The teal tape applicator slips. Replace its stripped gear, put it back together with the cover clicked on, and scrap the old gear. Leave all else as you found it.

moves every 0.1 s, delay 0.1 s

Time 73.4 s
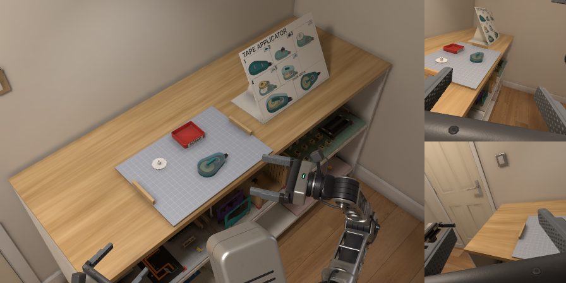C547 R526719427406507532533507594110e606779426 L443757390556510582582506444110e419815311

hold
R500498500 L500498500
R500493500e500493500 L500493500e500493500
R500487500e500487500 L500487500e501486499
R500480500e500481500 L500481500e501481499
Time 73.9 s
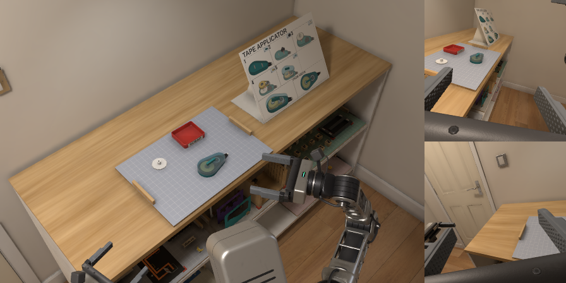C547 R526716427406507532533507594110e606776426 L443753390556510582582506444110e419811311

R500476500e500476501 L500476500e499477501
R500473500e500473501 L500473500e497474502
R500474500e500474501 L500475500e498475501
R500478500e500478500 L500478500e500478500
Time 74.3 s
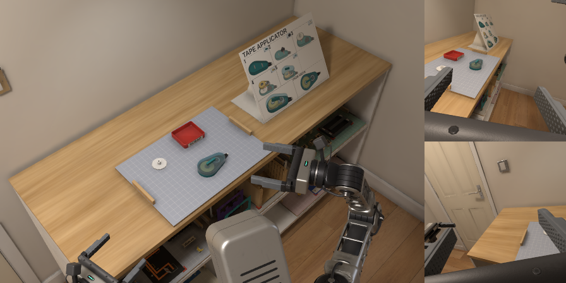C547 R526706427406507532533507594110e606767427 L443744390556510582582506444110e418803312

R500480500e500480500 L500479500e500479500
R500480500e500480500 L500480500e500480500
R500480500e500480500 L500480500e500480500
R500480500e500480500 L500480500e501480500
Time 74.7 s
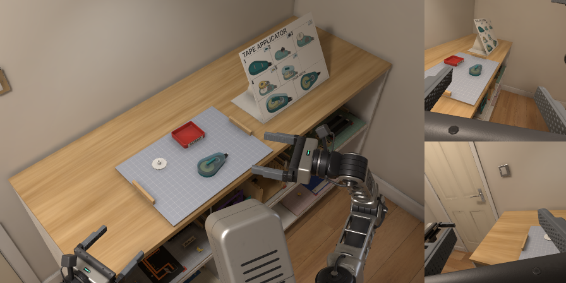C547 R526696427406507532533507594110e606756427 L443733390556510582582506444110e418792312

R500478500e500478500 L500478500e500479500
R500479500e500479500 L500479500e500479500
R500480500e500480500 L500480500e500480500
R500481500e500481500 L500481500e501481500
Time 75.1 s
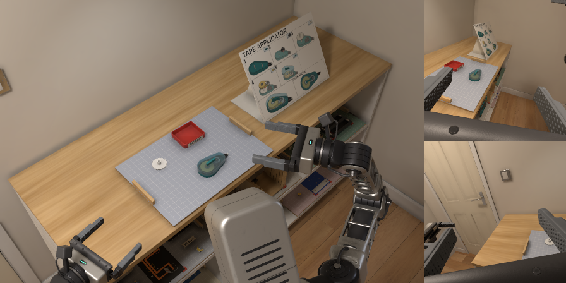C547 R526688427406507532533507594110e606749427 L443725390556510582582506444110e418785312

R500484500e500484499 L500484500e503483498
R500490500e501491499 L500491500e503489497
R500497500 L500497500
hold
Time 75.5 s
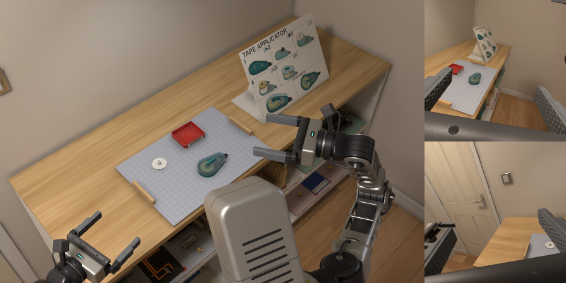C547 R526682427406507532533507594110e606742426 L443720390556510582582506444110e419778311

hold
hold
hold
B500500499
B500500492
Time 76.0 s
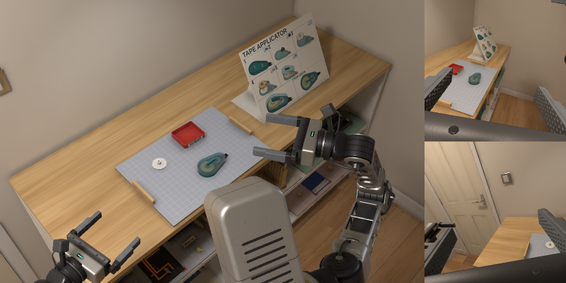C547 R526682427406507532533507594110e606742426 L443720390556510582582506444110e419778311

B501500482
B501500472
B502500462
B502500453
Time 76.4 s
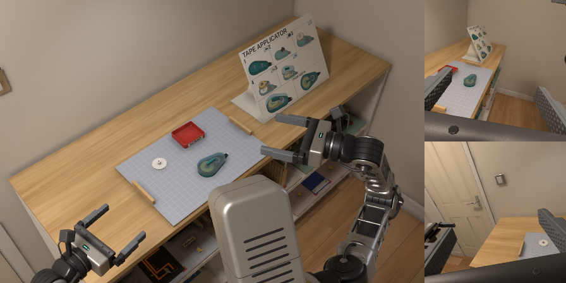C547 R534682428409507540540507591110e614742420 L448720397562510578578506437110e418778320

R501500500 L501500501 B502500445
B502500438
B503500432
B503500427
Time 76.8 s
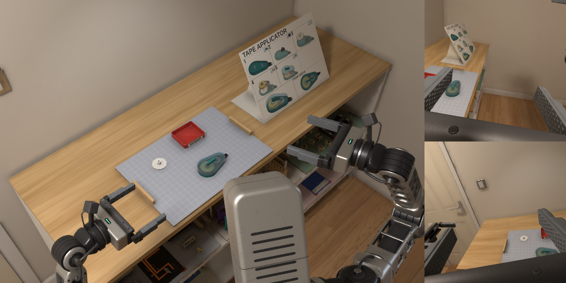C547 R553682426417507556556507582110e630742404 L463720412575510565565506424110e419778342

R500500500 B503500423
B503499421
B503499421
B503500422
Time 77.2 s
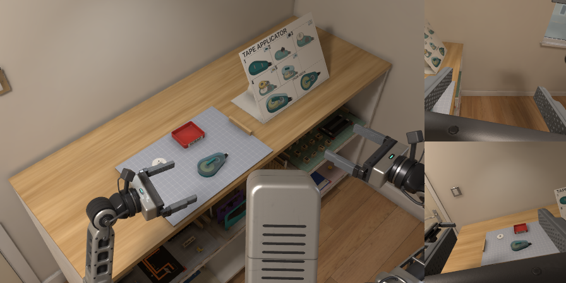C547 R574682420431507572572507569110e643742386 L483720425587510548547506412110e424778362

L500500500 B503500423
B503500427
B503500432
B503500438
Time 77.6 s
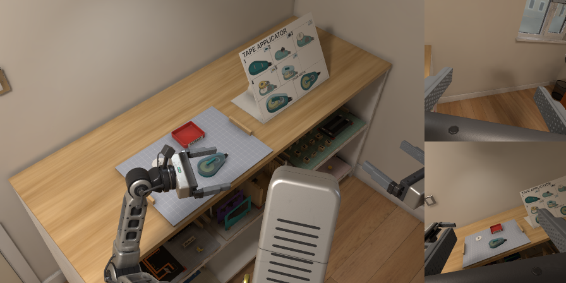C547 R595682408449507586586507551110e654742359 L507720434596510527526506404110e436778387

B502500445
B502500453
B502500462
L499500500 B501500472
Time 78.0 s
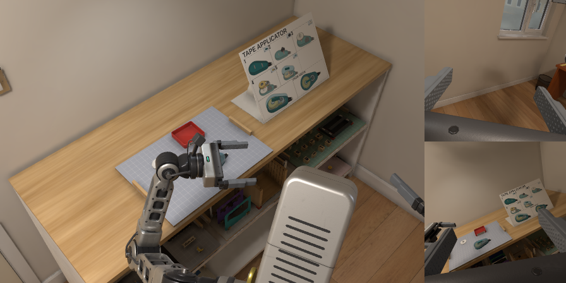C547 R607682398463507593593507536110e658742338 L525720437599510511511506401110e448778403

R499500501 B500500482
L498500500 B501500492
B506500501
L499500501 B515500507
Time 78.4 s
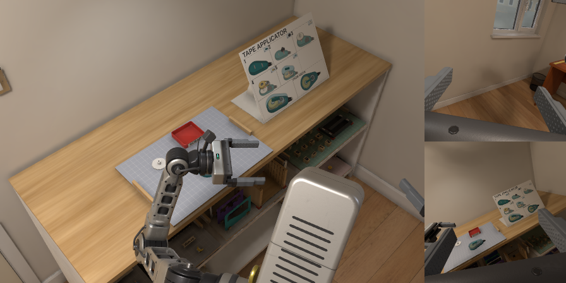C547 R610682395467507594594507532110e659742332 L530720438599510507506506400110e453778409

B527500512
B539500516
B549501519
B556501522
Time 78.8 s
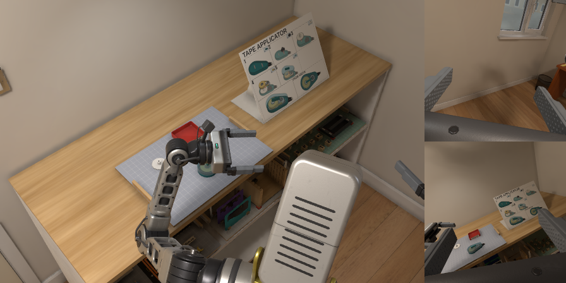C547 R612682414463507593593507536110e664742353 L529719453599510512511506401110e454778420

R500500502 B561501525
B564502526
B565502526
B563502526
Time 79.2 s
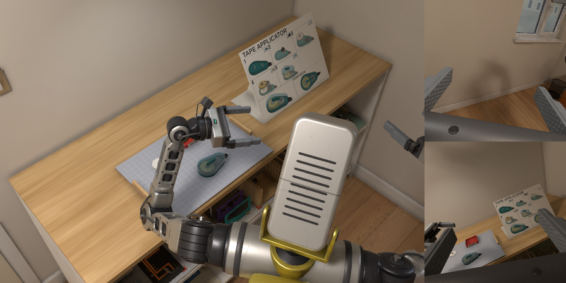C547 R613682443457507590590507543110e668742380 L528720476598510518518506402110e455778435

B559501525
B554501522
B547501519
B537501515
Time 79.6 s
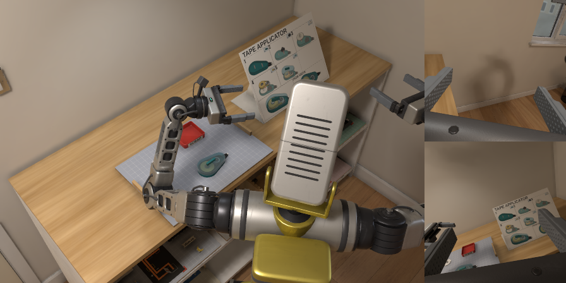C547 R612682473450507587587507549110e671742415 L525720500596510525525506403110e455778454

B526500511
B514500506
B504500504
B499500510
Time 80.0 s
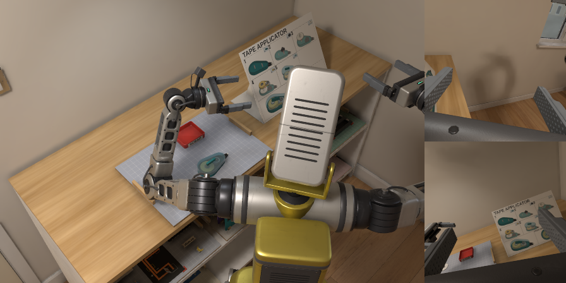C547 R610682485448507585585507552110e672742432 L522720509595510528528506404110e454778463

B499500521
B500500534
B501500545
R499500500 B501500555
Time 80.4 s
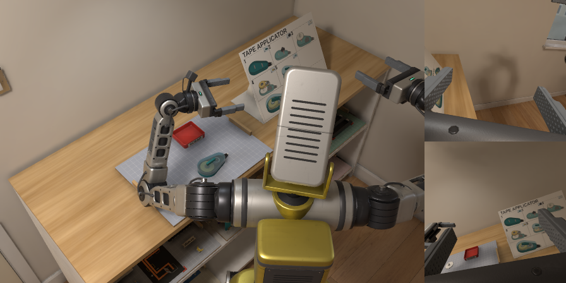C547 R604682488442507581581507558110e670742439 L514720506593510535535506406110e450778457

R499500500 L499500499 B500500562
B500500569
B500500573
R499500500 B500500576
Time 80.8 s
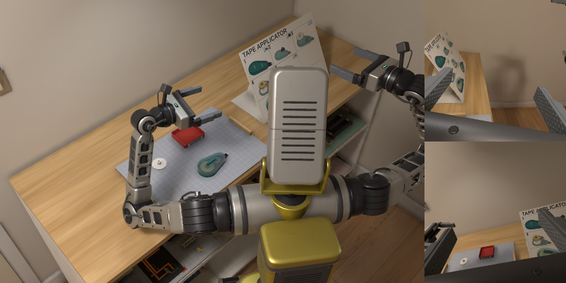C547 R585682498427507568568507573110e660742461 L494720497584510553552506415110e441778438

B500500577
B500500576
B500500572
B500500566
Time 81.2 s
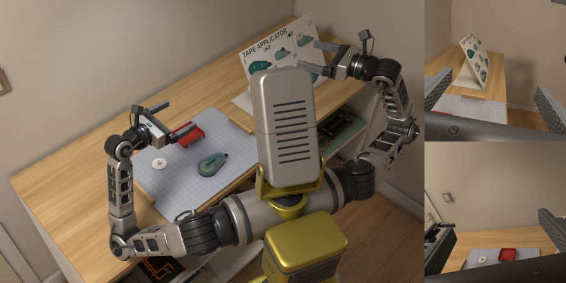C547 R561682504413507549550507586110e643742486 L473720483570510571570506429110e435778413

B500500559
R501500500 B500500550
B500500540
L500500501 B500500529
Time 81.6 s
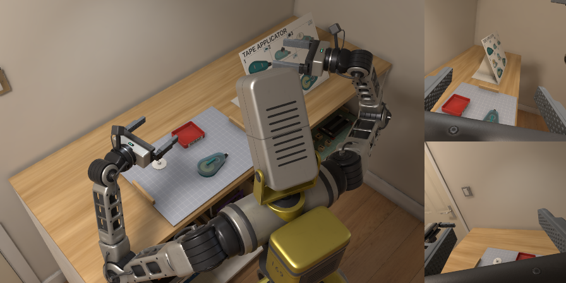C547 R542682505406507533533507594110e623742504 L459720468556510582582506443110e435778389

B500500518
R501500501 L501500501
hold
R501500500
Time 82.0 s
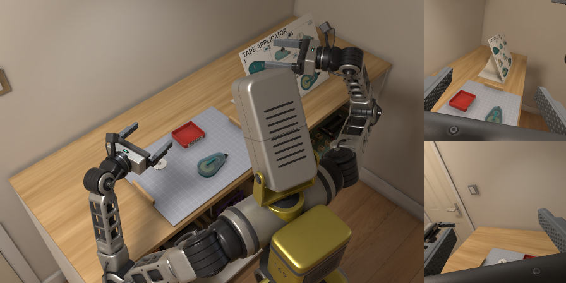C547 R539682505405507530530507595110e619742507 L457720466553510584584506446110e435778386

hold
hold
hold
R498507501499501498494 L503504503499500501496
R495515502498502497480 L506510506497501502486
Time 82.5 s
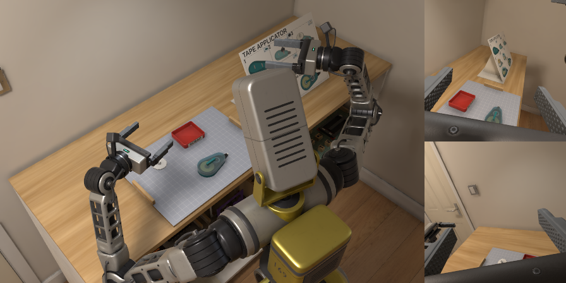C547 R539683505405508530531507595104e620742506 L457720466553511584584507446106e435778386

R492526503497503494500 L510516511495502503500
R490536504496504492481 L514521515493502505487
R487545506495505490500 L517526517491502506500
R485550507493506488481 L519529519490502507486
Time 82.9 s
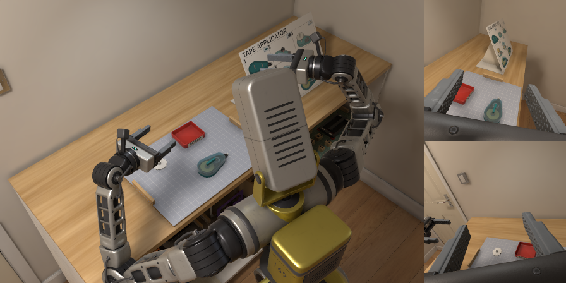C547 R535695507408518534536509593071e621745505 L462728471555521581582507443083e435777387

R485552506493506487500 L520531521490503507500
R485552506494506487481 L520533522490503507486
R486552506494506488500e494509501 L521533522490503508500e504499520
R486552506493506488481 L521533521489503508486
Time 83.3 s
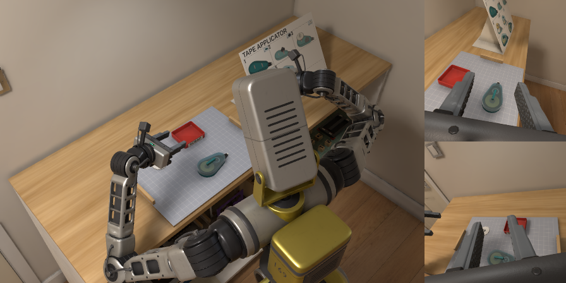C547 R528718510416538539546510588033e623748504 L471742480555538574579507439055e435776393

R486552506493506488500 L521533522489503508500
R486551506494506488486 L520533521489503508494
R486551505494506488500 L520532521489503508500
R486551505493506487500 L521532521489503508500
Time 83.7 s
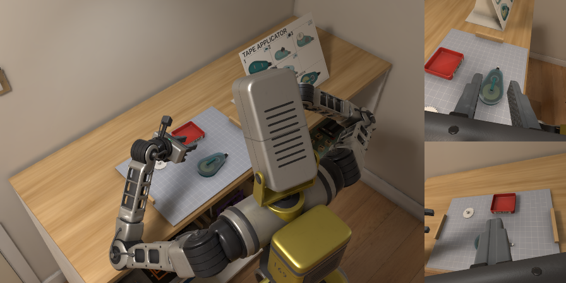C547 R521743513430558542557510582000e615754506 L482758490552559562574506433035e438774405

R486551505493506487500 L521532521490502507500
R486551505494506488500 L520533521490502507500
R487551505494506488500 L518531519490503507500
R487550505494506488500 L516529517491503507500
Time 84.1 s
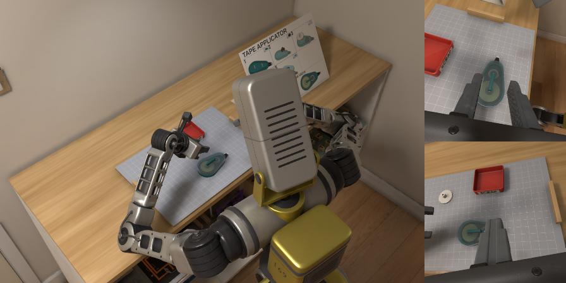C547 R515766515447574540566506575000e606762507 L491772499546573550571503429035e443772416

R487544504494506489500 L514527514492502506500
R489538504495505491500 L512525512492502506500e514499518
R490533504496504492500 L510523510493502505500
R490529503496503493500 L508520508494501504500
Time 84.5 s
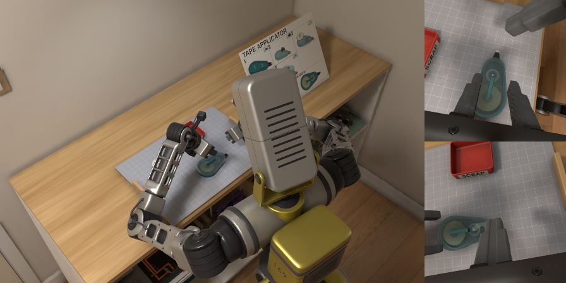C547 R510784517461584537572502569000e597767506 L496783505541582539568501427035e449771424

R491521502497503494500 L505517505496501503500
R494515502498502496500 L503513504497501503500
R497508501 L502507502
hold
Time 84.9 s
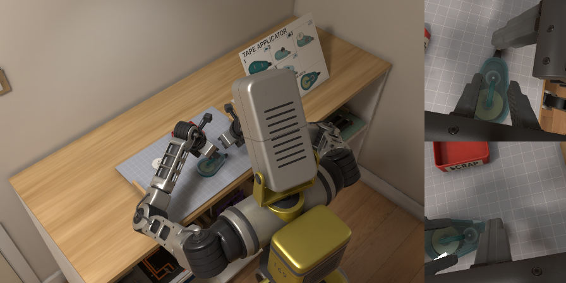C547 R508791518468588535574500567000e592769506 L498789507538586535567500426035e451771427

hold
hold
R500506500 L500505500500500500492
R500512500 L500510501500500500491
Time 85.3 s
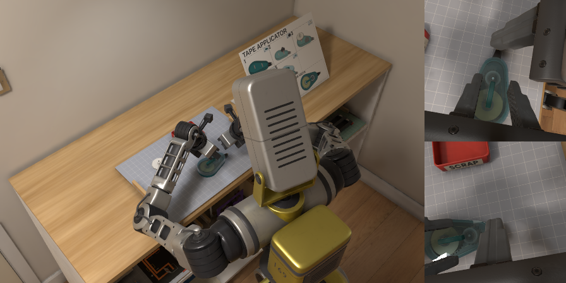C547 R508791518467588535574500567000e592769506 L498789507538586535567500426035e451771427

R500516501 L499513501
R500517501 L499513500
R500517500 L500511500
R500516499 L500509500
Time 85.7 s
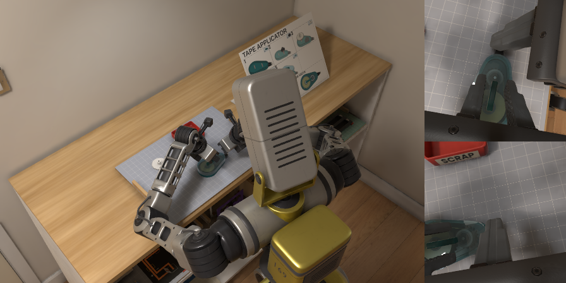C547 R508798518467588535574500567000e594771504 L498794507538586535567500426026e452773425

R500514500 L500505500
R500514500
R501518500
R501522500 L500501501499500500474
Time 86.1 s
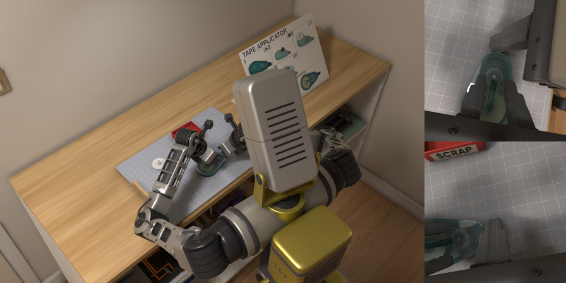C547 R507801518466587537574500567000e595773503 L498796506538586535567501426026e452774425

R501523500
hold
hold
hold
hold
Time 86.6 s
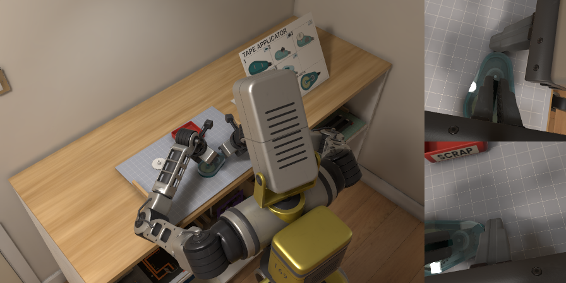C547 R507801518465586538574500567000e596773502 L498796506537586535568500427007e452773425

L500499502
L500497501
L499495501
L499494501500501499500
L497496501
L497497501
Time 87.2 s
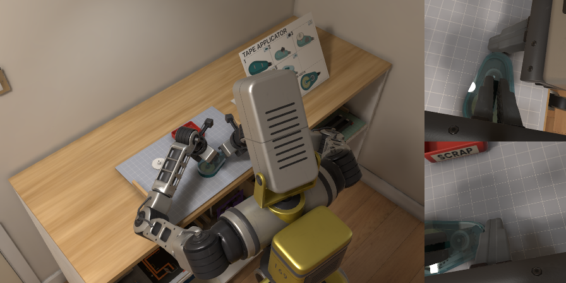C547 R507801518465586538574500567000e596773502 L498794506538586535567500426007e452773425

hold
hold
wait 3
L499502504
L498503504
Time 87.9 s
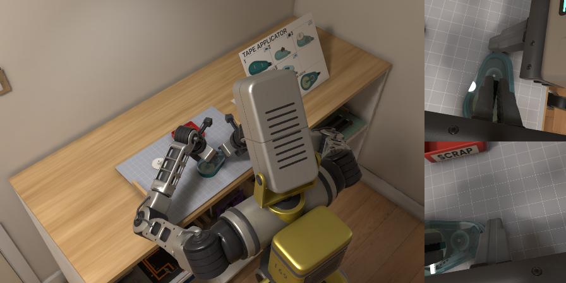C547 R507801518465586538574500567000e596773502 L498793506538586535567500426007e451772425

L499502503
hold
hold
R501516500 L498496501
R501508500 L495490499
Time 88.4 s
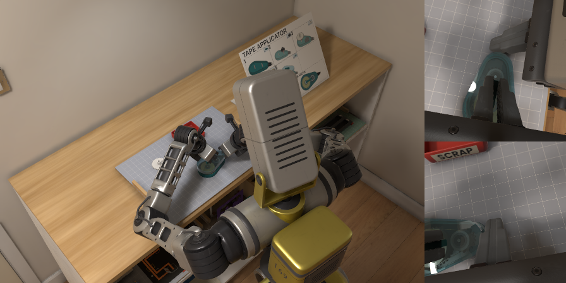C547 R507801518465586538574500567000e595773503 L498793506538586535567500426007e451772425

R501497500 L489484492
R501486500499497498500 L482481484
R499479499500491500500 L475484474e483500479
R498481498500486500510 L470489468
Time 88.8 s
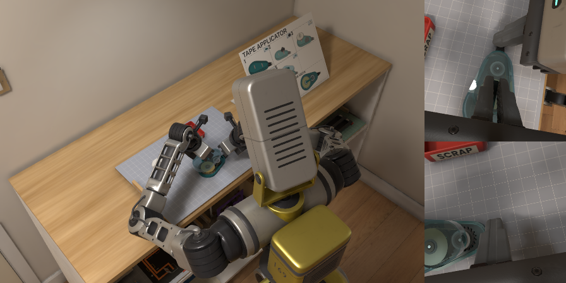C547 R507797518466588535571500570000e595771504 L491786502538586535567500426007e445770421

R497486497500483500508 L468495465
R495488495500481500523 L467499464
R493492493500481500500 L466500463
R491495491500481500534 L466500463
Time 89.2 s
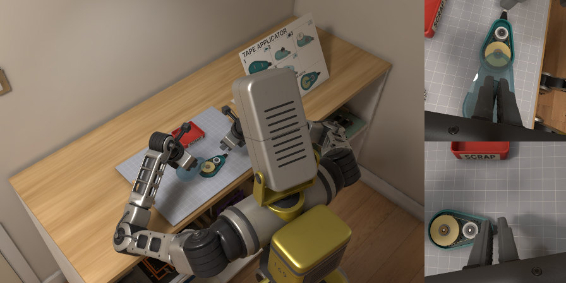C547 R506791517458588525551500586032e596767506 L477783487538586535567500426007e436771405

R490497490500481500500 L467500464e486500460
R489498489500482500506 L468500465e489499461
R489500489500482500500 L471500468
R490500489500481500500 L475500473
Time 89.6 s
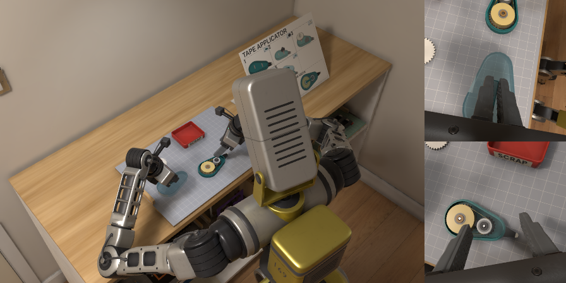C547 R501790512453588512525500597064e594766507 L462783471538586535567500426007e430770388

R490501489500481500500 L482500480
R490502489500481500500 L489500487
R490504489500481500500 L494500494
R490504489500482500500
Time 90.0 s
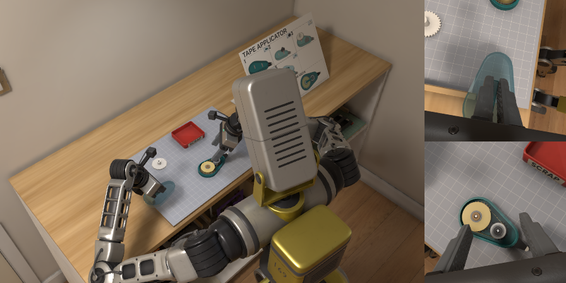C547 R497790508452588500499500600064e592765508 L456783464538586535567500426007e428768381

R490505488499482500500
R491506489499481500500
R492505490500483501500
R493504491501485501500
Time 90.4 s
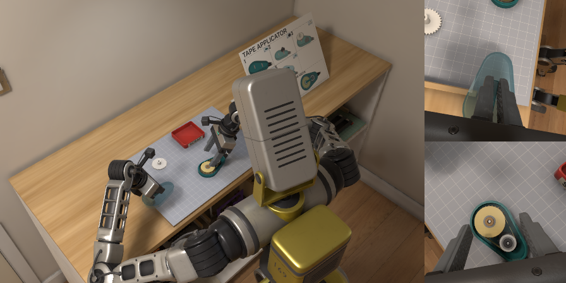C547 R492792503454588484468500595064e586766508 L455783464538586534567500426007e428768381

R495503493500489500500
R497503496500493500500
R498502499500497500500
R499501500500499500500
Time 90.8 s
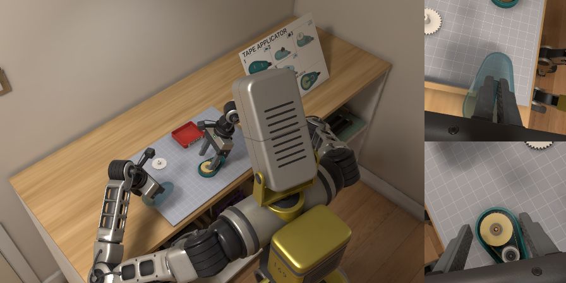C547 R490793500457587479455500589064e583766508 L455783464538586534567500426007e428768381

R500500500
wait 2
R500500500
L500500499
L501500498
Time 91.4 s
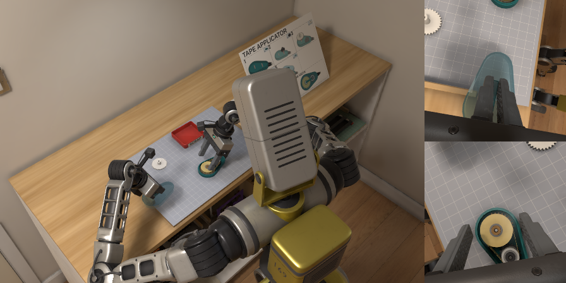C547 R490794500457587478455500589064e583766508 L455783464538586534567500426007e428768381

hold
hold
R500504500
R501507499500499500500
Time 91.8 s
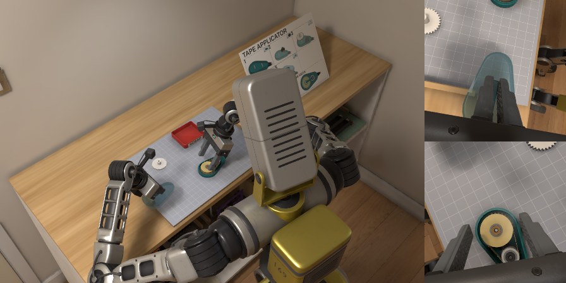C547 R490794500457587478455500589064e583766508 L455783463538586534567500426007e428768380

R501510499500498500500
R501511500
R501510500500499499500
R501508499500499499500
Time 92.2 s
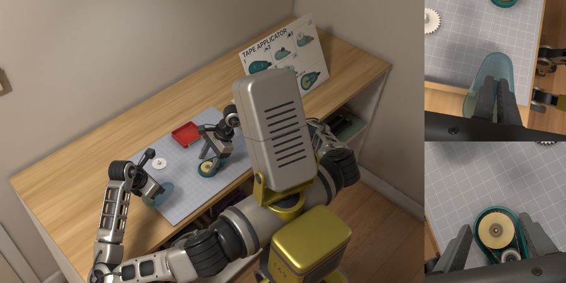C547 R491798500457588477453500588064e584767507 L455783463538586534567500426007e428768380

R500505499500499500500
hold
hold
R500500500500500500479
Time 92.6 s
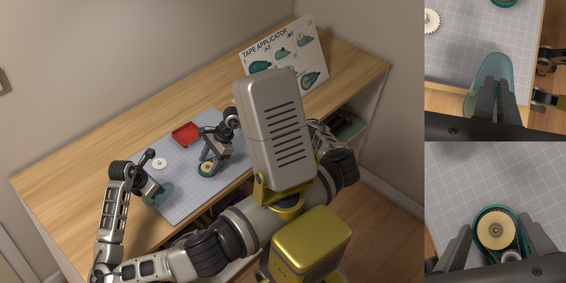C547 R491800500458588477452500588064e584768507 L455783463538586534567500426007e428768380

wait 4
R500500500500500500494
hold
hold
R500499500
R500498500
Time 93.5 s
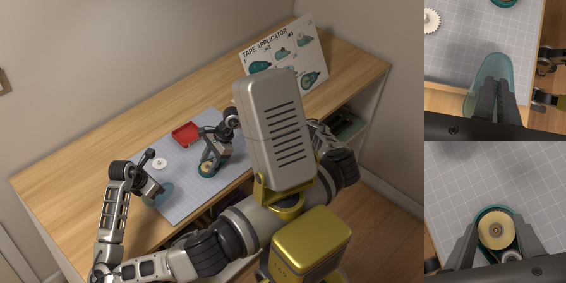C547 R491800500458588477452500588047e584768507 L455783463538586534567500426007e428768380

R500495500
R500492500
R500491500
R500492500
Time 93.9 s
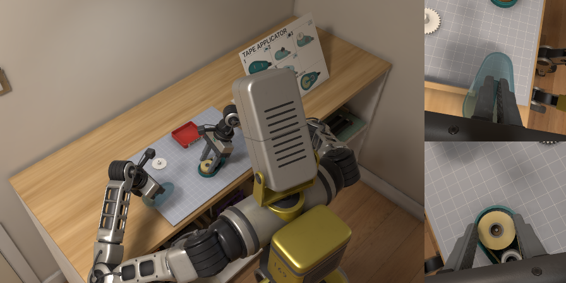C547 R491797500458588477452500588047e584767507 L455783463538586534567500426007e428768380

R500495500
hold
hold
R501495504
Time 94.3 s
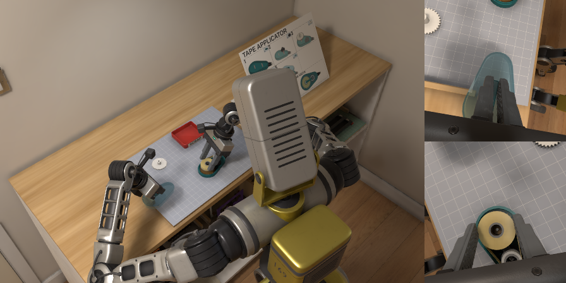C547 R491795500458588477452500588047e583766508 L455783463538586534567500426007e428768380

R503492510
R508494522
R512498535
R515500545
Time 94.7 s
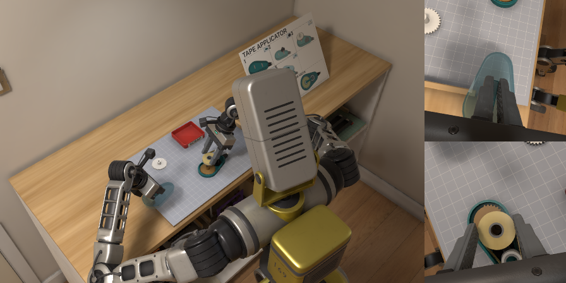C547 R493793507458588477452500588047e584764508 L455783463538586534567500426007e428768380

R516500549
R515501547
R513504540
R509512525
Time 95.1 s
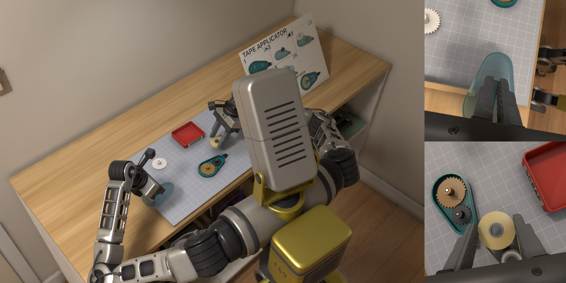C547 R501794528458588476452500588047e587760510 L455783463538586534567500426007e428768380

R504519511
R501519503
R500514500
R499507500
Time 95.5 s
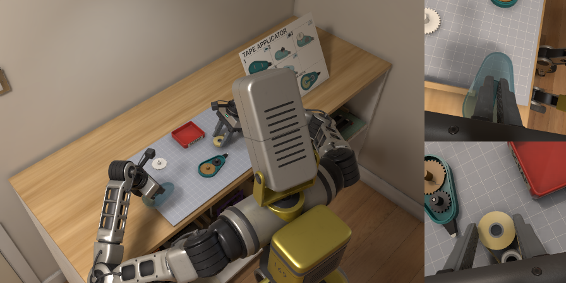C547 R502801531458588477452500588047e588762509 L455783463538586534567500426007e428768380

R500502500500500500515
R500500500
hold
hold
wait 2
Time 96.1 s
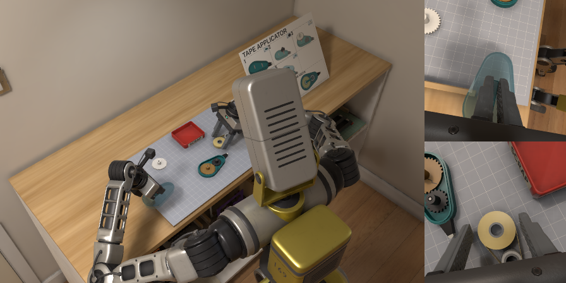C547 R502802531458588477452500588062e588763509 L455783463538586534567500426007e428768380

R500494499
R500488499500500500496
R498483495500503500500
R496482488500506500490
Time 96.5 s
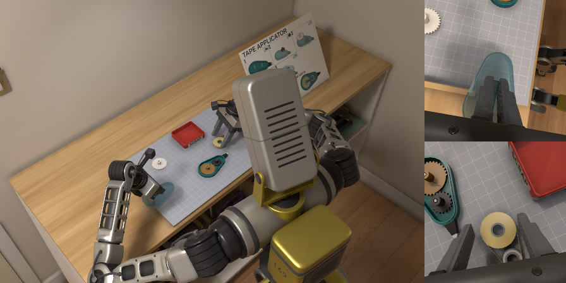C547 R502798531458588477452500588058e588762510 L455783463538586534567500426007e428768380

R492488479500510500500
R489496471500514500490
R489500467500516500500e504511495
R489500467500517500496
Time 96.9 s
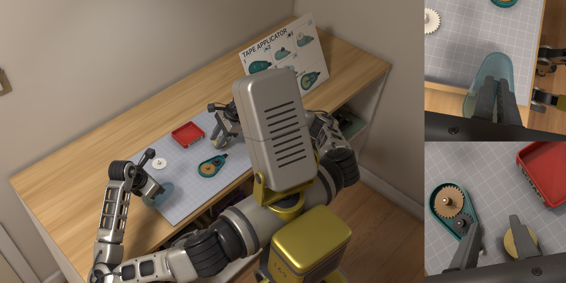C547 R498794521455588485468500595038e590762509 L455783463538586534567500426007e428768380

R488500467499517501500 L500499500
R488500467499517501500
R490500470500515500500
R492501475500512500500
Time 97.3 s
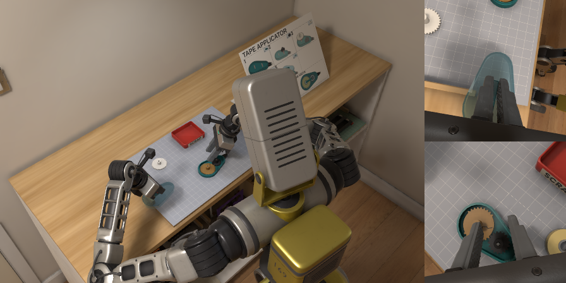C547 R493794507451587497493500600034e589766507 L455783463538586534567500426007e428768380

R495503484499508500500
R497505492499504500500
R499504497500502500500
R500502499
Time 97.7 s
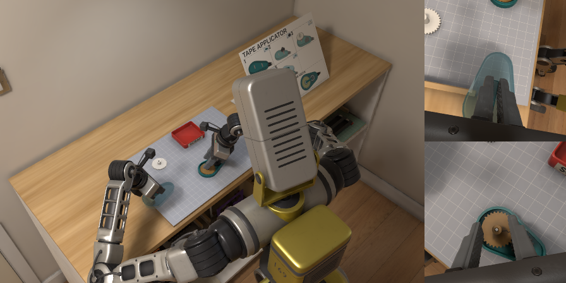C547 R490795501451587501503500600034e586769506 L455783463538586534567500426007e428768380

hold
hold
R500505500500500500497
R500510500500500500496
R500512500
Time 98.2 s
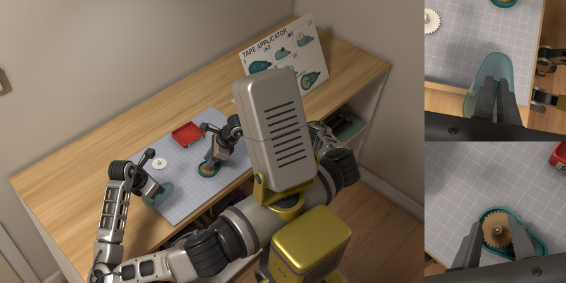C547 R490796501451587502504500600032e586769506 L455783463538586534567500426007e428768380

R500510501
R500507501
hold
hold
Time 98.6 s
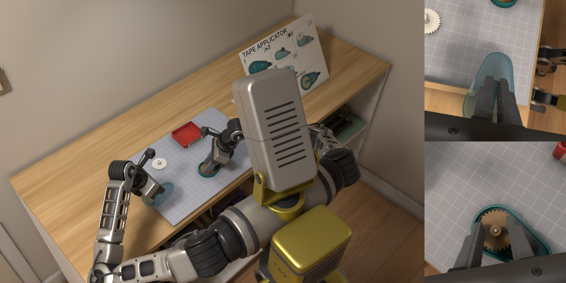C547 R491801501451587502504500600030e587771505 L455783463538586534567500426007e428768380

R500499499500500500478
hold
R500500500
hold
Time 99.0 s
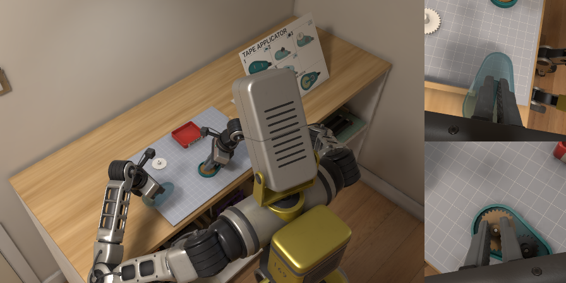C547 R490801501451587502504500600013e587771505 L455783463538586534567500426007e428768380

hold
hold
R500493500
R500486501
R499481502
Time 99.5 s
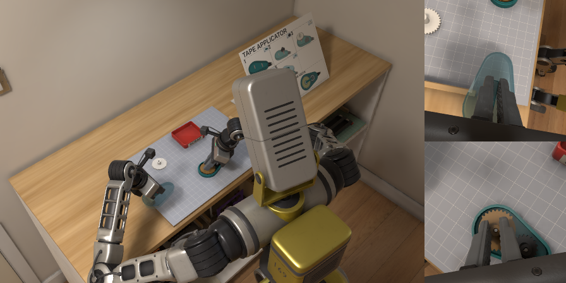C547 R491798501451587502504500600013e586770506 L455783463538586534567500426007e428768380

R496480506
R490486519500501500500
R484494532500502500500
R479499540500503500500
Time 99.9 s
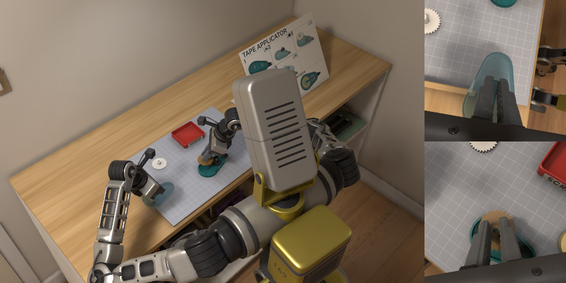C547 R488792507452587502505500600013e584767507 L455783463538586534567500426007e428768380

R477501544500504500500
R476501546500504500500
R477501546501504501500
R479502541501503501500
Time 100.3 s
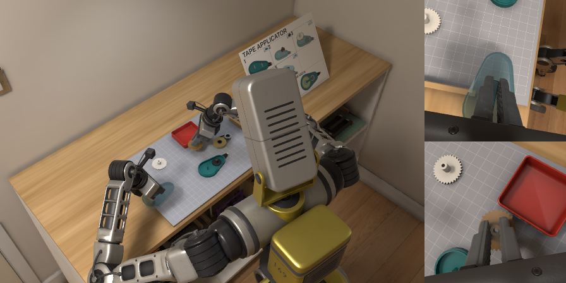C547 R478793526452588504510501599013e574763508 L455783463538586534567500426007e428768380

R482502534501502500500
R487502525
R492502516501501500500
R496501508
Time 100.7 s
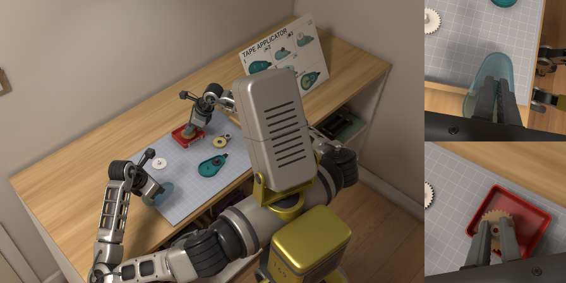C547 R472794539452588506512500599013e564758508 L455783463538586534567500426007e428768380

R499501503
hold
hold
hold
R500503501
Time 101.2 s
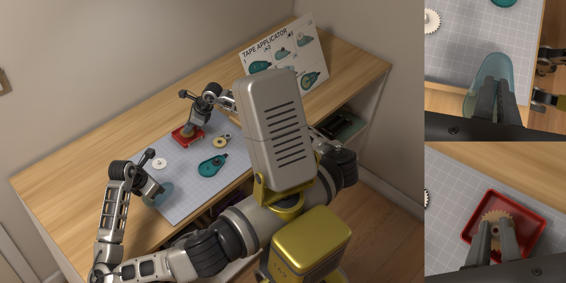C547 R471794541452588507513500599013e562758508 L455783463538586534567500426007e428768380

R501507503
R501511504
R501513503500501501500
R500511502
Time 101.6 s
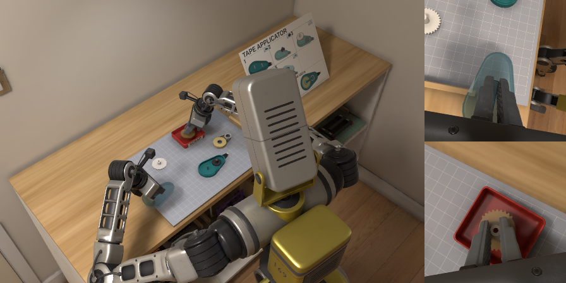C547 R472798542452587507513500599013e562759507 L455783463538586534567500426007e428768380

R501508501
R500505500
R500502500500500499519
hold
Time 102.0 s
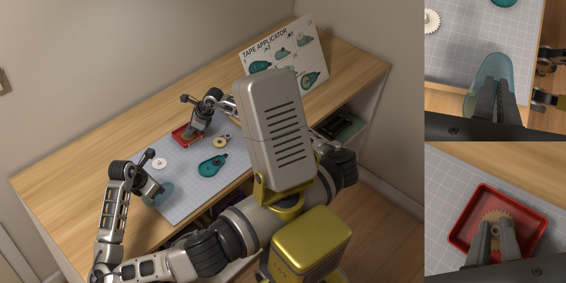C547 R472801542452587507514500599013e563760507 L455783463538586534567500426007e428768380

hold
hold
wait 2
R500493500
R498487498500500501503
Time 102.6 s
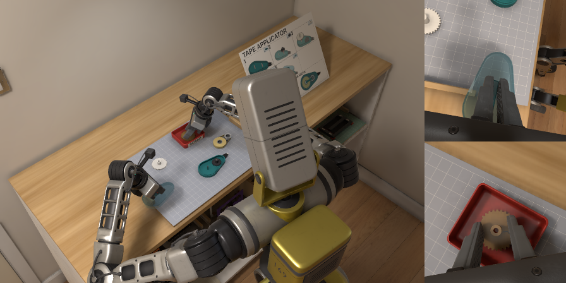C547 R472800542452588507514500599032e562760507 L455783463538586534567500426007e428768380

R491484487500498501500
R483487475500496501505
R475492464500495501500
R471497458500494501503
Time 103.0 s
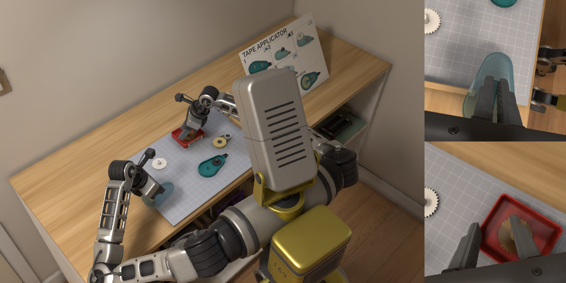C547 R465794533451587505509500600039e559758506 L455783463538586534567500426007e428768380

R469499455500494501500e478505487
R470499456500494502500
R472499460500494502500
R476499465500495501500
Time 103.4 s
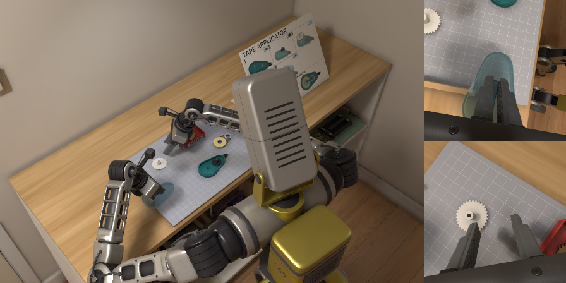C547 R453794516449586501501500600042e551760502 L455783463538586534567500426007e428768380

R483502475500497501500
R490505486500498501500
R496505495
R499501498
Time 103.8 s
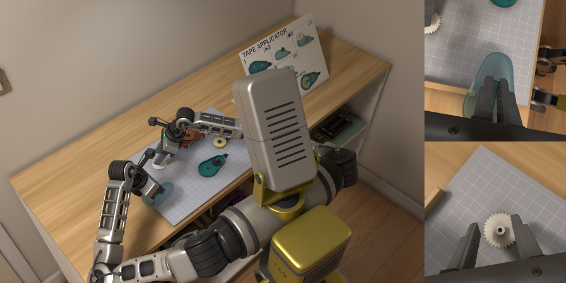C547 R446795507448585498496500600042e545760498 L455783463538586534567500426007e428768380

hold
hold
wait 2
R501504502499500500488
R501508504
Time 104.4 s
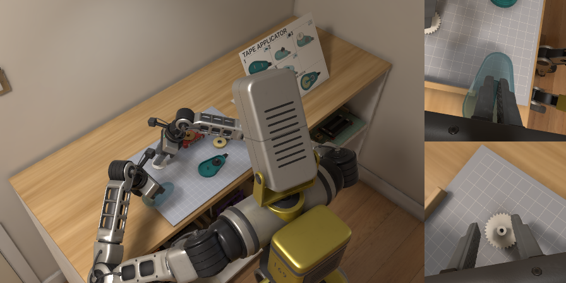C547 R446795507448585498496500600042e545760498 L455783463538586534567500426007e428768380

R501511504
R500511502
R500511501
R500509500
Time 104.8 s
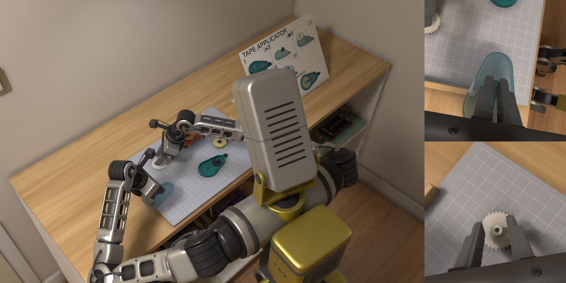C547 R446799508448585498496501600030e546762498 L455783463538586534567500426007e428768380

hold
R500501500
R500500500500501500478
hold
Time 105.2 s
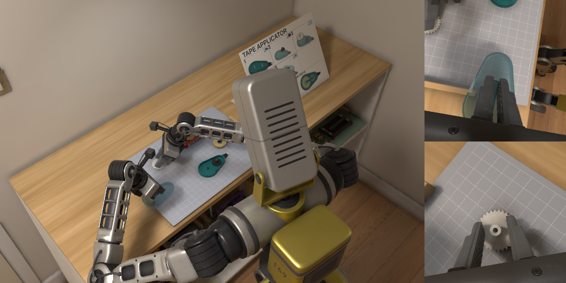C547 R446801508448585498496501600030e546762497 L455783463538586534567500426007e428768380

hold
hold
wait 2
R500494500
R501487500
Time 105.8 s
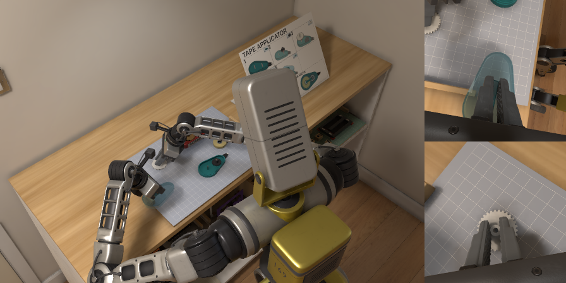C547 R446801508448585498497501600013e546762497 L455783463538586534567500426007e428768380

R507481499
R516479498500501500500
R530485496500502500500
R542495494500503499500
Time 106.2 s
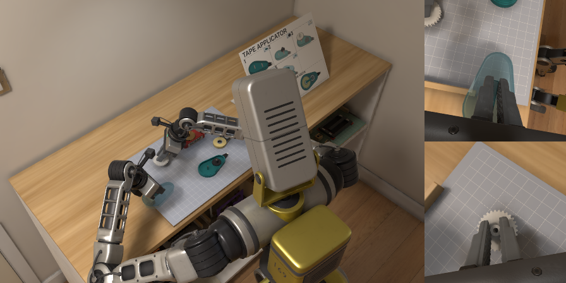C547 R451793508447585499498500600013e553762502 L455783463538586534567500426007e428768380

R548501493499504499500e542516511
R548501493499504500500e543515508
R548501493499503500500e544512506
R548501493499503499500
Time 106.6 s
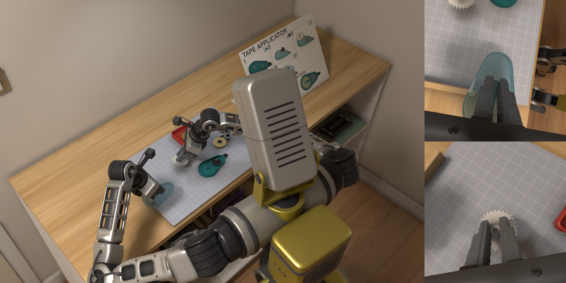C547 R469793505447585501503500600013e567767505 L455783463538586534567500426007e428768380

R543502493499503499500
R536502495500503499500
R523505497
R512508498
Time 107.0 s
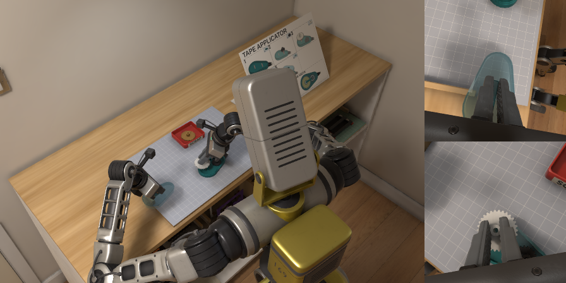C547 R487793501448585504508501600013e584769506 L455783463538586534567500426007e428768380

R504506499
hold
R500501500
hold
hold
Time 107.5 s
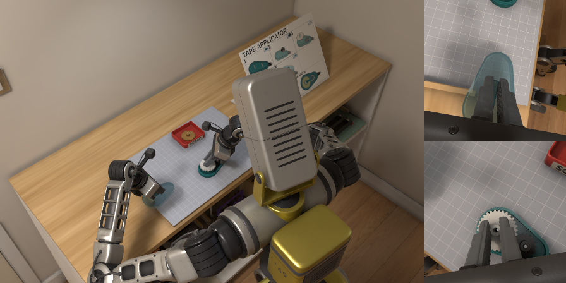C547 R491795501448585504508501600013e587770505 L455783463538586534567500426007e428768380

hold
R500500500500501500500
R500501501500503501500
R500502500500503501500
R500502500
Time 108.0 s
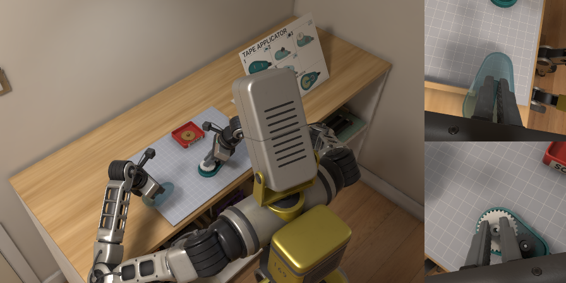C547 R491795501448585505511501599013e588770505 L455783463538586534567500426007e428768380

R500503500
R500504500
R500505500
R500505500
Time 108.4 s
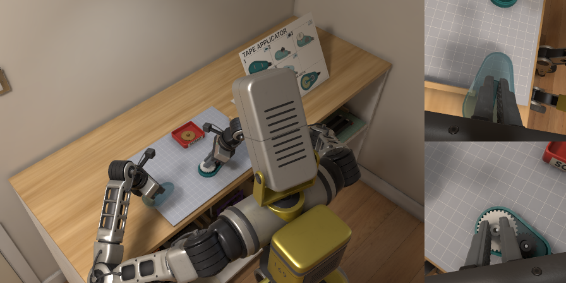C547 R491797501448585505512501599013e588771505 L455783463538586534567500426007e428768380

R500505500
R500506500
R500506500
R500505501
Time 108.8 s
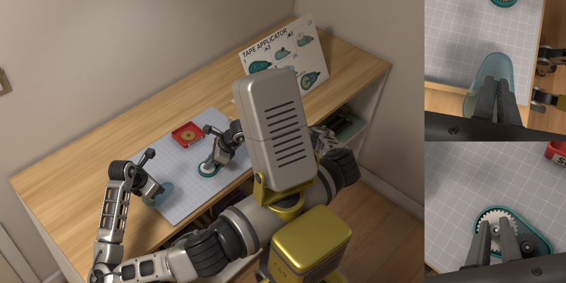C547 R491800501448585505512501599013e589772504 L455783463538586534567500426007e428768380

R500503501
R500502500
hold
hold
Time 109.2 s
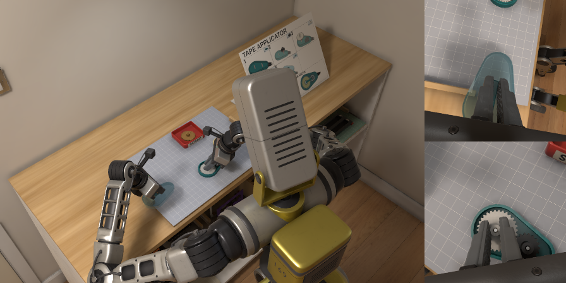C547 R491801501448585505512501599013e589772504 L455783463538586534567500426007e428768380

R500500500500500500519
hold
hold
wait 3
R500494500
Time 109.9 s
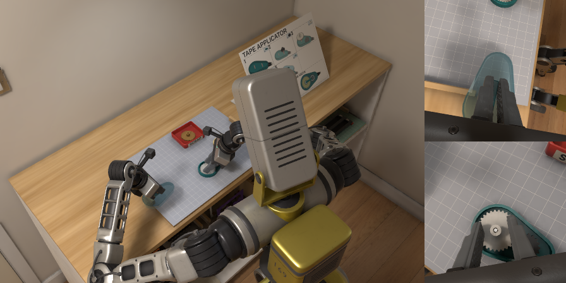C547 R491801501448585505512501599032e589773504 L455783463538586534567500426007e428768380

R500487501500499500506
R502483507500496500500
R505485515500492499517
R508491523500487498500
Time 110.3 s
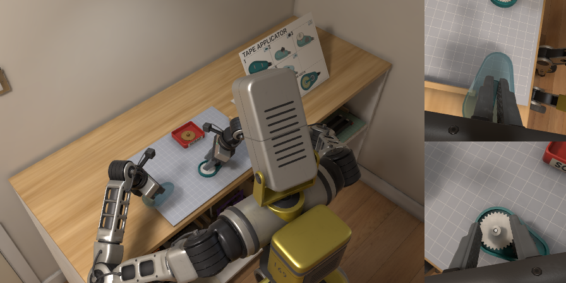C547 R491796502447585504509501600038e589770505 L455783463538586534567500426007e428768380

R510497528500483499512
R510500531501482499500
R511500531501482499505
R511499531501482499500
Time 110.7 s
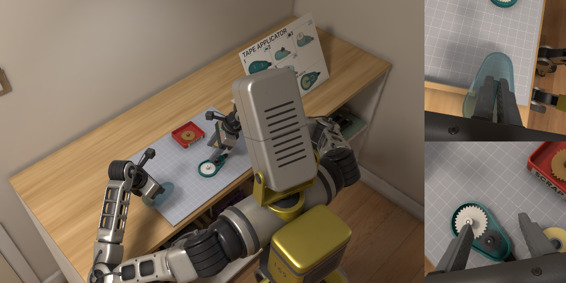C547 R495794514450586493486500599061e592765508 L455783463538586534567500426007e428768380

R511500531501482498500
R510500528501484498500
R508500524501486499500
R506502516500490500500
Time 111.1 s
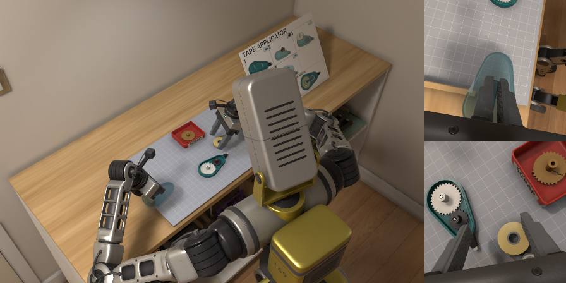C547 R500794527455587481461500592066e590761510 L455783463538586534567500426007e428768380

R503505509500495500500
hold
R501502501
hold
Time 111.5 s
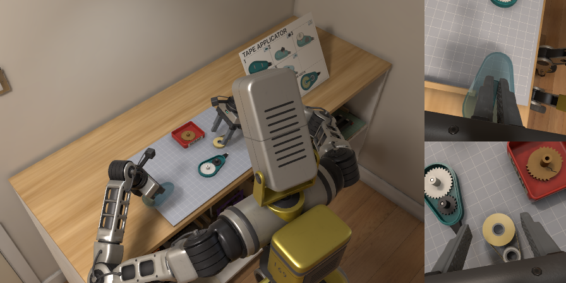C547 R502795531457587477452500588066e588760510 L455783463538586534567500426007e428768380

hold
R500504500500499500500
R500508500500499500496
R500510500
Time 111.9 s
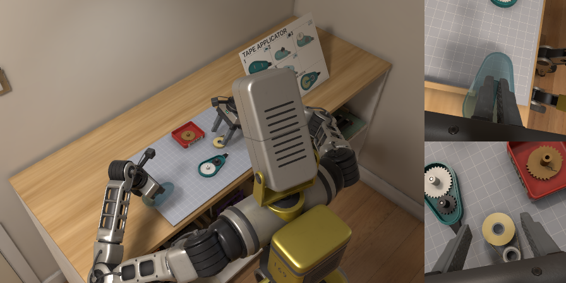C547 R502796531457587477452500588066e588760510 L455783463538586534567500426007e428768380

R500511500
R500511500
R500509500
R500505500
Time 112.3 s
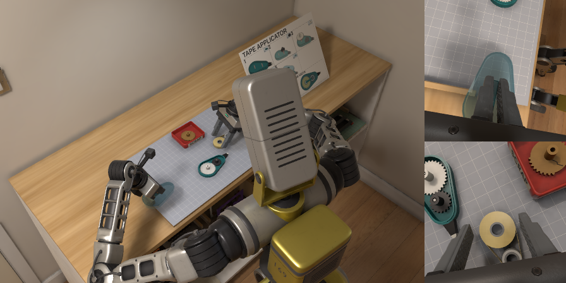C547 R502800531458587476452500588062e588762510 L455783463538586534567500426007e428768380

hold
hold
R500500500500500499481
hold
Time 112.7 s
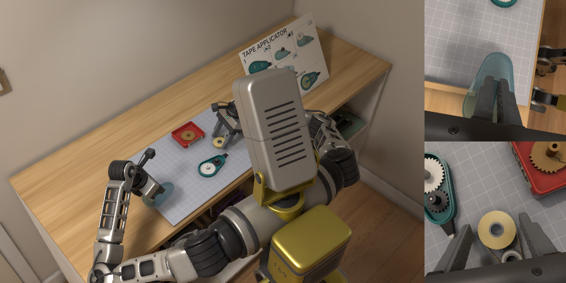C547 R502802531458588476452500588050e588762509 L455783463538586534567500426007e428768380

hold
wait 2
R500500500500500501493
R500500500500500501504
hold
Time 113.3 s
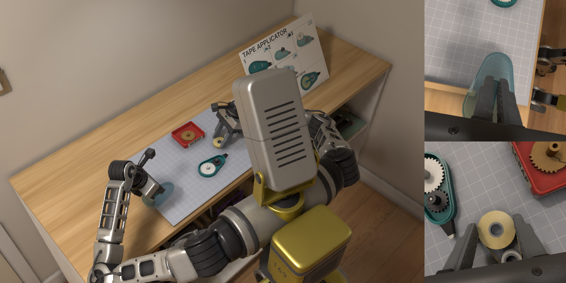C547 R502802531458587476452500588047e588762509 L455783463538586534567500426007e428768380

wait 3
R500494500
R499486499
R498479494502500501500
R496477485503500502500
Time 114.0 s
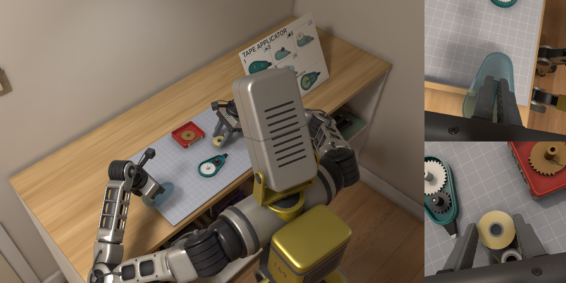C547 R502799531458587476452500588047e588761510 L455783463538586534567500426007e428768380

R492484471504500504500
R488494458506500506500
R487499453507500507500
R486499453506500507500
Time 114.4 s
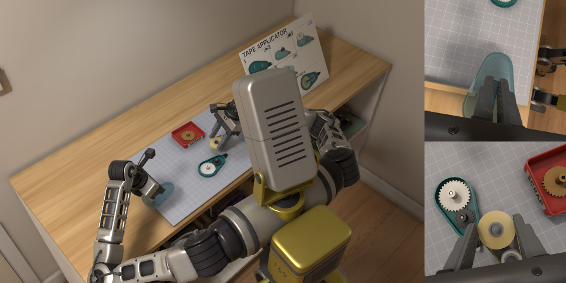C547 R498792517452586484452489587047e593763509 L455783463538586534567500426007e428768380

R488500458505500507500
R490501465505500506500
R494505478503500504500
R497509489
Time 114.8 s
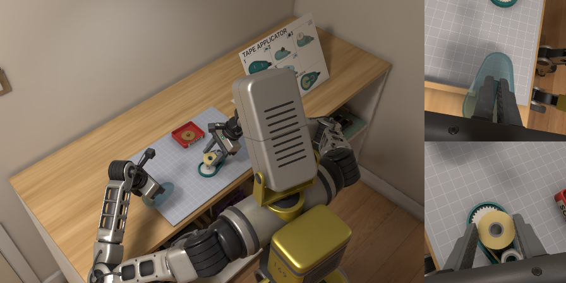C547 R493792502445583491454478586047e593766507 L455783463538586534567500426007e428768380

hold
R499502499
hold
R500500501
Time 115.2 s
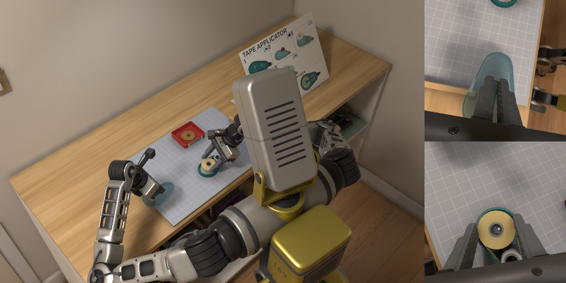C547 R492795499443582492454477586047e593768506 L455783463538586534567500426007e428768380

hold
R501502501
R501503501
R500503501
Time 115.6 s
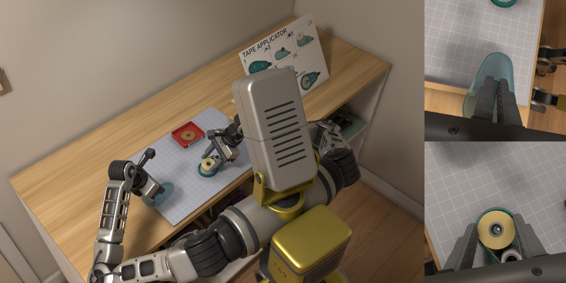C547 R492795499443582492454477586047e593768506 L455783463538586534567500426007e428768380

R500502501
R499502500
R499501501501500500500
R498501501
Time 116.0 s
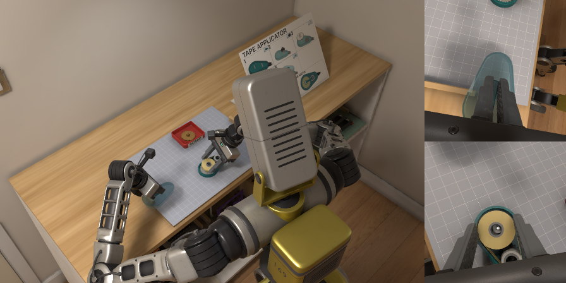C547 R492796499443582492454477586047e593768506 L455783463538586534567500426007e428768380

R498500502500500500500
R498500502498500499500
R499501501497500497500
R499502501495500495500
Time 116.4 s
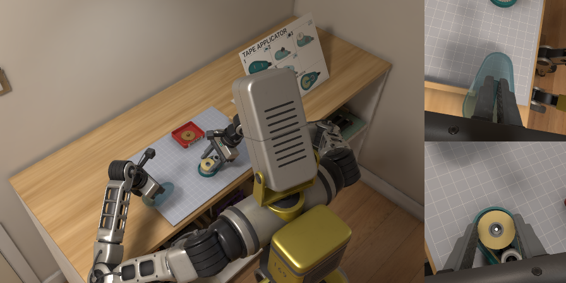C547 R491796500444583491454479586047e591768506 L455783463538586534567500426007e428768380

R500502500494500494500
R500503500493500493500
R500504500493500493500
R499504501494500494500
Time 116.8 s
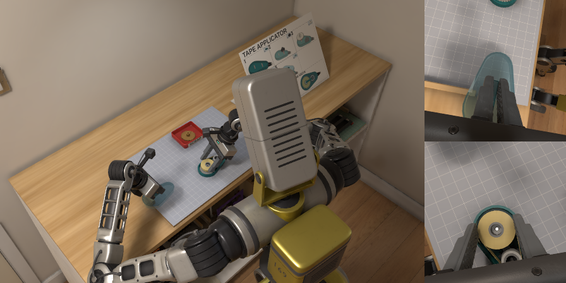C547 R491797500451586484453490588047e588767507 L455783463538586534567500426007e428768380

R500504501495500495500
R500504500497500496500
R500503500
R500502500500500500500
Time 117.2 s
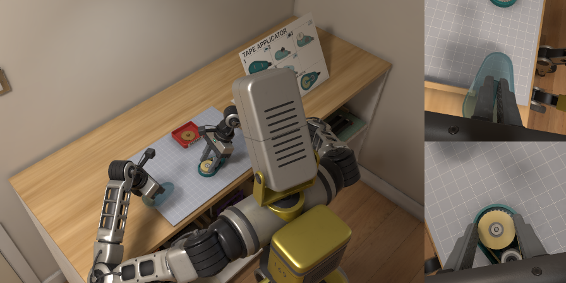C547 R491799500458588477452500588047e584767507 L455783463538586534567500426007e428768380

R500501500500500501513
hold
hold
hold
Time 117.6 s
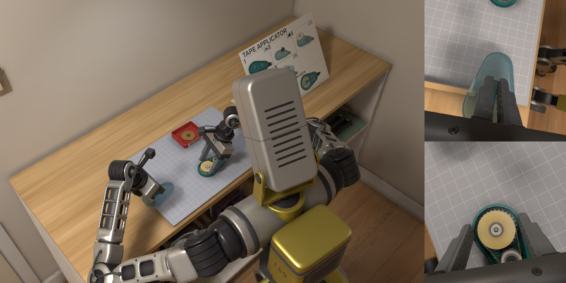C547 R491800500457587477452500588060e584767507 L455783463538586534567500426007e428768380

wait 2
R500494500
R501487501500500500506
R507478504500501500500
R514474508500502500518 L501500500
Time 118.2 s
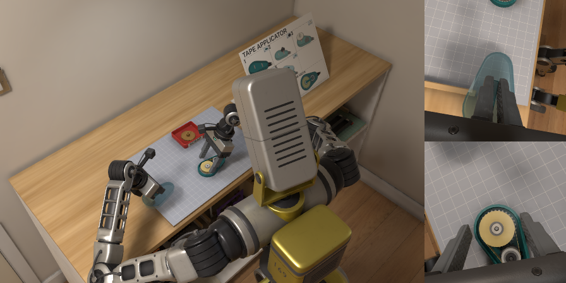C547 R491796501457587477452500588066e584766508 L455783463538586534567500426007e428768380

R526478515500504500500 L505500505
R537485521500505500517 L510501511
R542489524500506499500 L518501519
R542489524500506499509 L525501527
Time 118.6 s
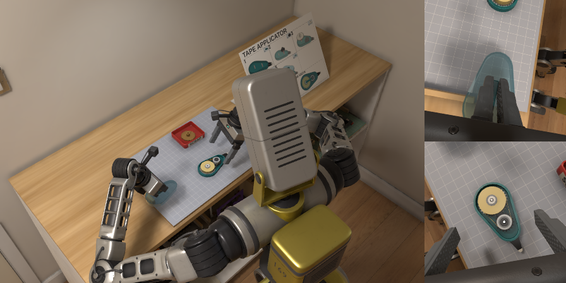C547 R507787509456588481459500591101e599760509 L460783468538586534567500426007e429769386

R542489524499506500500 L531502534501499500500
R541489524499506500500 L534502537
R537489522500506500500 L535501538
R532491519500505500500 L535501539e520503543
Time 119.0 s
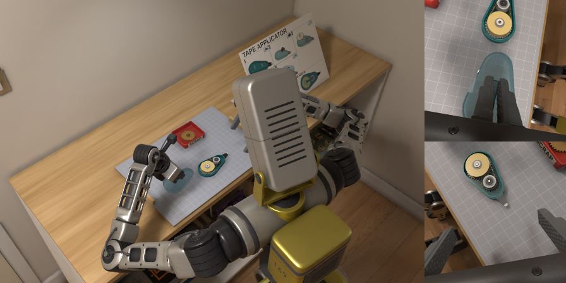C547 R522782518454588484467500594110e612756507 L472784481538586535568500426007e433771398

R524494514500503500500 L536502539e523502542
R515497509500502499500 L536503538500499500500e523499539
R507498504 L532503535e522497534
L528504531
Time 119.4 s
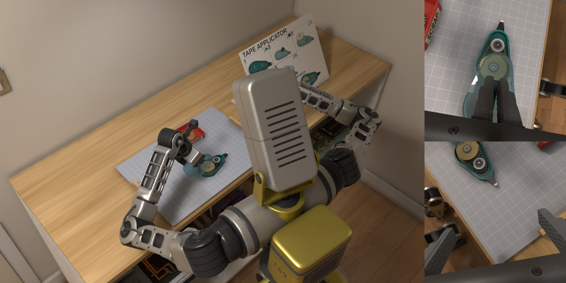C547 R532780523454588486472500596110e621751504 L488785497538586535568500427007e443771417

L523510524
L516515517
L509516509
L504514503
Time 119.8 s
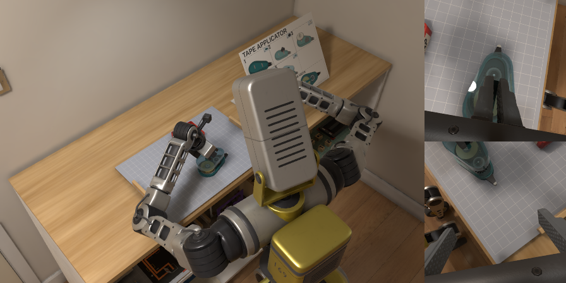C547 R532780523454588486472500596110e621751504 L498790507538586535568500427007e452771426

L501508501
hold
hold
hold
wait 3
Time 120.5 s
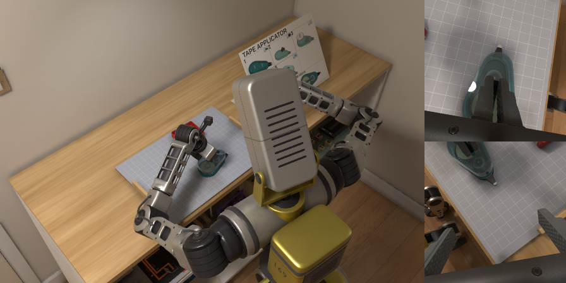C547 R532780523454588486472500596110e621751504 L498792507538586535568500427007e452772426

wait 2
L499502499
L499505499
L500506500
L500505500
L500504500
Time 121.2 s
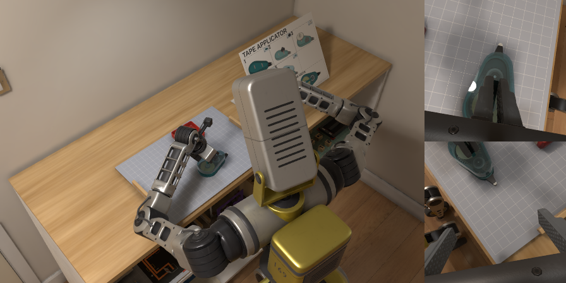C547 R532780523454588486471500596110e621751504 L498794507538586535568500427007e452773425

L500503500
L500504500
L500505500
L500507500
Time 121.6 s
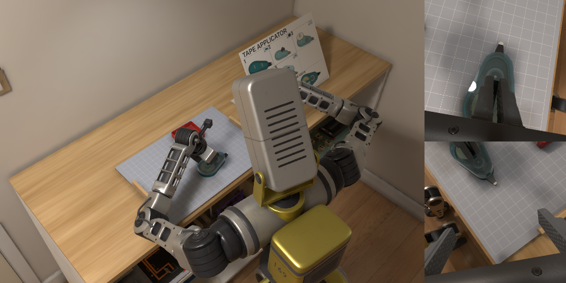C547 R532780523454588486472500596110e621751504 L498796507538586535568500427007e452773424

L500511500
R500501501 L500515500
L500518500
L500520500499499501500
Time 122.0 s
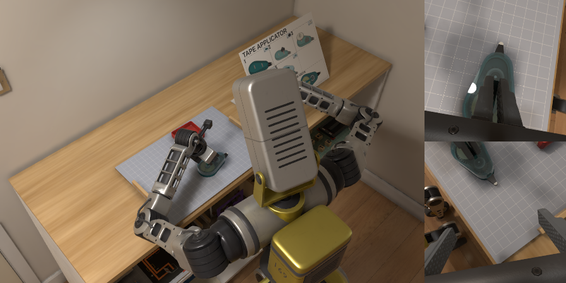C547 R532779522454588486471500596110e621751504 L498796507538585536568501427007e452774424

hold
hold
L500514500
L500509500
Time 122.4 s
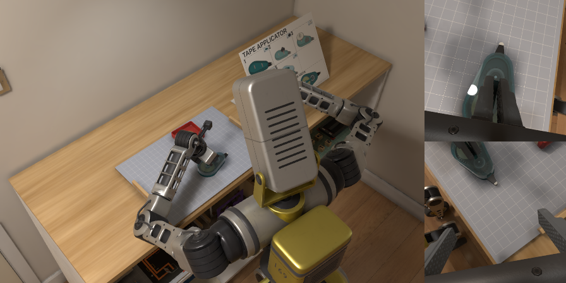C547 R532780522454588486472500596110e621751504 L498796507538584538569502427007e452774423

L500504500
L500500500
L500499500
L500499500499500501513
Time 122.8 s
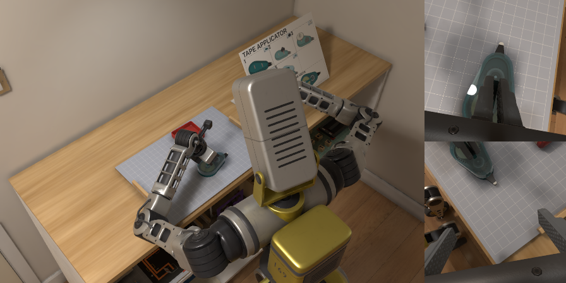C547 R532780523454588486472500596110e621751504 L498796507538585537569501427007e452774424

hold
hold
hold
L500499500
L500493500
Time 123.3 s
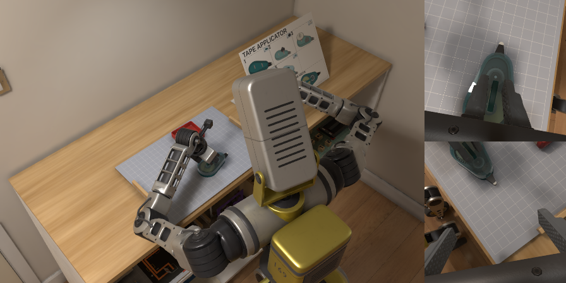C547 R532780523454588486472500596110e621751504 L498796507537586536569501427020e452773424

L499485498500500500527
L496475492e495494501
L492468483500500500540
L486465474500500500540
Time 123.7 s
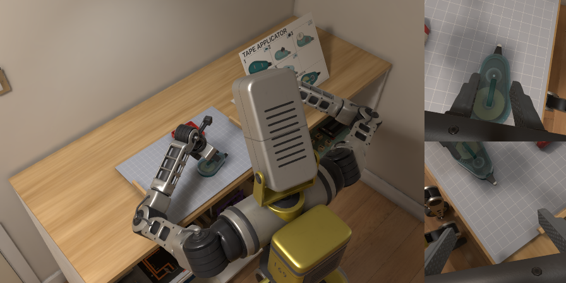C547 R532780523454588486471500596110e621751504 L497789505537586536569501427047e451771425

L483466467499500500540
L483469466499500500523
L485472470
L489480478
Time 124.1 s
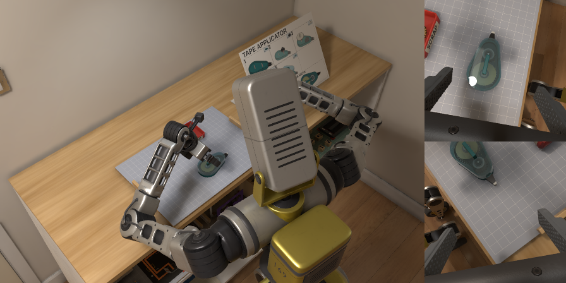C547 R532780523454588486471500596110e621751504 L490775493537586536569501428110e442768420

L493488486
L496494493
hold
hold
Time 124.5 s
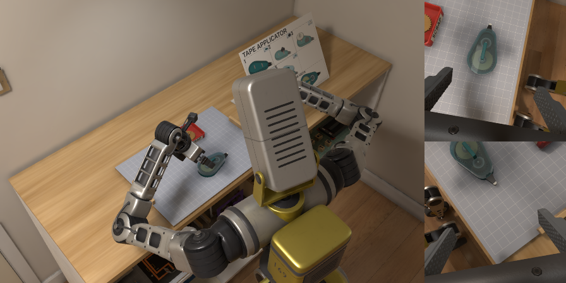C547 R532780523454588486472500596110e621751504 L487768486537586536569501428110e439765416

hold
hold
hold
hold
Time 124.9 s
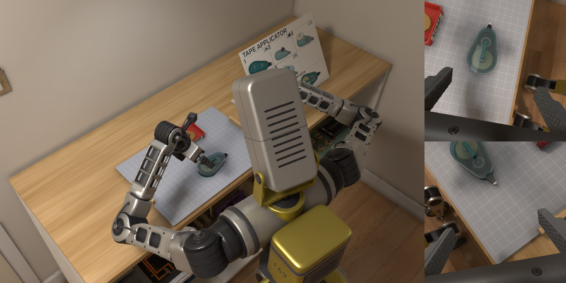C547 R532780523454588486472500596110e621751504 L487768486537586536569500427110e439765416

hold
hold
hold
hold
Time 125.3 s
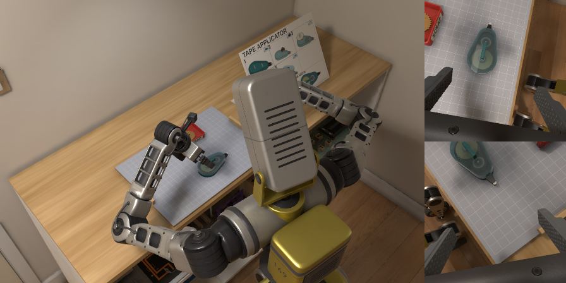C547 R532780523454588486472500596110e621751504 L487768486537586536569500427110e439765416

done
